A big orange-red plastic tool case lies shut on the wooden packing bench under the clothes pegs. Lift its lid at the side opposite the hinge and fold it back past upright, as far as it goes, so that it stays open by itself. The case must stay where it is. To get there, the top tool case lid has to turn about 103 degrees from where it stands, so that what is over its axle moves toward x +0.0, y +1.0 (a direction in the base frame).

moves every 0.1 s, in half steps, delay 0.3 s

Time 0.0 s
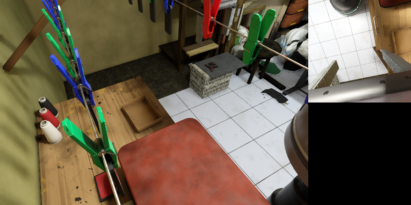C545 R549585414500600500410500457110e582461367

hold
R500502500
R500510500e500510500
R500522500e500522500
R500532500e501532498
R500540500e500540500
R500548500e499544502
R500548500e497544503
R500542500e499540502
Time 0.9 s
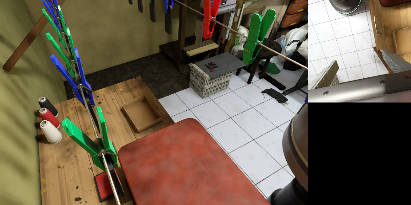C545 R549591414500600500410500457110e582468368

R500540500e500538500
R500540500e500540500
R500540500e500540500
R500538500e501538498
R500540500e500540500
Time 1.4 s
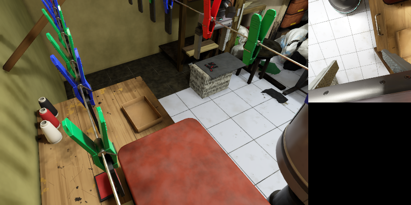C545 R549603414500600500410500457110e581480368

R500538500e500540500
R500538500e500540500
R500540500e500540500
R500538500e500538500
R500538500e500538500
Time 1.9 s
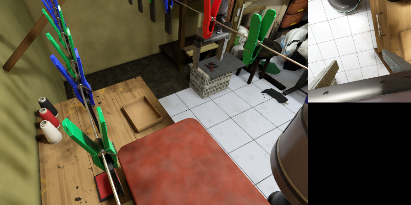C545 R549614414500600500410500457110e581491368

R500538500e500538500
R500538500e501538498
R500540500e500540500
R501540498e500540500
R500538500e500538500
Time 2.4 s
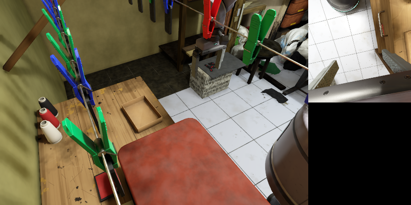C545 R549625414500600500410500457110e581502368

R500536500e500538500
R500530500e503534497
R500520500e504526495
hold
R500502500
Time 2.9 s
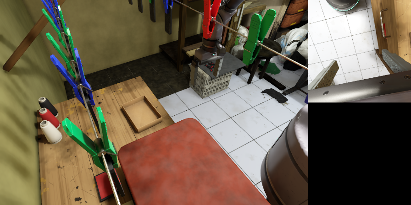C545 R549636414500600500410500457110e581512368

hold
hold
hold
hold
hold
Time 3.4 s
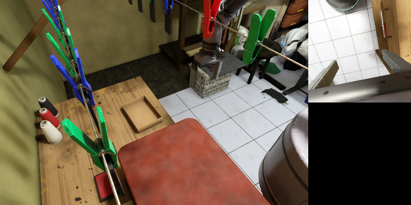C545 R549637414500600500410500457110e582514367

R500500500
Re504504495
Re505508494
Re506510492
R500498500e506512492
Re508514491
Re509516489
Re509518489
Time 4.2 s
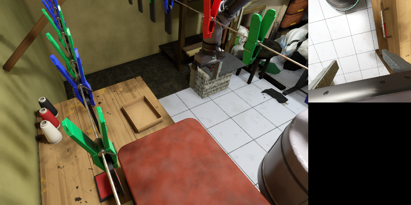C545 R549637414500600500410500457110e583516366

Re509520489
Re509522486
Re509524486
Re509524486
Re510524488
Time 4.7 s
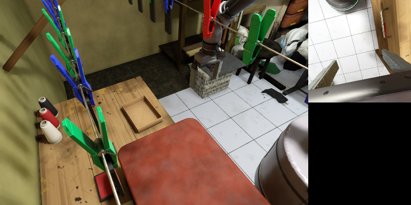C545 R549637414500600500410500457110e585521362

Re510526488
Re510528488
Re510528488
Re509528489
Re509528489
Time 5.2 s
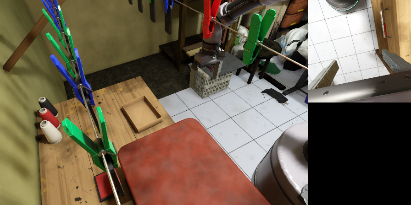C545 R549637414500600500410500457110e588527358

Re508530491
Re508530491
Re508530491
Re506532492
R500502500e506530492
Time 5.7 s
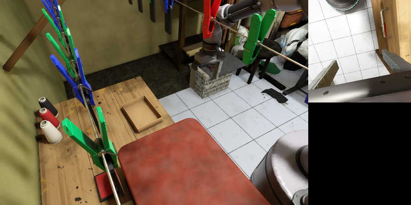C545 R549637414500600500410500457110e590534355

Re504524495
Re503518497
hold
Re501510498
R500502500
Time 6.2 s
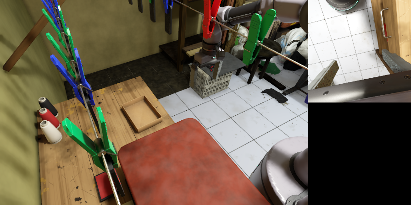C545 R549637414500600500410500457110e592541353

hold
hold
hold
R495502491499484504500
R490502481500470510497
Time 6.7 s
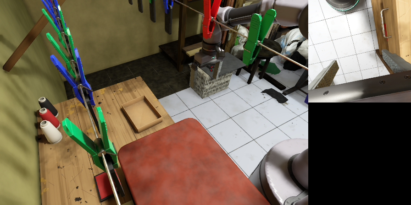C545 R549637414500600500410500457110e592543352

R489500478500466513500
R489500478499466514500
R489500478497466513500
R488500477498464512497
R488500477498464512500
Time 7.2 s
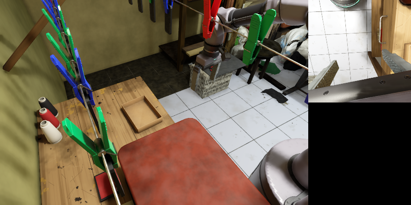C545 R547637410493600499422494438109e594541350

R488500477498466512497
R488500477498466512500
R489500475497466513500
R489498478499466514500
R489498478500466513497
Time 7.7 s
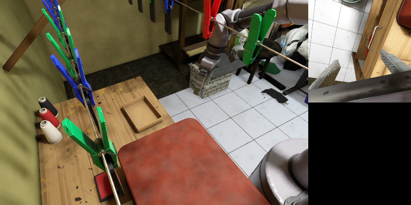C545 R543637403482598493451485414101e597539347

R489500475498464512500
R489500475498464512497
R491500477498466512500
R491500477497466513500
R491500477497466513500
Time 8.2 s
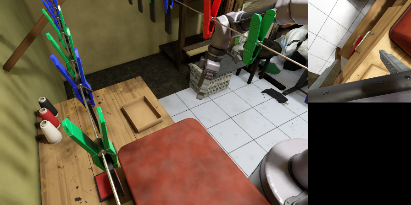C545 R540637396474595484485480403095e598539347

R491500477498466512497
R490498474498466512500
R490498474498464512497
R491500477498464512500
R491500477497466513500
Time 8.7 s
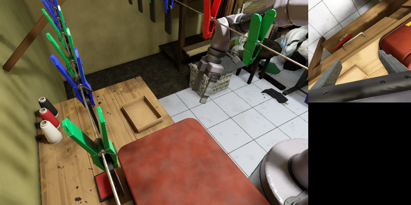C545 R538637390470592474517479404092e597539348

R492500475499466514500
R492500475500466513497
R492498475498466512500
R492498478498466512500
R493500476498464512500
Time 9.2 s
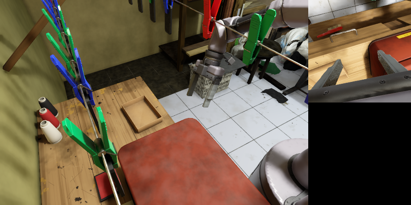C545 R535637383470588462554483417086e595541350

R492500475498464512497
R491500477498466512500
R493500476497466513497
R493498476497466513500
R493498476498466512500
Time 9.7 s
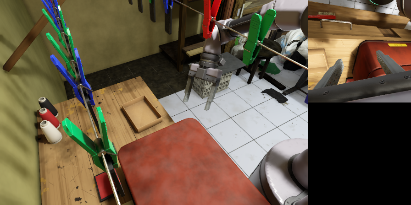C545 R533636377475585453578489438083e592543351

R493500476498466512500
R494500479498468512500
R497500487499480507500
R499500494500494503497
R500500500500500500497
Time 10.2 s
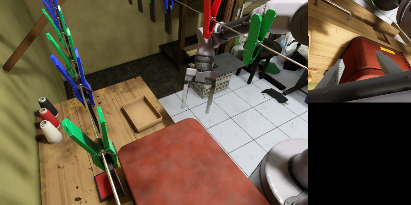C545 R531636370482581444594498467080e588545353

R500500500500500500497
hold
R500500500
hold
hold
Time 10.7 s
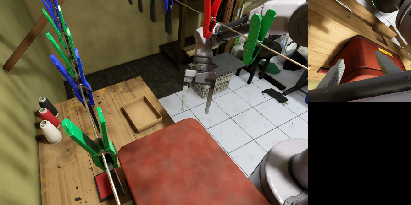C545 R531636369484581444596500473077e587546353

hold
R492504478
R482506456
R478508448
R478508451
R483506460
R487502469
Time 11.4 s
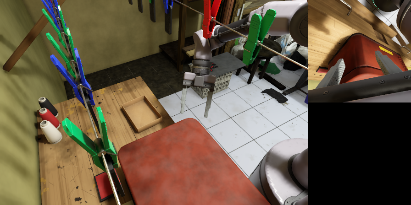C545 R529637364484581444596500473077e587545350

R492500475
R494502482
R496502489
hold
R499500494
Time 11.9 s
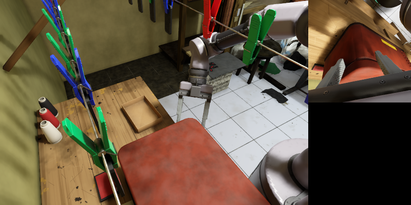C545 R525638354484581444596500473078e586543345

hold
R500500497
hold
hold
hold
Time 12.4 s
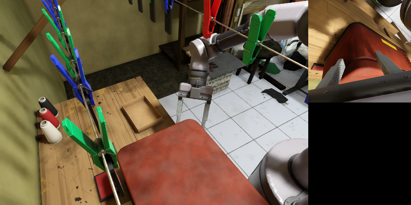C545 R524639353484581444596500473078e586542345

hold
R498502499
hold
hold
R500502497
hold
hold
R498504496
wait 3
R498504499
hold
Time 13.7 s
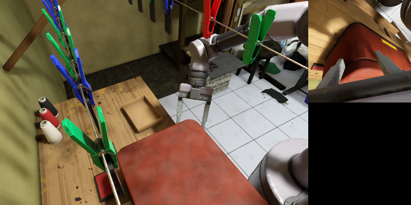C545 R524639352484581444596500473077e585543345

hold
R500504497501500498497
R500504497503500500500
R500504497504500498500
R500506497504500498500
R498506496504500498497
hold
R498508496501500498497
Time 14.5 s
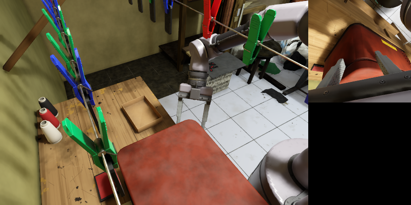C545 R524639352484582445596500473076e586542344

R498508496501500496497
hold
R498508496499500494497
R498508496499500492500
R499506494498500490500
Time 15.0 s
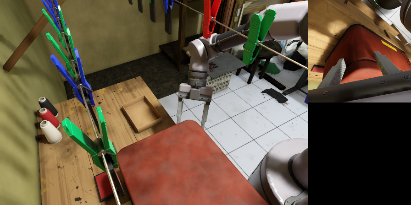C545 R524639352485583446596500473073e586542343

R499504494497500487497
R500500497497500487500
R500498497497500487497
R500496497493502486500
R500496497482504490497
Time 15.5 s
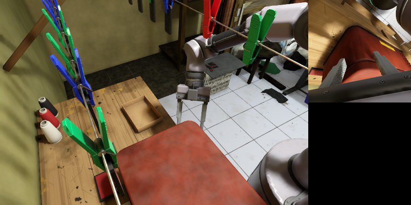C545 R524639352491583445596492473069e583544344

R500494500471504494500
R500494500467506496500
R500496500467508499500
R501498498466508500500
R500498500470506501500
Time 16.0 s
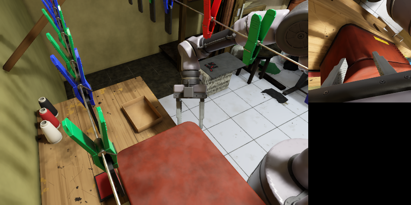C545 R524638352496574433594481473064e579548349

R498500499482504500500
hold
R501500498
hold
hold
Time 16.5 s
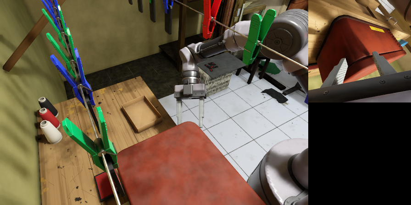C545 R524637351492556417593474474064e576557359

hold
R499500504509498505514
R498500509519496508500
R498500506527496512500
R497502503531496513500
R497504497531498513500
R496504492528498513500
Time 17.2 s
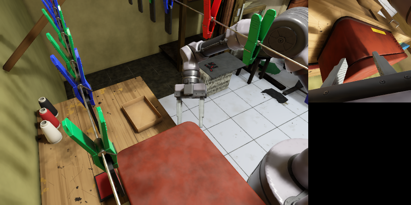C545 R524637352491563423594481473064e578552355

R496502489522498511500
R496502489515500507500
R496502489507500504500
R496502489
R495502491
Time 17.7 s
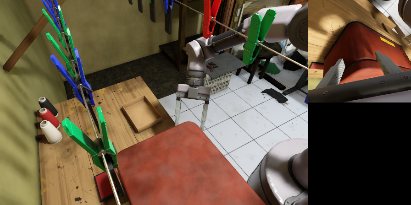C545 R523638351485578439596498473078e584544346

hold
hold
hold
hold
R500502497
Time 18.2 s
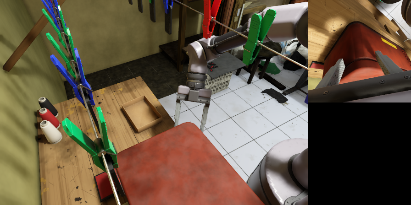C545 R522639349483580442596500473079e585543344

hold
R500504497
hold
R498504496
hold
R500504497
R500504497
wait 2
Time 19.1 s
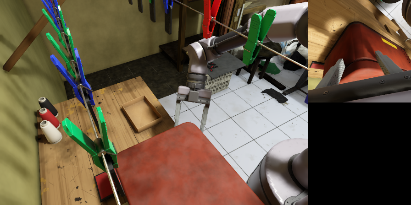C545 R522639349483580442596500473078e585543344

R500506497
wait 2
R498508496500500500496
R498508496498500499500
R498508496497500500500
R498508496497500500500
R499508494497500497500
R499510494497500497496
hold
R498508496500500497496
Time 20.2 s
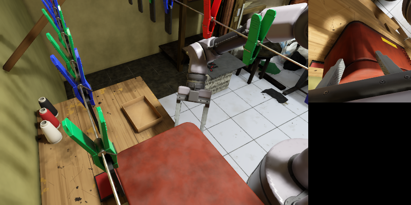C545 R522639349483578440596500472077e584543345

hold
R500502497501500498496
hold
hold
R500498497
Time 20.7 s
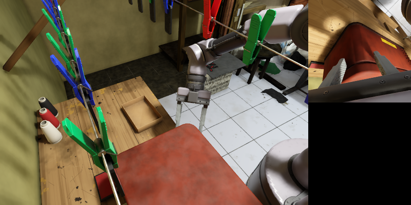C545 R522640349484577439596499472070e583544346

R500496497
hold
hold
hold
R498496499497500503500
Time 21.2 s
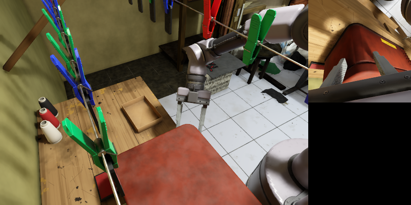C545 R522640348484578440596498472067e584544345

hold
R498496499
R500496497499500502500
R500500497
R500502497497500500500
hold
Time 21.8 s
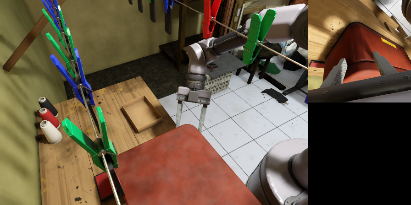C545 R522639348483577439596500472066e584544345

hold
R500502497501500498496
R500502497503500500500
hold
R500502497501500498500
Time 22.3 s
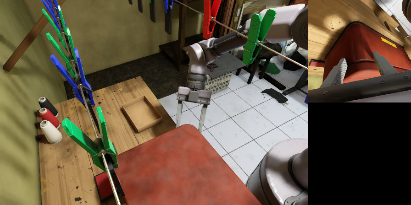C545 R522639348482577438596500472066e584544346

R498502496503500500500
R498502496503500500500
hold
hold
R500504497504500498500
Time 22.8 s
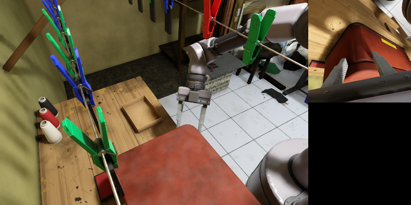C545 R522639348483578440596500473063e584543344

R500504497508500496500
R500504497507498495500
R501506496505498494500
R499508494505500494500
R501508493504500493500
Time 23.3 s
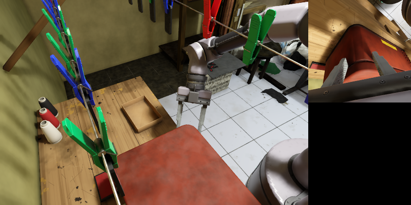C545 R522639348485581444596499473063e585542343

R499506494502500494500
R499506494502500494500
R500506497501500496497
hold
R500504497500500500496
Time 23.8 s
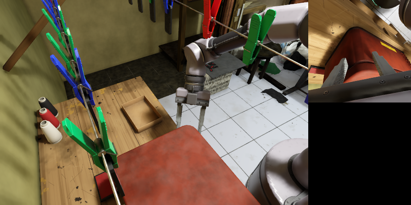C545 R522640348488584447596496472063e584542341

R500502497
hold
hold
hold
R501494506498498499519
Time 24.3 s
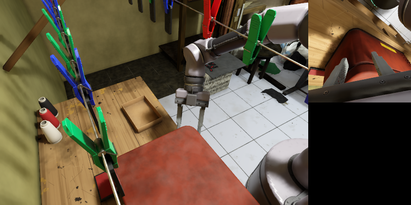C545 R522640348489584447596495472059e584542341

R504486511
R504468508500500503500
R500450500501500506500
R498444496502500507500
R495448491501500506500
R491468461499502504500
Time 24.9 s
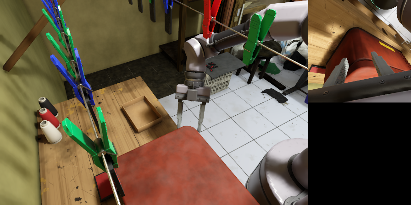C545 R523633349488584447596497473077e586540340

R485490430499504502500
R482498418500504500500
R483502424500504500500
R490510453
R496516483
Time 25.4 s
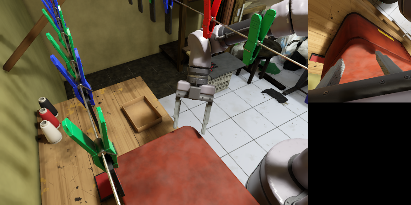C545 R519626336484584448596500470078e591536332

R498520499
R500520503
R505518509
R508520519
R510520526
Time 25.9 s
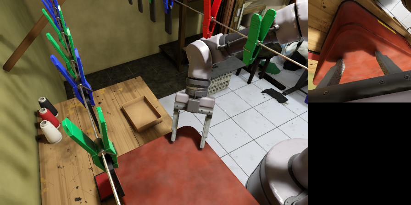C545 R518628330483584448595500469078e591535330

R511520527
R510520526
R510520526
R508520528
R508520525
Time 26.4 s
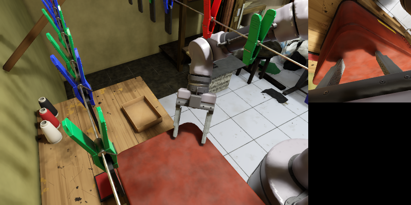C545 R520628334483583447595500469078e591536332

R506520518
hold
hold
R499506502
R499494504504498498500
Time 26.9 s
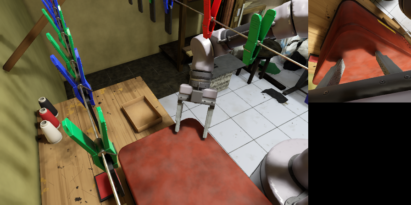C545 R522628338483583447595500469078e591536334

R506488531501496498500
R513488560500494500500
R517492576499496502500
R516496575499496502500
R512514554497498500500
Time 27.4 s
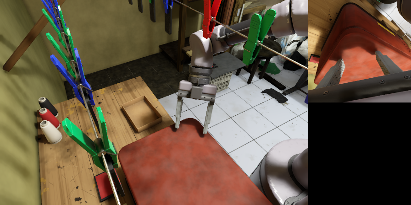C545 R523626345485583447596500472078e591537336

R509538533496500499500
R502558510497500500500
R498562493497500503500
R498540490499500502500
hold
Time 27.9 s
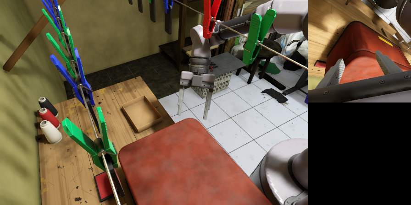C545 R526633358485581444596500474078e587542346

R500500500
hold
hold
R498502493
R496504483
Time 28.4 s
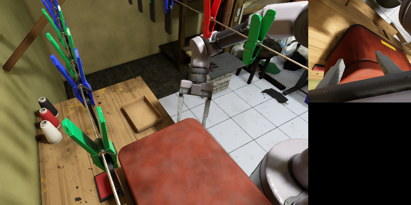C545 R526638357485581443596500474078e586543347

R496504483
R498502490
R498502496
hold
R499504494
R499504494
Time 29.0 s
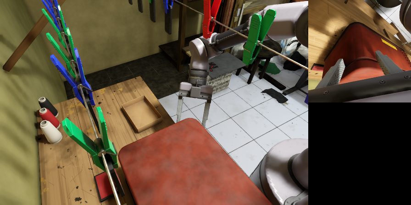C545 R525639354484581443596500474079e585543345

hold
hold
R498502496500500500497
R498502496501500498500
R498504496504500498500
hold
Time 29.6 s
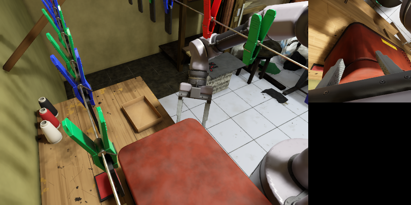C545 R525639354484581443596500474079e585543345

R500504497503500497500
hold
R500506497501500496500
R500506497500500497497
hold
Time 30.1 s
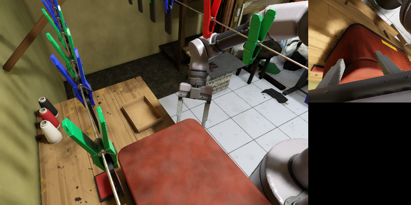C545 R525639353485583446596500474077e585542344

R500506497500500497497
hold
R499506494499500494500
R499506494501500493500
R499508494
hold
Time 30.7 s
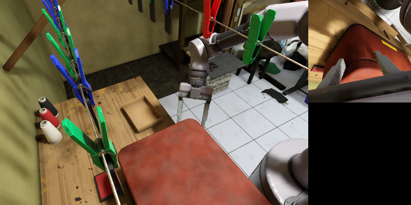C545 R525639353486583446596499474075e585542344

hold
R499508494498500493500
R499506494
R499506494498500493500
R499508494498500493497
R500508497499500494500
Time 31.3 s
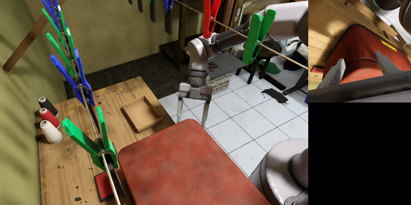C545 R525639353486583446596499474075e585542344

hold
hold
R501504496501500498497
hold
hold
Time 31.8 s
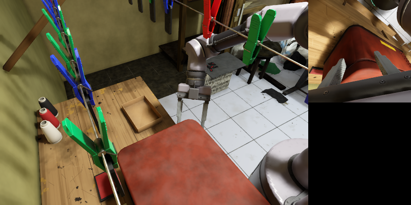C545 R525639353489583445596496474072e584543345

hold
R498500499511498499500
R499496502521498499500
R498494499526500500500
R500494500524500499500
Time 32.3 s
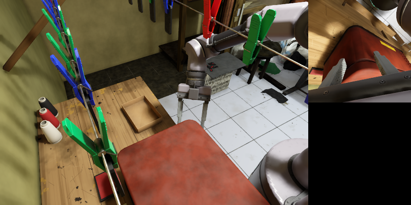C545 R525639353489583446596496474070e584543344

R498496499516500500500
R498498499506500499500
R498502499
R500504497
R500506497
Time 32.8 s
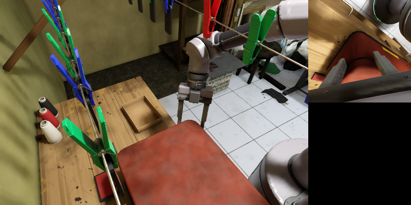C545 R525638353490593464596500474070e588538336

R500508497
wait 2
R498510496501500498497
R498514493
R498516493
R498518493501500498500
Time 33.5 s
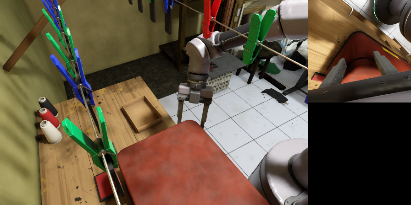C545 R525638353490592463596500474069e588538336

R498520493503500500497
R498522493503500497500
hold
hold
R498524490501500496496
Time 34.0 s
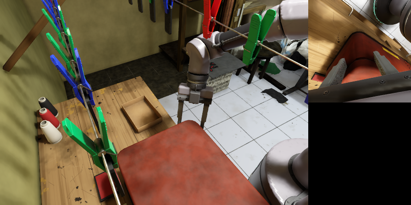C545 R524638353490593464596500473069e588538336

R498526490502500494500
R498528490502500491500
R499530492502500488500
R498530490500500487506
R499530489500500484500
hold
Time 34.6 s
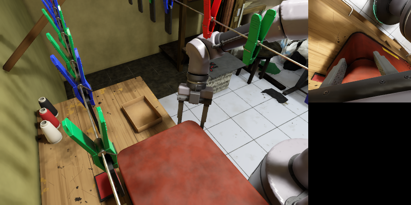C545 R524638353490593464596500473068e588538336

R499530489
R497512495500502500508
hold
R500502497500500500500
hold
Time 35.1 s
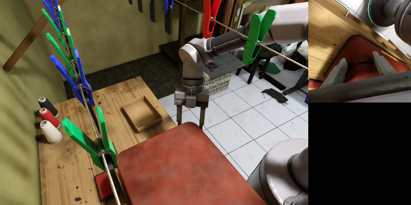C545 R524642352497593463596493474063e584540337

hold
hold
R500500500500500500500
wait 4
R502502501492504501518
R505502504480508502500
R506502505473512501500
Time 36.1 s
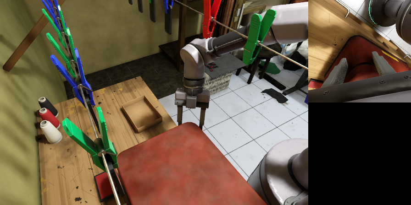C545 R524642352497593464596493473063e584540337

R506502499467516502500
R504502495466516503500
R502502494465516505500
R502502491465516505500
R502502491466514506500
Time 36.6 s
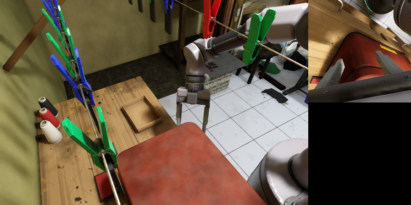C545 R525642352492585447593488466081e583543344

R502500491466514506500
R502500491465514508500
R500502490465514508500
R499502492468514507500
R501500496481508505500
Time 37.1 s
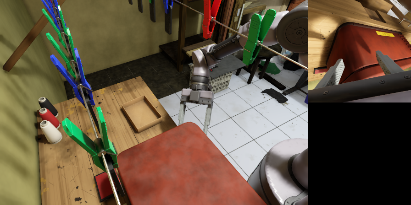C545 R526643350479563425589481458081e582550355

hold
hold
hold
R498502496492504501500
R499502492483508504500
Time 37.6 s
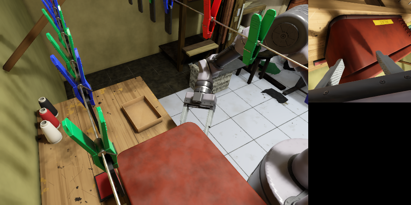C545 R526643348469544416586476455081e582555362

R499502494
R498500496
R498498496498500499500
hold
R500498497500500500500
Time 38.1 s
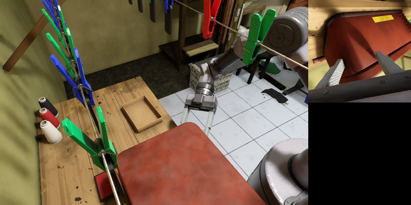C545 R526643347465537414585474454081e581558364

hold
R500498497
hold
R500498497500500500497
R500498500500500500496
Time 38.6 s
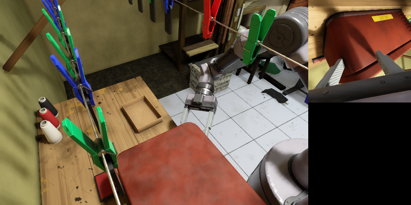C545 R526643347465537414585473454081e581557364

hold
hold
R500500497500500500503
hold
hold
hold
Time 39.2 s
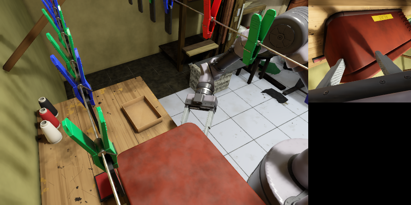C545 R526642347465537414585474454077e582557364

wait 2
R498502499
R500504497
hold
R500500497
hold
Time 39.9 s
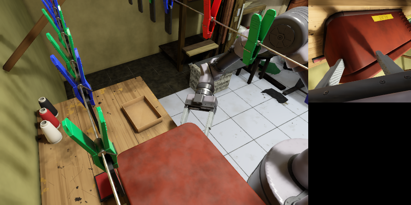C545 R526643347465537414585474454080e582557364

R498498496
hold
R498498496
hold
hold
R500498497497500497500
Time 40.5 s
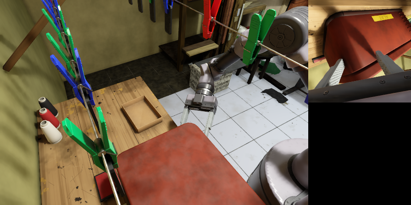C545 R526642346465537414585474454080e582557363

R501498498497502495500
hold
R500496500498502496500
hold
hold
hold
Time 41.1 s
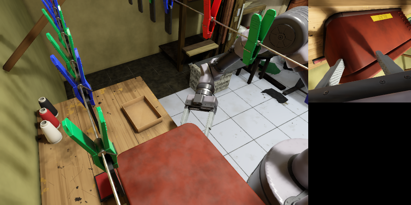C545 R526642346465537414583471453080e582557363

R500500503508498499500
R501498506518494500500
R501494506526492500500
R501494506530490499500
R499494504533488498500
R497494503534488500500
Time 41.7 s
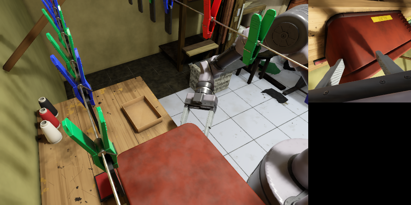C545 R526642347467545417585475453080e583553360

R496494502534486500500
R496494502535486498500
R495494503535486498500
R495492503533484498500
R495494503533484498500
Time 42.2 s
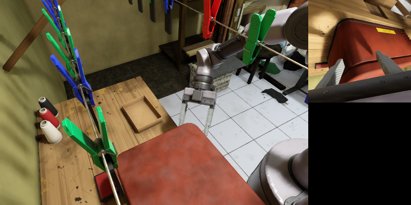C545 R526640348477569431590488458080e586544348

R493496505533484498500
R493496502530486499500
R494496501523488498500
R496498499513494497500
hold
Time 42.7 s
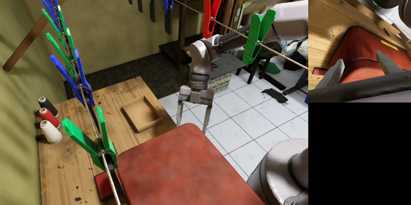C545 R524638349487588454595499470080e588539337

hold
hold
R500500497
R499500494
R499502494
hold
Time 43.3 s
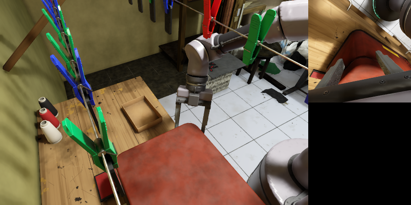C545 R523638349489591461596500473080e588538335

R500502497
R500504497
hold
R498504496500498500500
R498506496
hold
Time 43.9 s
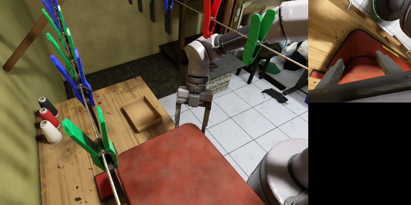C545 R523638348489591461596500473080e588538335

hold
R498510493500500500500
R498512493
R496516492
R498520490503500500500
R498522490
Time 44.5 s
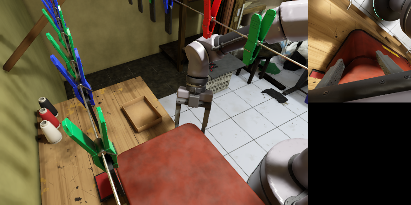C545 R523638348489591461596500474080e588538335

R496524489
R498526490
hold
hold
R500504497
hold
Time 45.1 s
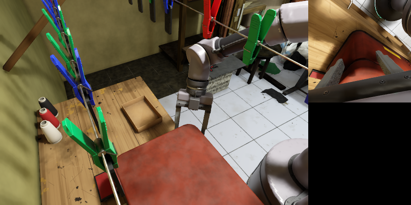C545 R523641347489592461596501474080e587538335

hold
R501498498485502503500
R503494500471502507500
R502492501468502507500
R500490500470502509500
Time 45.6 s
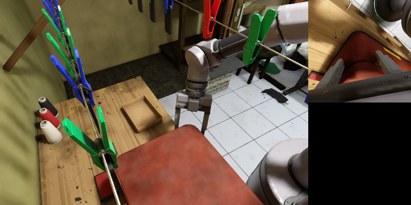C545 R523642347489592462596501474080e587538335

R498490499471504510500
R501492498475504508500
R500496497483502504500
R498500493
hold
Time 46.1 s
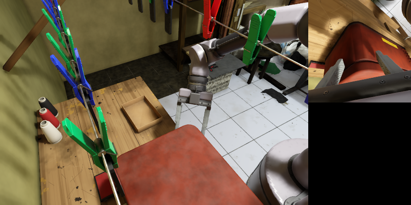C545 R523639347481577439596500471080e585543344

R500502497
R498504499
R498504499
R498504499
R500504497
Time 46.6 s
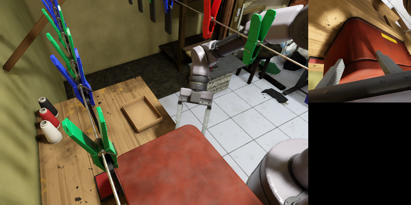C545 R523639346479572433596500470080e584544347

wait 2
R498500496500500500500
R498498496497500500497
R498498496496500502500
hold
R500500497
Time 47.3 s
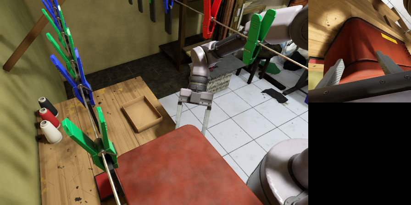C545 R523639346479571433596500470080e584544347

R500500497501500498500
R498500499503500500497
R500500497503500500500
R500500497501500498497
hold
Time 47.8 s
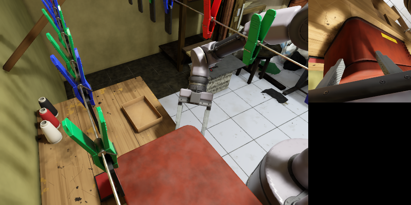C545 R523639345479571432596500471078e584545347

hold
hold
hold
R500502497500500500497
hold
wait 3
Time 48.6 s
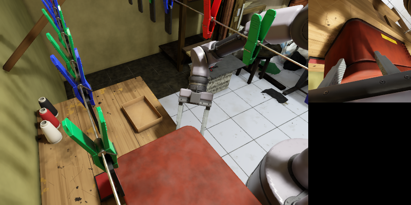C545 R523639346479572433596500470072e584544346

hold
R498502496500500497497
hold
R498502493498500496500
R499502494496500492500
R499502494496500489497
R501502496498500490500
R499500494499500494497
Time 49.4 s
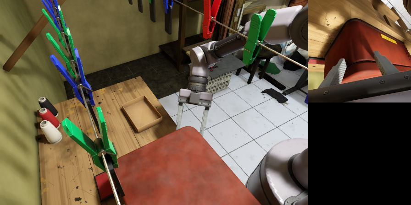C545 R522639345481572433595497470070e583545347

R501500496500500497500
R500500497498500499497
hold
R500498500500500500525
R502492504
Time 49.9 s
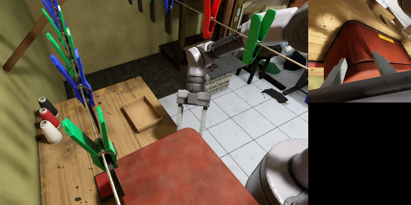C545 R523639345485571432595492470063e582546347

R502482507
R501466506506500502500
R498454499511500506500
R498448493512498507500
R495450488511498506500
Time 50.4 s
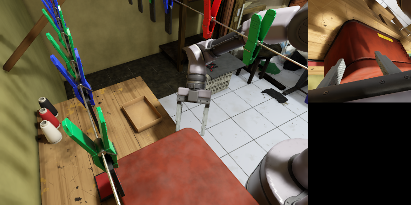C545 R523636346484572432595493470086e583545347

R488470461
R483492432502500501500
R481502419
R481502422
R488508454
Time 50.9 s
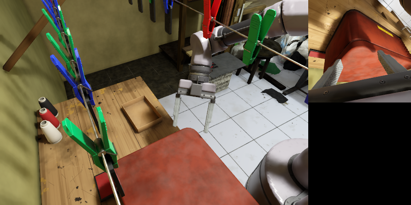C545 R520626337481577439596500470088e590537335

R496518486
R500522500
R500518503
R502518510
R506518521
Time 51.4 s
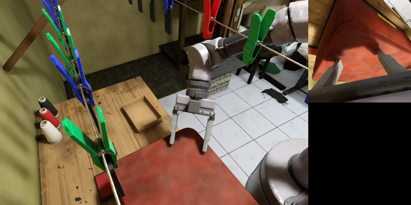C545 R518628326481577439596500470088e589536332

R509520530
R509520530
R507520529504502498500
R507520529
R506520531
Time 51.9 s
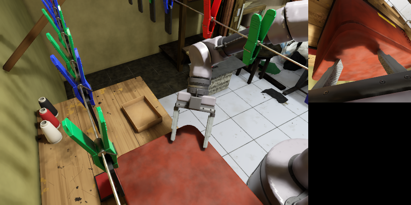C545 R519628331481575437596500471088e589537334

R506520531
R509520530
R508518528504502498500
R505506519
R502494517
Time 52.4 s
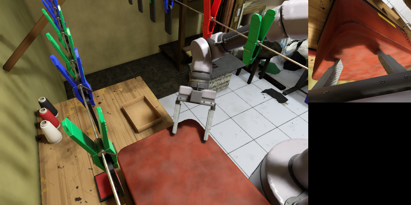C545 R521628337480575437595500470088e589538337

R508488535
R516486560
R519490575
R518496572
R515518554500500500500
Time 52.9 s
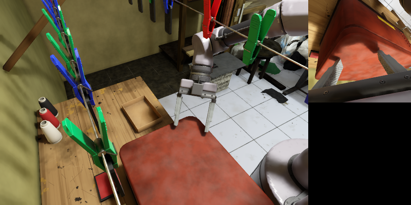C545 R524626347480576438595500469088e590539340

R510542532497500500500
R502560507496500502500
R496566489
R497542487500500500500
hold
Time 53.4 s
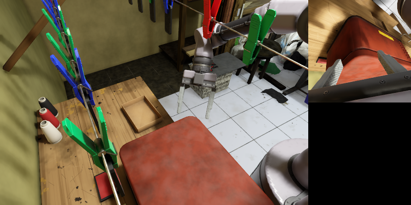C545 R527633358480575437595500469088e587544349

hold
hold
R496502492
R496504483
R497502485500498500500
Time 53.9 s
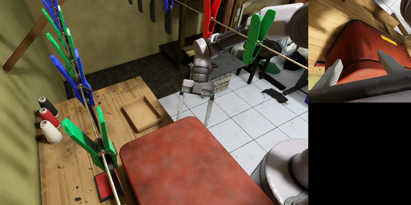C545 R526638357480574436595500469088e586545350

R498500490
R497502495
R498502493
R499504494
R498504496499500502497
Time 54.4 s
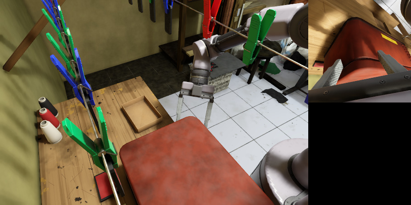C545 R525639354480575436595500470089e585545349

R500504497500500500496
R500502497500500500500
hold
R500502497
R500502497500500500503
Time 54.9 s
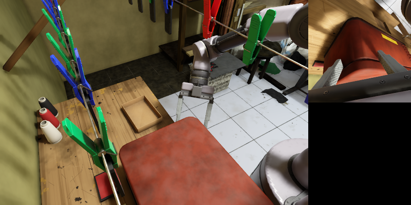C545 R525639354480574436595500470089e585545349

hold
hold
R500500497500500500497
R498498499501500498500
R498500499503500500500
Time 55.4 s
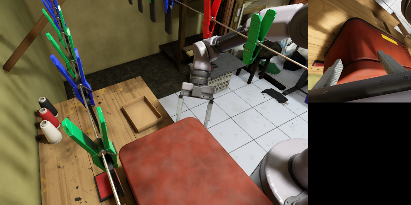C545 R525639353480574436595500470089e585545349

R498500499503500500497
R498502499504500498500
R500502497504500498497
hold
R498502499500500500497
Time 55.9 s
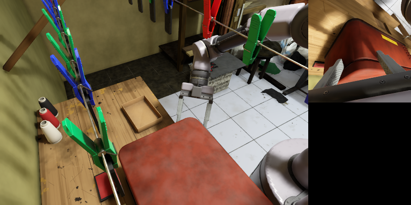C545 R525639354480576438595500470084e585544348

hold
R498502496500500500497
hold
hold
R498502499500500500497
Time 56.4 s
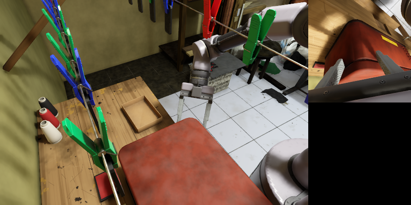C545 R525639354481577439595500470079e586544348

hold
R498502499500500500497
hold
R500502497500500500497
hold
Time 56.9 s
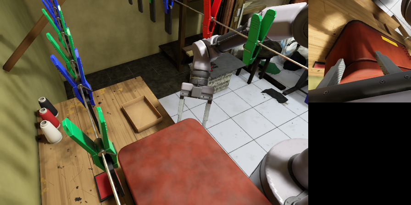C545 R525639353481577439595500470075e586544348

R500502497500500500497
R498504496499500494500
R498504493494500479496
R496502489490500468500
R496500489491500467500
R498494493492500475500
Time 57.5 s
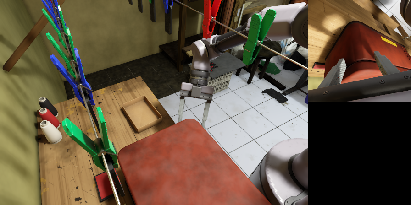C545 R525639353485576437595494470069e584545348

R500496497495500488496
hold
R500500497498502499497
hold
hold
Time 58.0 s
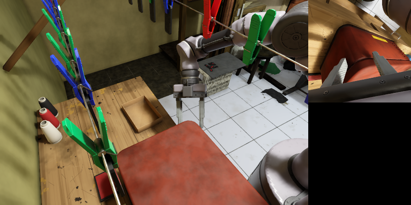C545 R525638352499574433593476471065e578550351

R513498516495506496500
R529498531492514494500
R535496526486520491500
R532496511483526489500
R527496502483530486500
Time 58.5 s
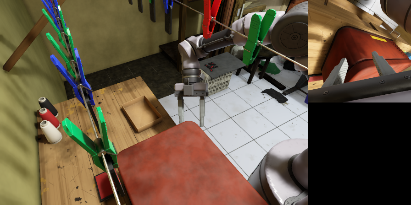C545 R528638356497572431590472466062e580550353

R524494499482530488500
R521494499482528488500
R518496500482528488494
R512496495482530488500
R508496491483530486500
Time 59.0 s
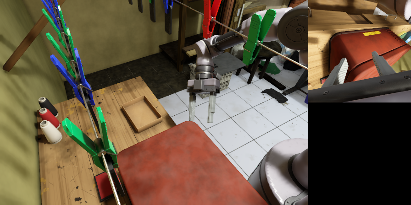C545 R535636357484561422574456450062e586550358

R506496489483530486494
R503496490482530488494
R502496491482528488494
R500496490482528488494
R500496490482530488494
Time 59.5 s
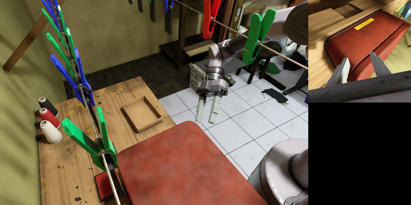C545 R538635355467550420551438440050e591548359

R500496490482530488494
R500496490482530488496
R498498490482530488500
R499496492483530489500
R499496492483530489500
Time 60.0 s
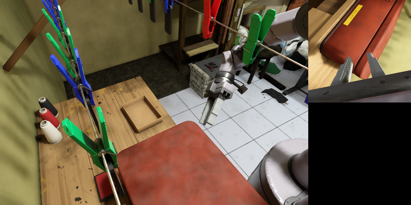C545 R538634352450542424525423442036e596546358

R499498492482528488500
R498498493482528488500
R496498492482530488500
R496498492483530486500
R498498493483530486500
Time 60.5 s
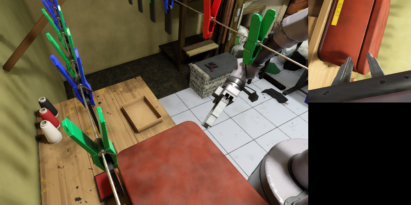C545 R537634350434536434500412453036e601542355

R498498493482530488500
R496498492483530489500
R494498492483528489500
R492498491485524490500
R491500492489518491500
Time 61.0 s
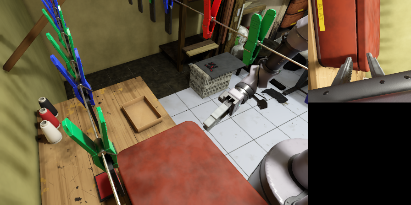C545 R536633348421535449477407472036e604538349

R486500491494510495500
R484500492
R485502493
R491502495
hold
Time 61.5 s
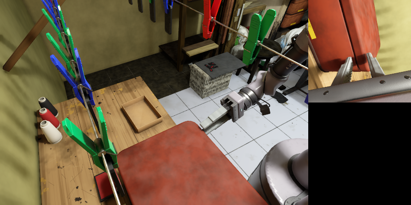C545 R533633345417536458468407484036e605536345

hold
R500500500
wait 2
R497500497
R494500498
R496498499
R497498500
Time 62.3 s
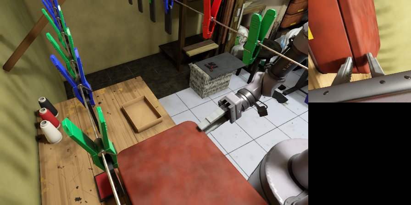C545 R531633344417536458468407484036e604536344

R497498497
hold
R497498500
R497496500
hold
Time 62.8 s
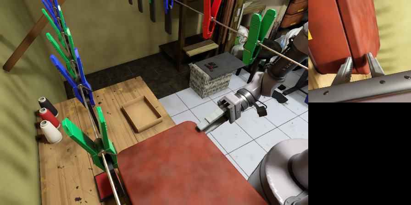C545 R531633344417536458468407484037e603536344

R498496499
hold
hold
R498502499
hold
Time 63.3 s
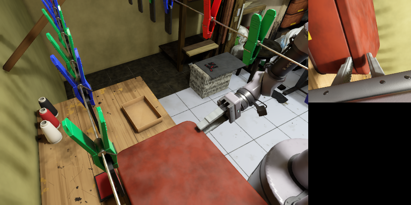C545 R531632344417536458468407484036e604536343

hold
R496500499
R496498499
hold
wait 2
R498498499
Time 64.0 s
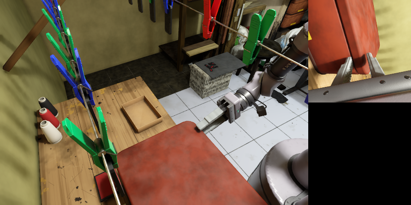C545 R530632344417536458468407484036e603536343

hold
hold
hold
R497498497
hold
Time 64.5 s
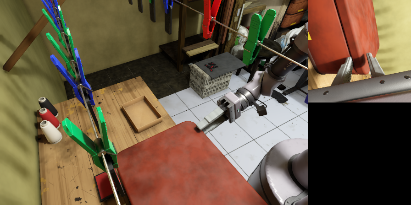C545 R530632344417536458468407484036e604535343

hold
R497498500
hold
hold
hold
R498506499
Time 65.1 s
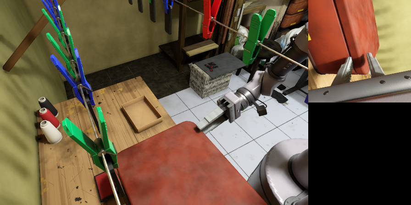C545 R530631344417536458468407484036e604535342

R500512500
R500512500
R498506499500500500494
R498502499501500498500
hold
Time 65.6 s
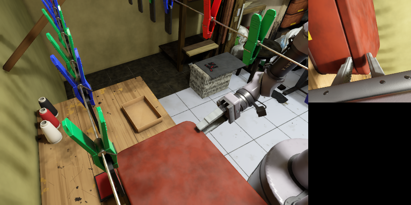C545 R530633344417536458468407484036e603536344

R498502499501500498500
R498502499503500497494
hold
R497506497501500496500
hold
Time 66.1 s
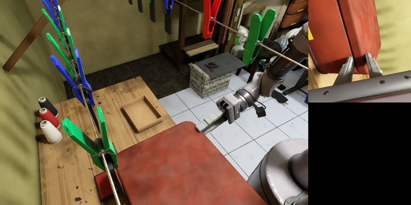C545 R530633344417538458467407483026e603535342

hold
R500498500503498500512
R506494502506494499500
R518494512512484505500
R529500521518474507500
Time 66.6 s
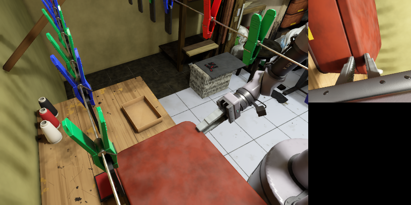C545 R530633344418539458466408482024e604535341

R522504521519470508500
R511502512521470509500
R506502508521470509500
R505502507521470509500
R502502507519470508500
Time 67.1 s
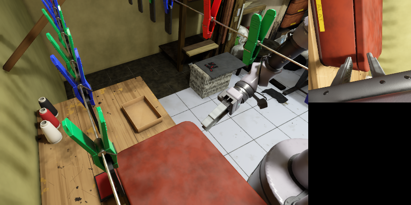C545 R535632348426541447478411461038e604537346

R501502506519470508500
R499502507521472509500
R498504506521472509500
R498504506521470509500
R496502507519470508500
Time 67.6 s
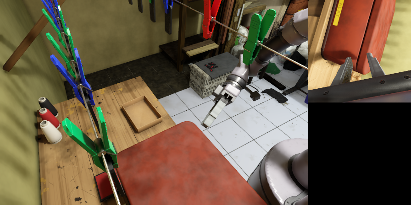C545 R536633350439547436500419441038e601539349

R496502505518472510500
R496504505520472511500
R495504506521470509500
R495502506521472509500
R495502509521472509500
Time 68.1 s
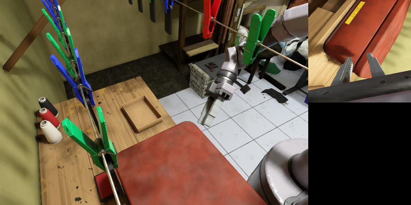C545 R535634351454555430526433430038e597541350

R495504512521472509500
R494504513519470508500
R494504513519470508500
R494504513521472509500
R494504513521472509500
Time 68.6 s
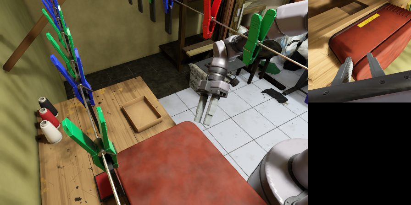C545 R534634354467564431549449429038e594542350

R494502511521472509500
R491504511521472509500
R491504511521470509500
R493504512521470509500
R491502508521472509500
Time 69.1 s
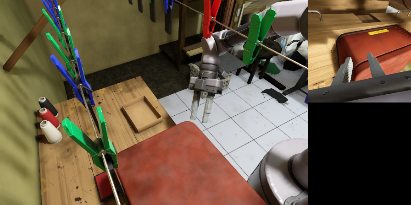C545 R532635358481576438574469440038e590542348

R489502504521472509500
R486504501521472509500
R484504500519472508500
R484502497521470509500
R483502496521472509500
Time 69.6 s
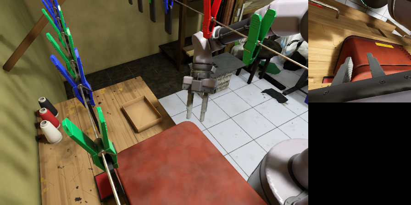C545 R529636359489586450590487459038e587542345

R481502495516476508500
R484502494512482507500
R489502491508490506500
R496502489
R498502493
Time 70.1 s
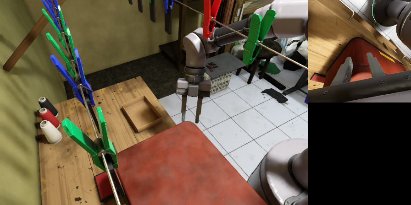C545 R524637358493592462598499481038e586540340

hold
hold
hold
R503500497504512498500
R505500494508524496500
R508498494509528495500
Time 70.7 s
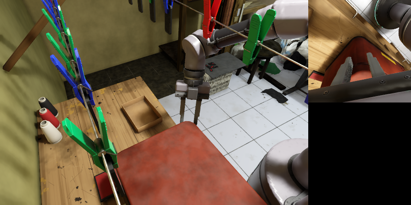C545 R523637357492593463598501483038e586540338

R507498495511526496500
R504498495511522496500
R504498493508518496500
R502500494505510497500
R498500496
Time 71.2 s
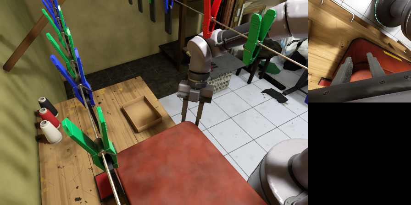C545 R525637356489595472593500464038e590537334

R498500496
hold
hold
hold
R500502497
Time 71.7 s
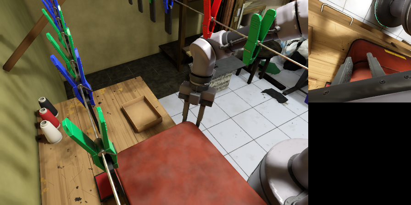C545 R525637354489597477590500456038e592535331

R498504496
hold
R498506496
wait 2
R500506497
hold
R498506496
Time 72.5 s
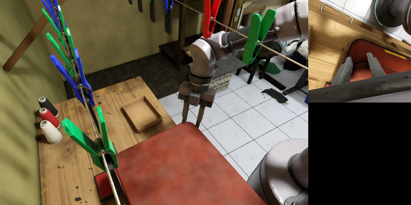C545 R525638354489597477590500456038e592535331

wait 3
R498508496
R498510496500500500500
R498514496
R497516495500500500500
R497518495
R497518495500500497500
hold
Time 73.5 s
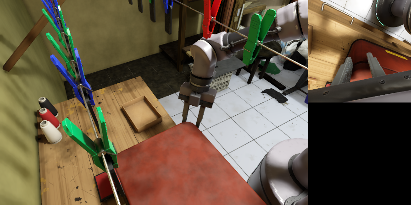C545 R525638354487597478590502456038e592535331

R497520495
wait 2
R498520493500500497496
R498522493499502494500
R498524493
R496526492498500493500
hold
R498526490496504492500
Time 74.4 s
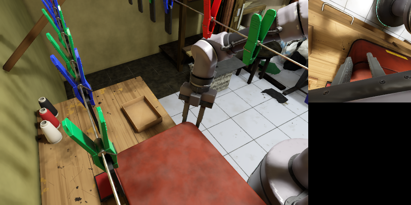C545 R525638354487597478589502455038e592535331

hold
hold
R499526492498502490493
hold
R498526490496504492500
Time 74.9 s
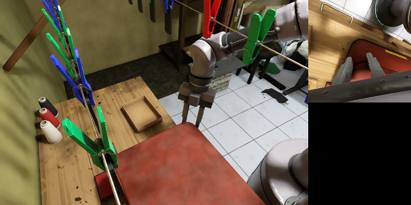C545 R525638354488597477590501456036e592535331

R498526490495504491500
hold
R498526490496504489500
hold
hold
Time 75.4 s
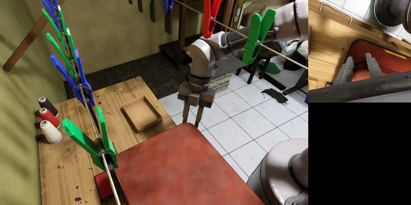C545 R525638354490597476589498455032e591536332

R498518496500500497503
R498510499500500500500
R500502500
R500498500500502497508
R498498499504502501500
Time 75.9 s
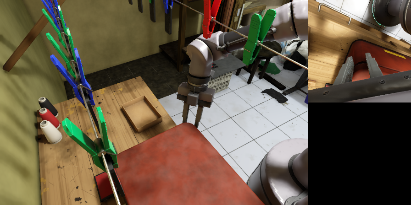C545 R524638354490597476589498455031e591536332

R500498497507500504500
R501498496506500502500
R500502497504500501500
R498504496
hold
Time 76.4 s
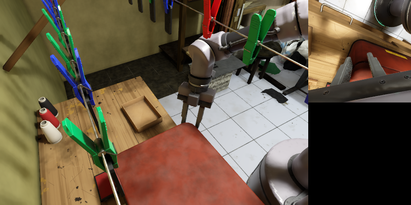C545 R524637353489597480589501454039e592535330

R497504497
R497506497
R497510497
R498510499
R497514497
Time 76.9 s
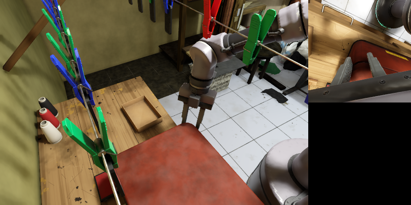C545 R524638353489598481589501455039e593535329

R498518496500502497500
R498522496
R498524496501502496500
hold
hold
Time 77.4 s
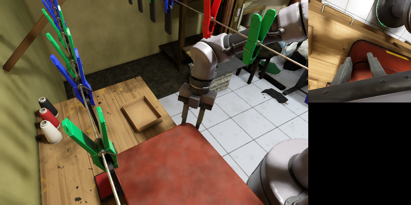C545 R524638353488597481589502454039e592535329

R497526495499500494496
R498528493501500493500
R498530493501502493500
R496532492499502492500
R498532490498502490500
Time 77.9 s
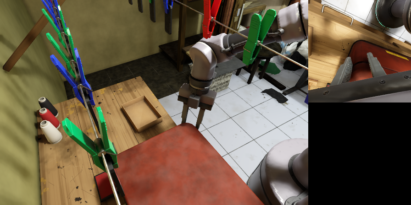C545 R524638353489598481589501454039e592535329

R498532490496502489500
hold
hold
hold
R498532490496502489505
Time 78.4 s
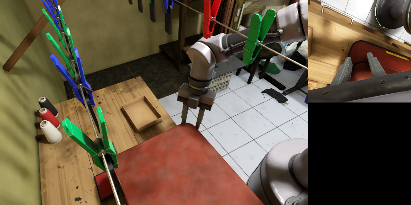C545 R524638353491598481589500454039e591535330

hold
R498534490496504492500
hold
hold
R498532490498504490505
R498532490497504487500
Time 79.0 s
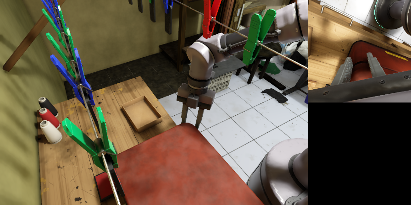C545 R524638353491598481589500455038e591535330

hold
R498532490496504489500
hold
hold
hold
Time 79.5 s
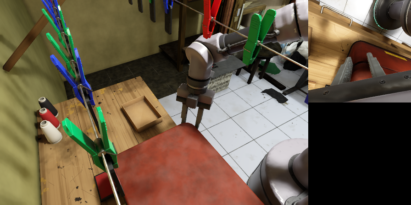C545 R524638353492598481589498455038e590536330

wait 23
R498532490498506490505
hold
hold
hold
hold
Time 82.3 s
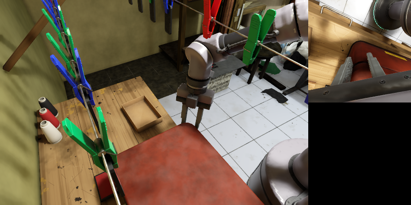C545 R524638353493598481589498455037e590536330

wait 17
R498532490496506489500
R498532490496506486500
hold
R498532490495504488500
hold
R499532492498504490500
hold
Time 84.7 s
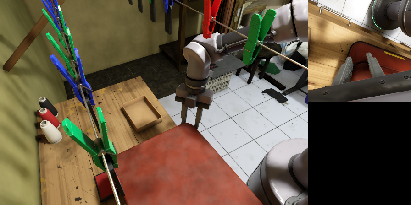C545 R524638353495598480589495455036e589536331

hold
R499534492499502492500
R499534492502502494500
R499536492505502497500
R499536492507502498500
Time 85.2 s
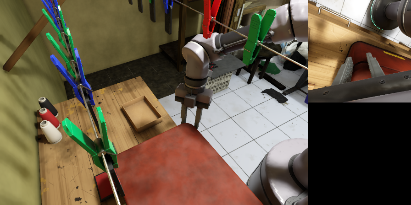C545 R524638353496598480589495455036e588537331

R499538492507502495500
R499540492505502494500
hold
hold
hold
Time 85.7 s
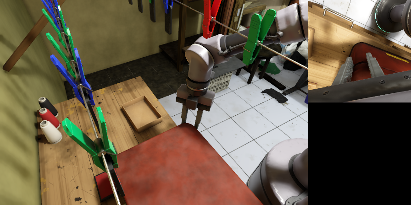C545 R524638353493599487589500455035e591535328

R499542492499502492504
R498544490500502490500
R494502501500500500510
R494502501500500500500
R498506499500502497506
hold
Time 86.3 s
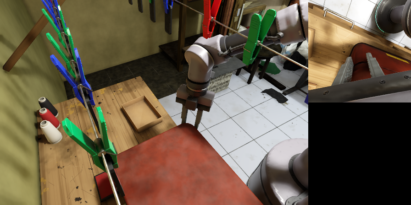C545 R524638353494599487589500455032e590535328

hold
R500500500500500500500
R501496498499500502504
R503492500495500503500
R503496497
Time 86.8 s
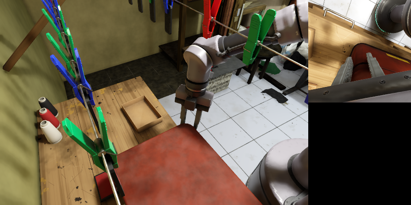C545 R523638353493599487589500454036e591535328

R500500497500500503500
R498502496
R500502497
hold
R498504499
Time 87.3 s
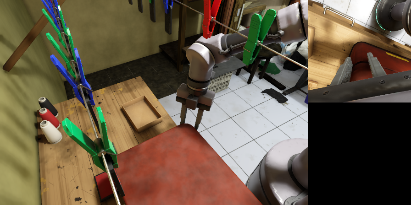C545 R523637352491599485589501454040e592535328

hold
R500506500
R500508500
R498510499
R500514497500500497500
R500518497501500496500
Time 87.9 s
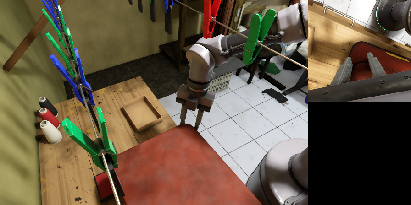C545 R523638352491598485589501454040e592535328

R500522497501500496500
R500526497499500494500
R498530496
R498532496499500492500
hold
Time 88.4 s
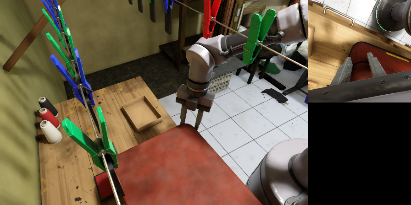C545 R523638352491599485589501454040e591535328

hold
R498534496501502493495
R498536496
R497536495499502492495
R497536495498502490500
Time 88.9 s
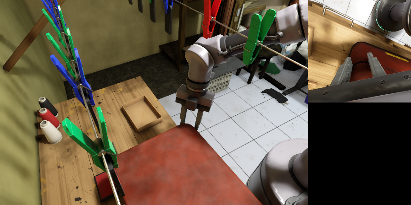C545 R523638352492599485589500454040e591535328

R498536493497504487500
hold
hold
hold
R496538492496504489504
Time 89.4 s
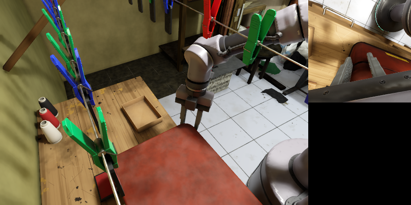C545 R523638352494599486589499455038e590535329

hold
hold
hold
hold
hold
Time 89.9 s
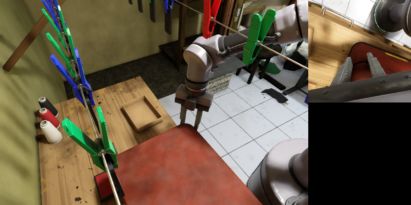C545 R523638352494599485589499455038e590536329

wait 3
R498538490499506489490
R496538492497506487500
hold
R498538490495508488500
hold
hold
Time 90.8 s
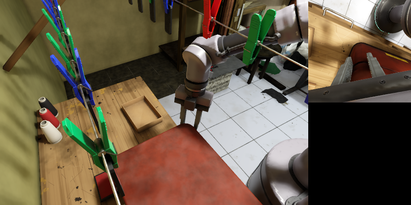C545 R523637352495599486589498455032e589536329

R496538492498506490509
R496536492497506487500
hold
R496536492496506489500
R496536492495506488500
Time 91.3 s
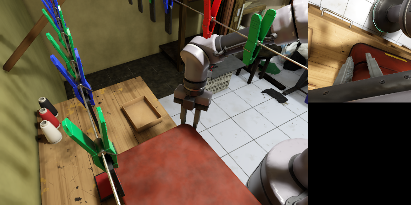C545 R523637352497599485589496454032e588536329

R496536492493506486500
hold
hold
R496536492496506489500
R496536492496506486500
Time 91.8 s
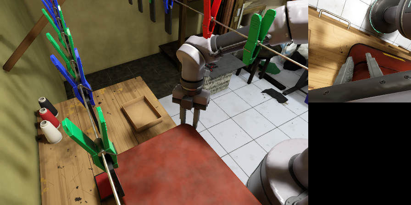C545 R523637352501599483588491454032e586538330

R496536492496506486500
R496536492496506486500
hold
hold
R496536492498506490500
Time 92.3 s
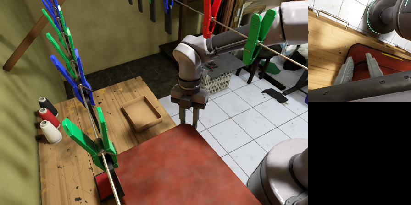C545 R523637352504598482588487454032e584539331

R498536490496506486500
R498534490496506486500
R498534490495506488500
R498536490496506489500
hold
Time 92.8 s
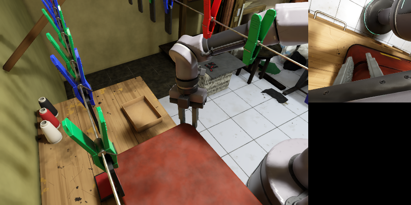C545 R523637352509598480587482454033e581540333

hold
R499536492496506492500
R498534490493506489500
R498534490492506488500
R498534490492506488500
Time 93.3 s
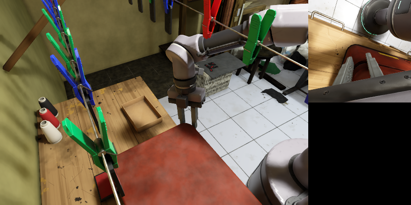C545 R523637352511597478587480454033e580541333

hold
hold
R499534492495504493500
R499534492491504492500
R500532490490504490500
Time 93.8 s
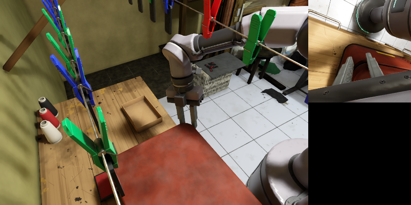C545 R523637352514595473585474455033e578543335

R499532489492504491500
hold
hold
R499532492496502492500
R499530492490502490500
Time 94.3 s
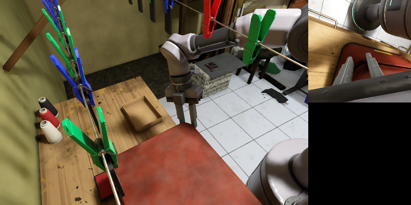C545 R523636352516592465584469456032e576546338

R499528492489502491500
R500526490491502495510
R500526490494502495500
hold
hold
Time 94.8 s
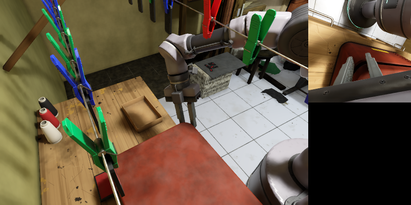C545 R523636352518589458583464458031e574548341

R499526492501500496495
R501508496503500497495
hold
hold
R500500500498500499495
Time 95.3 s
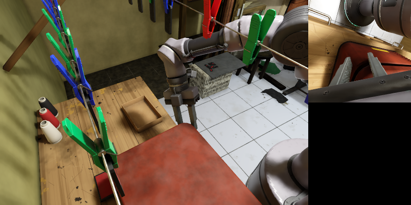C545 R523639351520588457582461458042e572549342

R501502498498500499497
hold
hold
hold
R502498507500500500532
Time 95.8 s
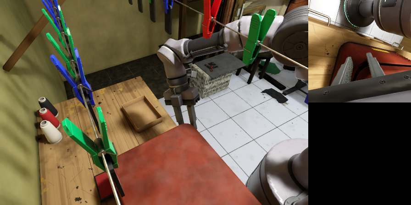C545 R523639351520588457582461458034e572549342

R506496515499500502500
R504496514488498511500
R499500507478498521500
R496502505474498525500
R494500501474498525500
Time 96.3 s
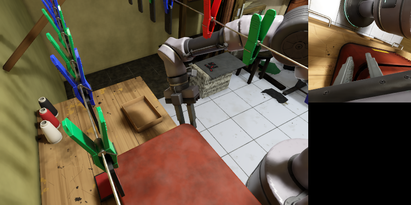C545 R524639353519588456583461459032e573549344

R495500496474500525500
R494500495472500524500
R494498492472498524500
R493500489474498525500
R493498486474498525500
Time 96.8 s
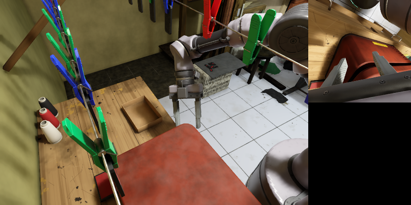C545 R522639353500576435591473469065e576552351

R493498486475498524500
R495500491484500513500
hold
hold
hold
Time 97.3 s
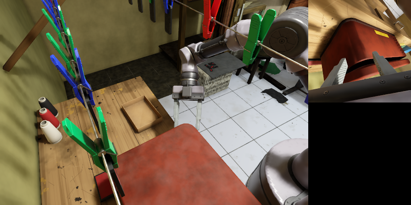C545 R521638350487557419596487476065e576556357

R496500492
R494502482
R494502485
R494500492
R494500495
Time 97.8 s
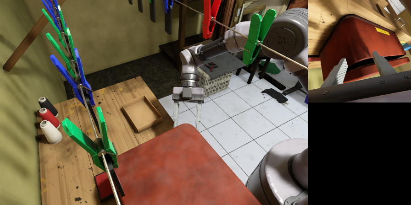C545 R520638347487557419596487475065e576555357

R494500495
hold
hold
hold
R497490500495508503500
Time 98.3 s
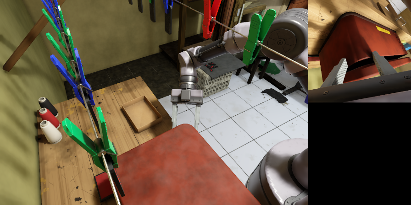C545 R519639346487557419596487476065e575555356

R497478500489514504500
R497470500486518504500
R497468500486520507500
R497462500488522508500
R494458501489522507500
R491452498491520508500
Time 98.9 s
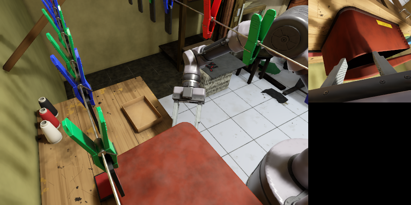C545 R518635346478551417594488468065e578554356

R490446497491518511500
R485440496494516513500
R481436492496514515500
R476434488497508516500
R476436488499504514500
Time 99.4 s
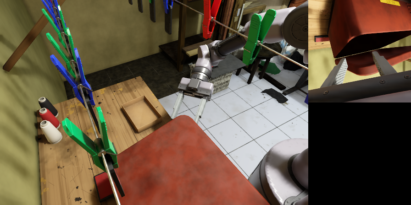C545 R516621346456539419586493449065e588545352

R484460492
R494486498
R499498502499500502500
hold
R500500500
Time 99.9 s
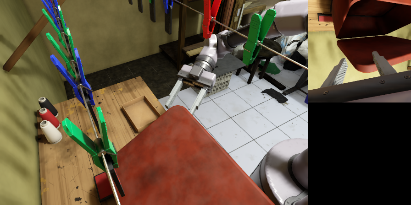C545 R511607344447533422583501444064e591541346

R497494497499500502500
R482468490499498507500
R466440482500496516500
R453428475498494519500
R448426472495492519508
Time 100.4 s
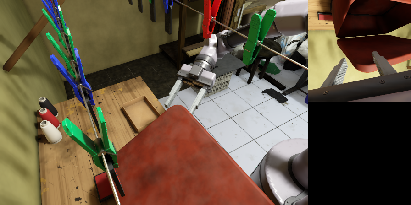C545 R510605343447532421583503445065e591541346

R439432470489490517500
R431440467484490513520
R425448462480488512500
R423456455479488513504
R426466445479488513500
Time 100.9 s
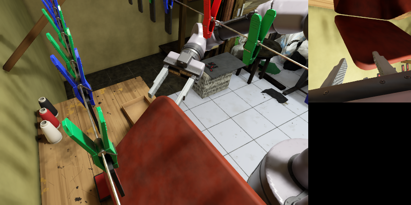C545 R496586336450520416586513452083e584543344

R434472435480488515500
R439480432481490513500
R444488436481492510500
R446494440482494503500
R448500447481494498500
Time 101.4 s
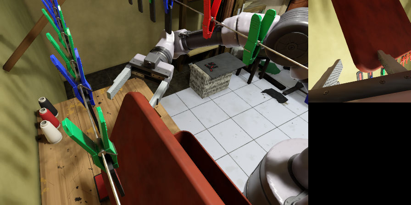C545 R476575321461499408591516461089e567555344

R448506460481496492500
R449510471482496488500
R449510476482496488500
R450508479483498489500
R451510483485500487500
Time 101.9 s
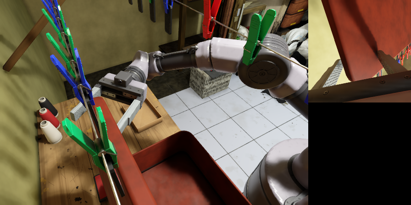C545 R463574307468485407593511466089e556564340

R454510483485500487500
R459510484485500487500
R463512488486502489500
R471512491489502491500
R478510492494502492500
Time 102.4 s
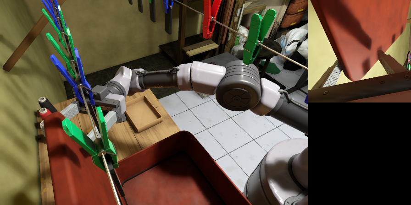C545 R449576300469474408595494470089e544583337

R487508497
R496504502498502499500
hold
hold
hold
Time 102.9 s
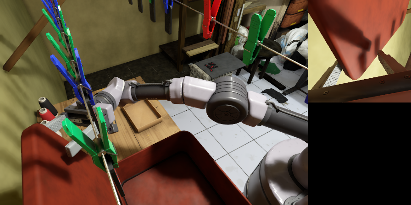C545 R443577298467470411594486470089e542589336

hold
R500502503500500500521
R502502504
R504504511
R506506521
R514514540
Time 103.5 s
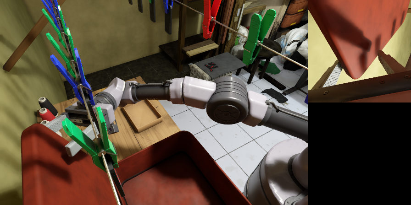C545 R443578299467469411594486470089e542589336

R523520557
R529524575
R530528579
R525524567
R520516548
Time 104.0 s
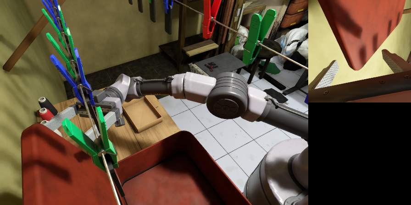C545 R447581309466469411594486469110e543589341

R511510525
hold
hold
hold
R516516506512506492494
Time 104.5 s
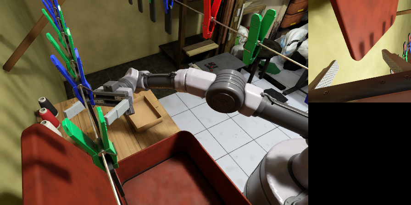C545 R452586323467469411594486469110e546593349

R535534511523514485500
R548536511527514483500
R545538511528514482494
R544540513529514480500
R547540515528514482494
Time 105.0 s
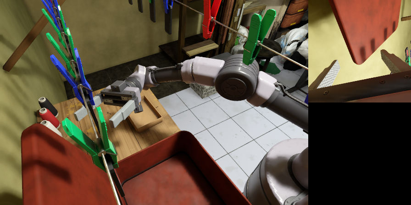C545 R457591324458481411591483461104e550581349

R545540514528514482500
R543540514529514480494
R545540514529512480500
R546540517528514482494
R544540518527514480500
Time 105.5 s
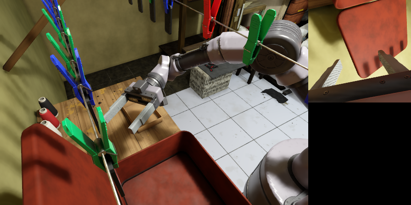C545 R469602328445511417580480444086e565559347

R546538517527514480494
R546538517528514482500
R546538517529514480494
R546538517528514479500
R547538518527514480494
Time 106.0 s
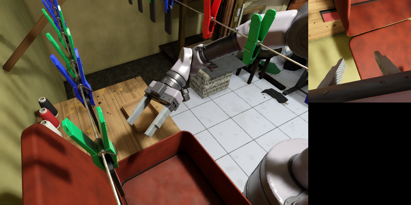C545 R483614334438543434566484427074e581543340

R546538520528514482500
R547538518528514482494
R547536518527516480500
R546538517525514482494
R528554510516508487500
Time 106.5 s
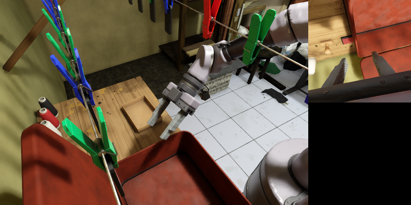C545 R495624338439565455554493416056e591536333

R507570504505504494495
R499570502
R500554500501500498500
R503530500
hold
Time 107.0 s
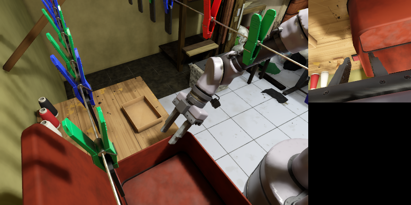C545 R503640342443576470546500411045e592535330

hold
R498500499500500500494
R498500499
hold
hold
R500500500500500500494
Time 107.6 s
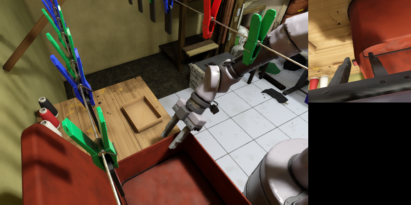C545 R503644341443577470546500411045e590536331

hold
R500500500500500500494
hold
R500500500500500500494
hold
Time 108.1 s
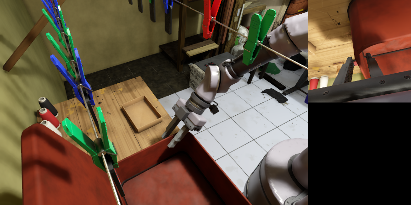C545 R503644341443577470546500411033e590536331

R500500500500500500494
hold
R500500500500500500495
hold
R500500500500500500497
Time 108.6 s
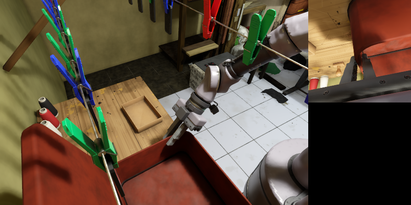C545 R503644341443577470546500411015e590536331

hold
hold
hold
R502500504500500500497
R504500508500502500504
R509500515
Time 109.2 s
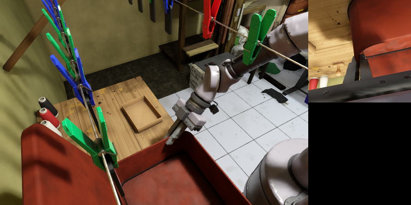C545 R503644341443577470547500411006e590536331

R513500521
R517500527500502500500
R518500528500502500500
R517498527
R515498523500502500500
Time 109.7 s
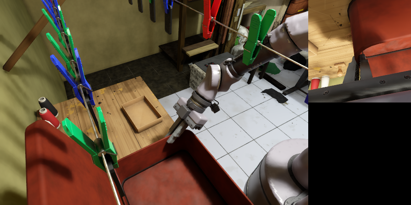C545 R505644344443577471546500411006e591536333

R512498517
R509498515
hold
hold
hold
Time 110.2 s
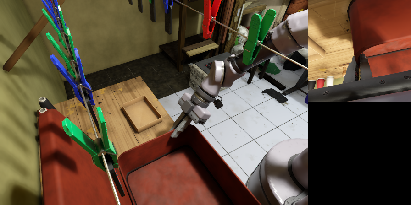C545 R508644349442577472544500410006e592536334

hold
R502498501500500500540
R502498501500500500540
R502498501500500500540
R502498501500500500540
R500500500500500500533
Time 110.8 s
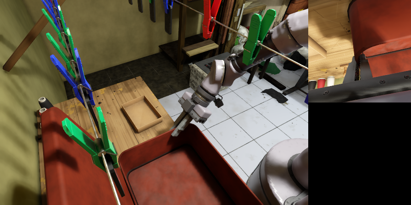C545 R508644350442577472544500410006e592536334

R500500500
hold
hold
hold
hold
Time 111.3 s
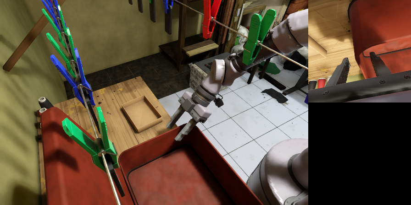C545 R509644350442577472544500410060e593536334

R502488501
R507464504
R515440507500500500525
R521422512
R528420520500500500540
R534432525500500500540
R526456522500498500527
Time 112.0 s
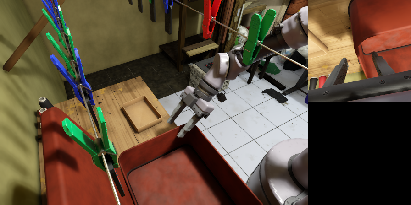C545 R511634352442577472544500410060e600532330

R511480509
R502496501498500499500
hold
hold
hold
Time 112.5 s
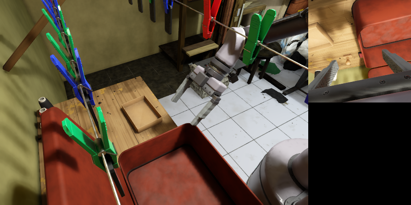C545 R517621356442576472544501410110e606531326

hold
hold
hold
hold
hold
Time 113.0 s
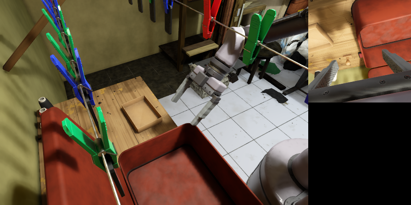C545 R517621356442577472544500410110e606531326

hold
hold
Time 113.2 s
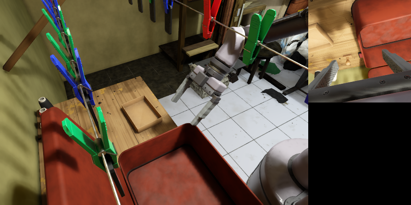C545 R517621356442577472544500410110e606531326

hold
hold
hold
hold
hold
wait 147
done
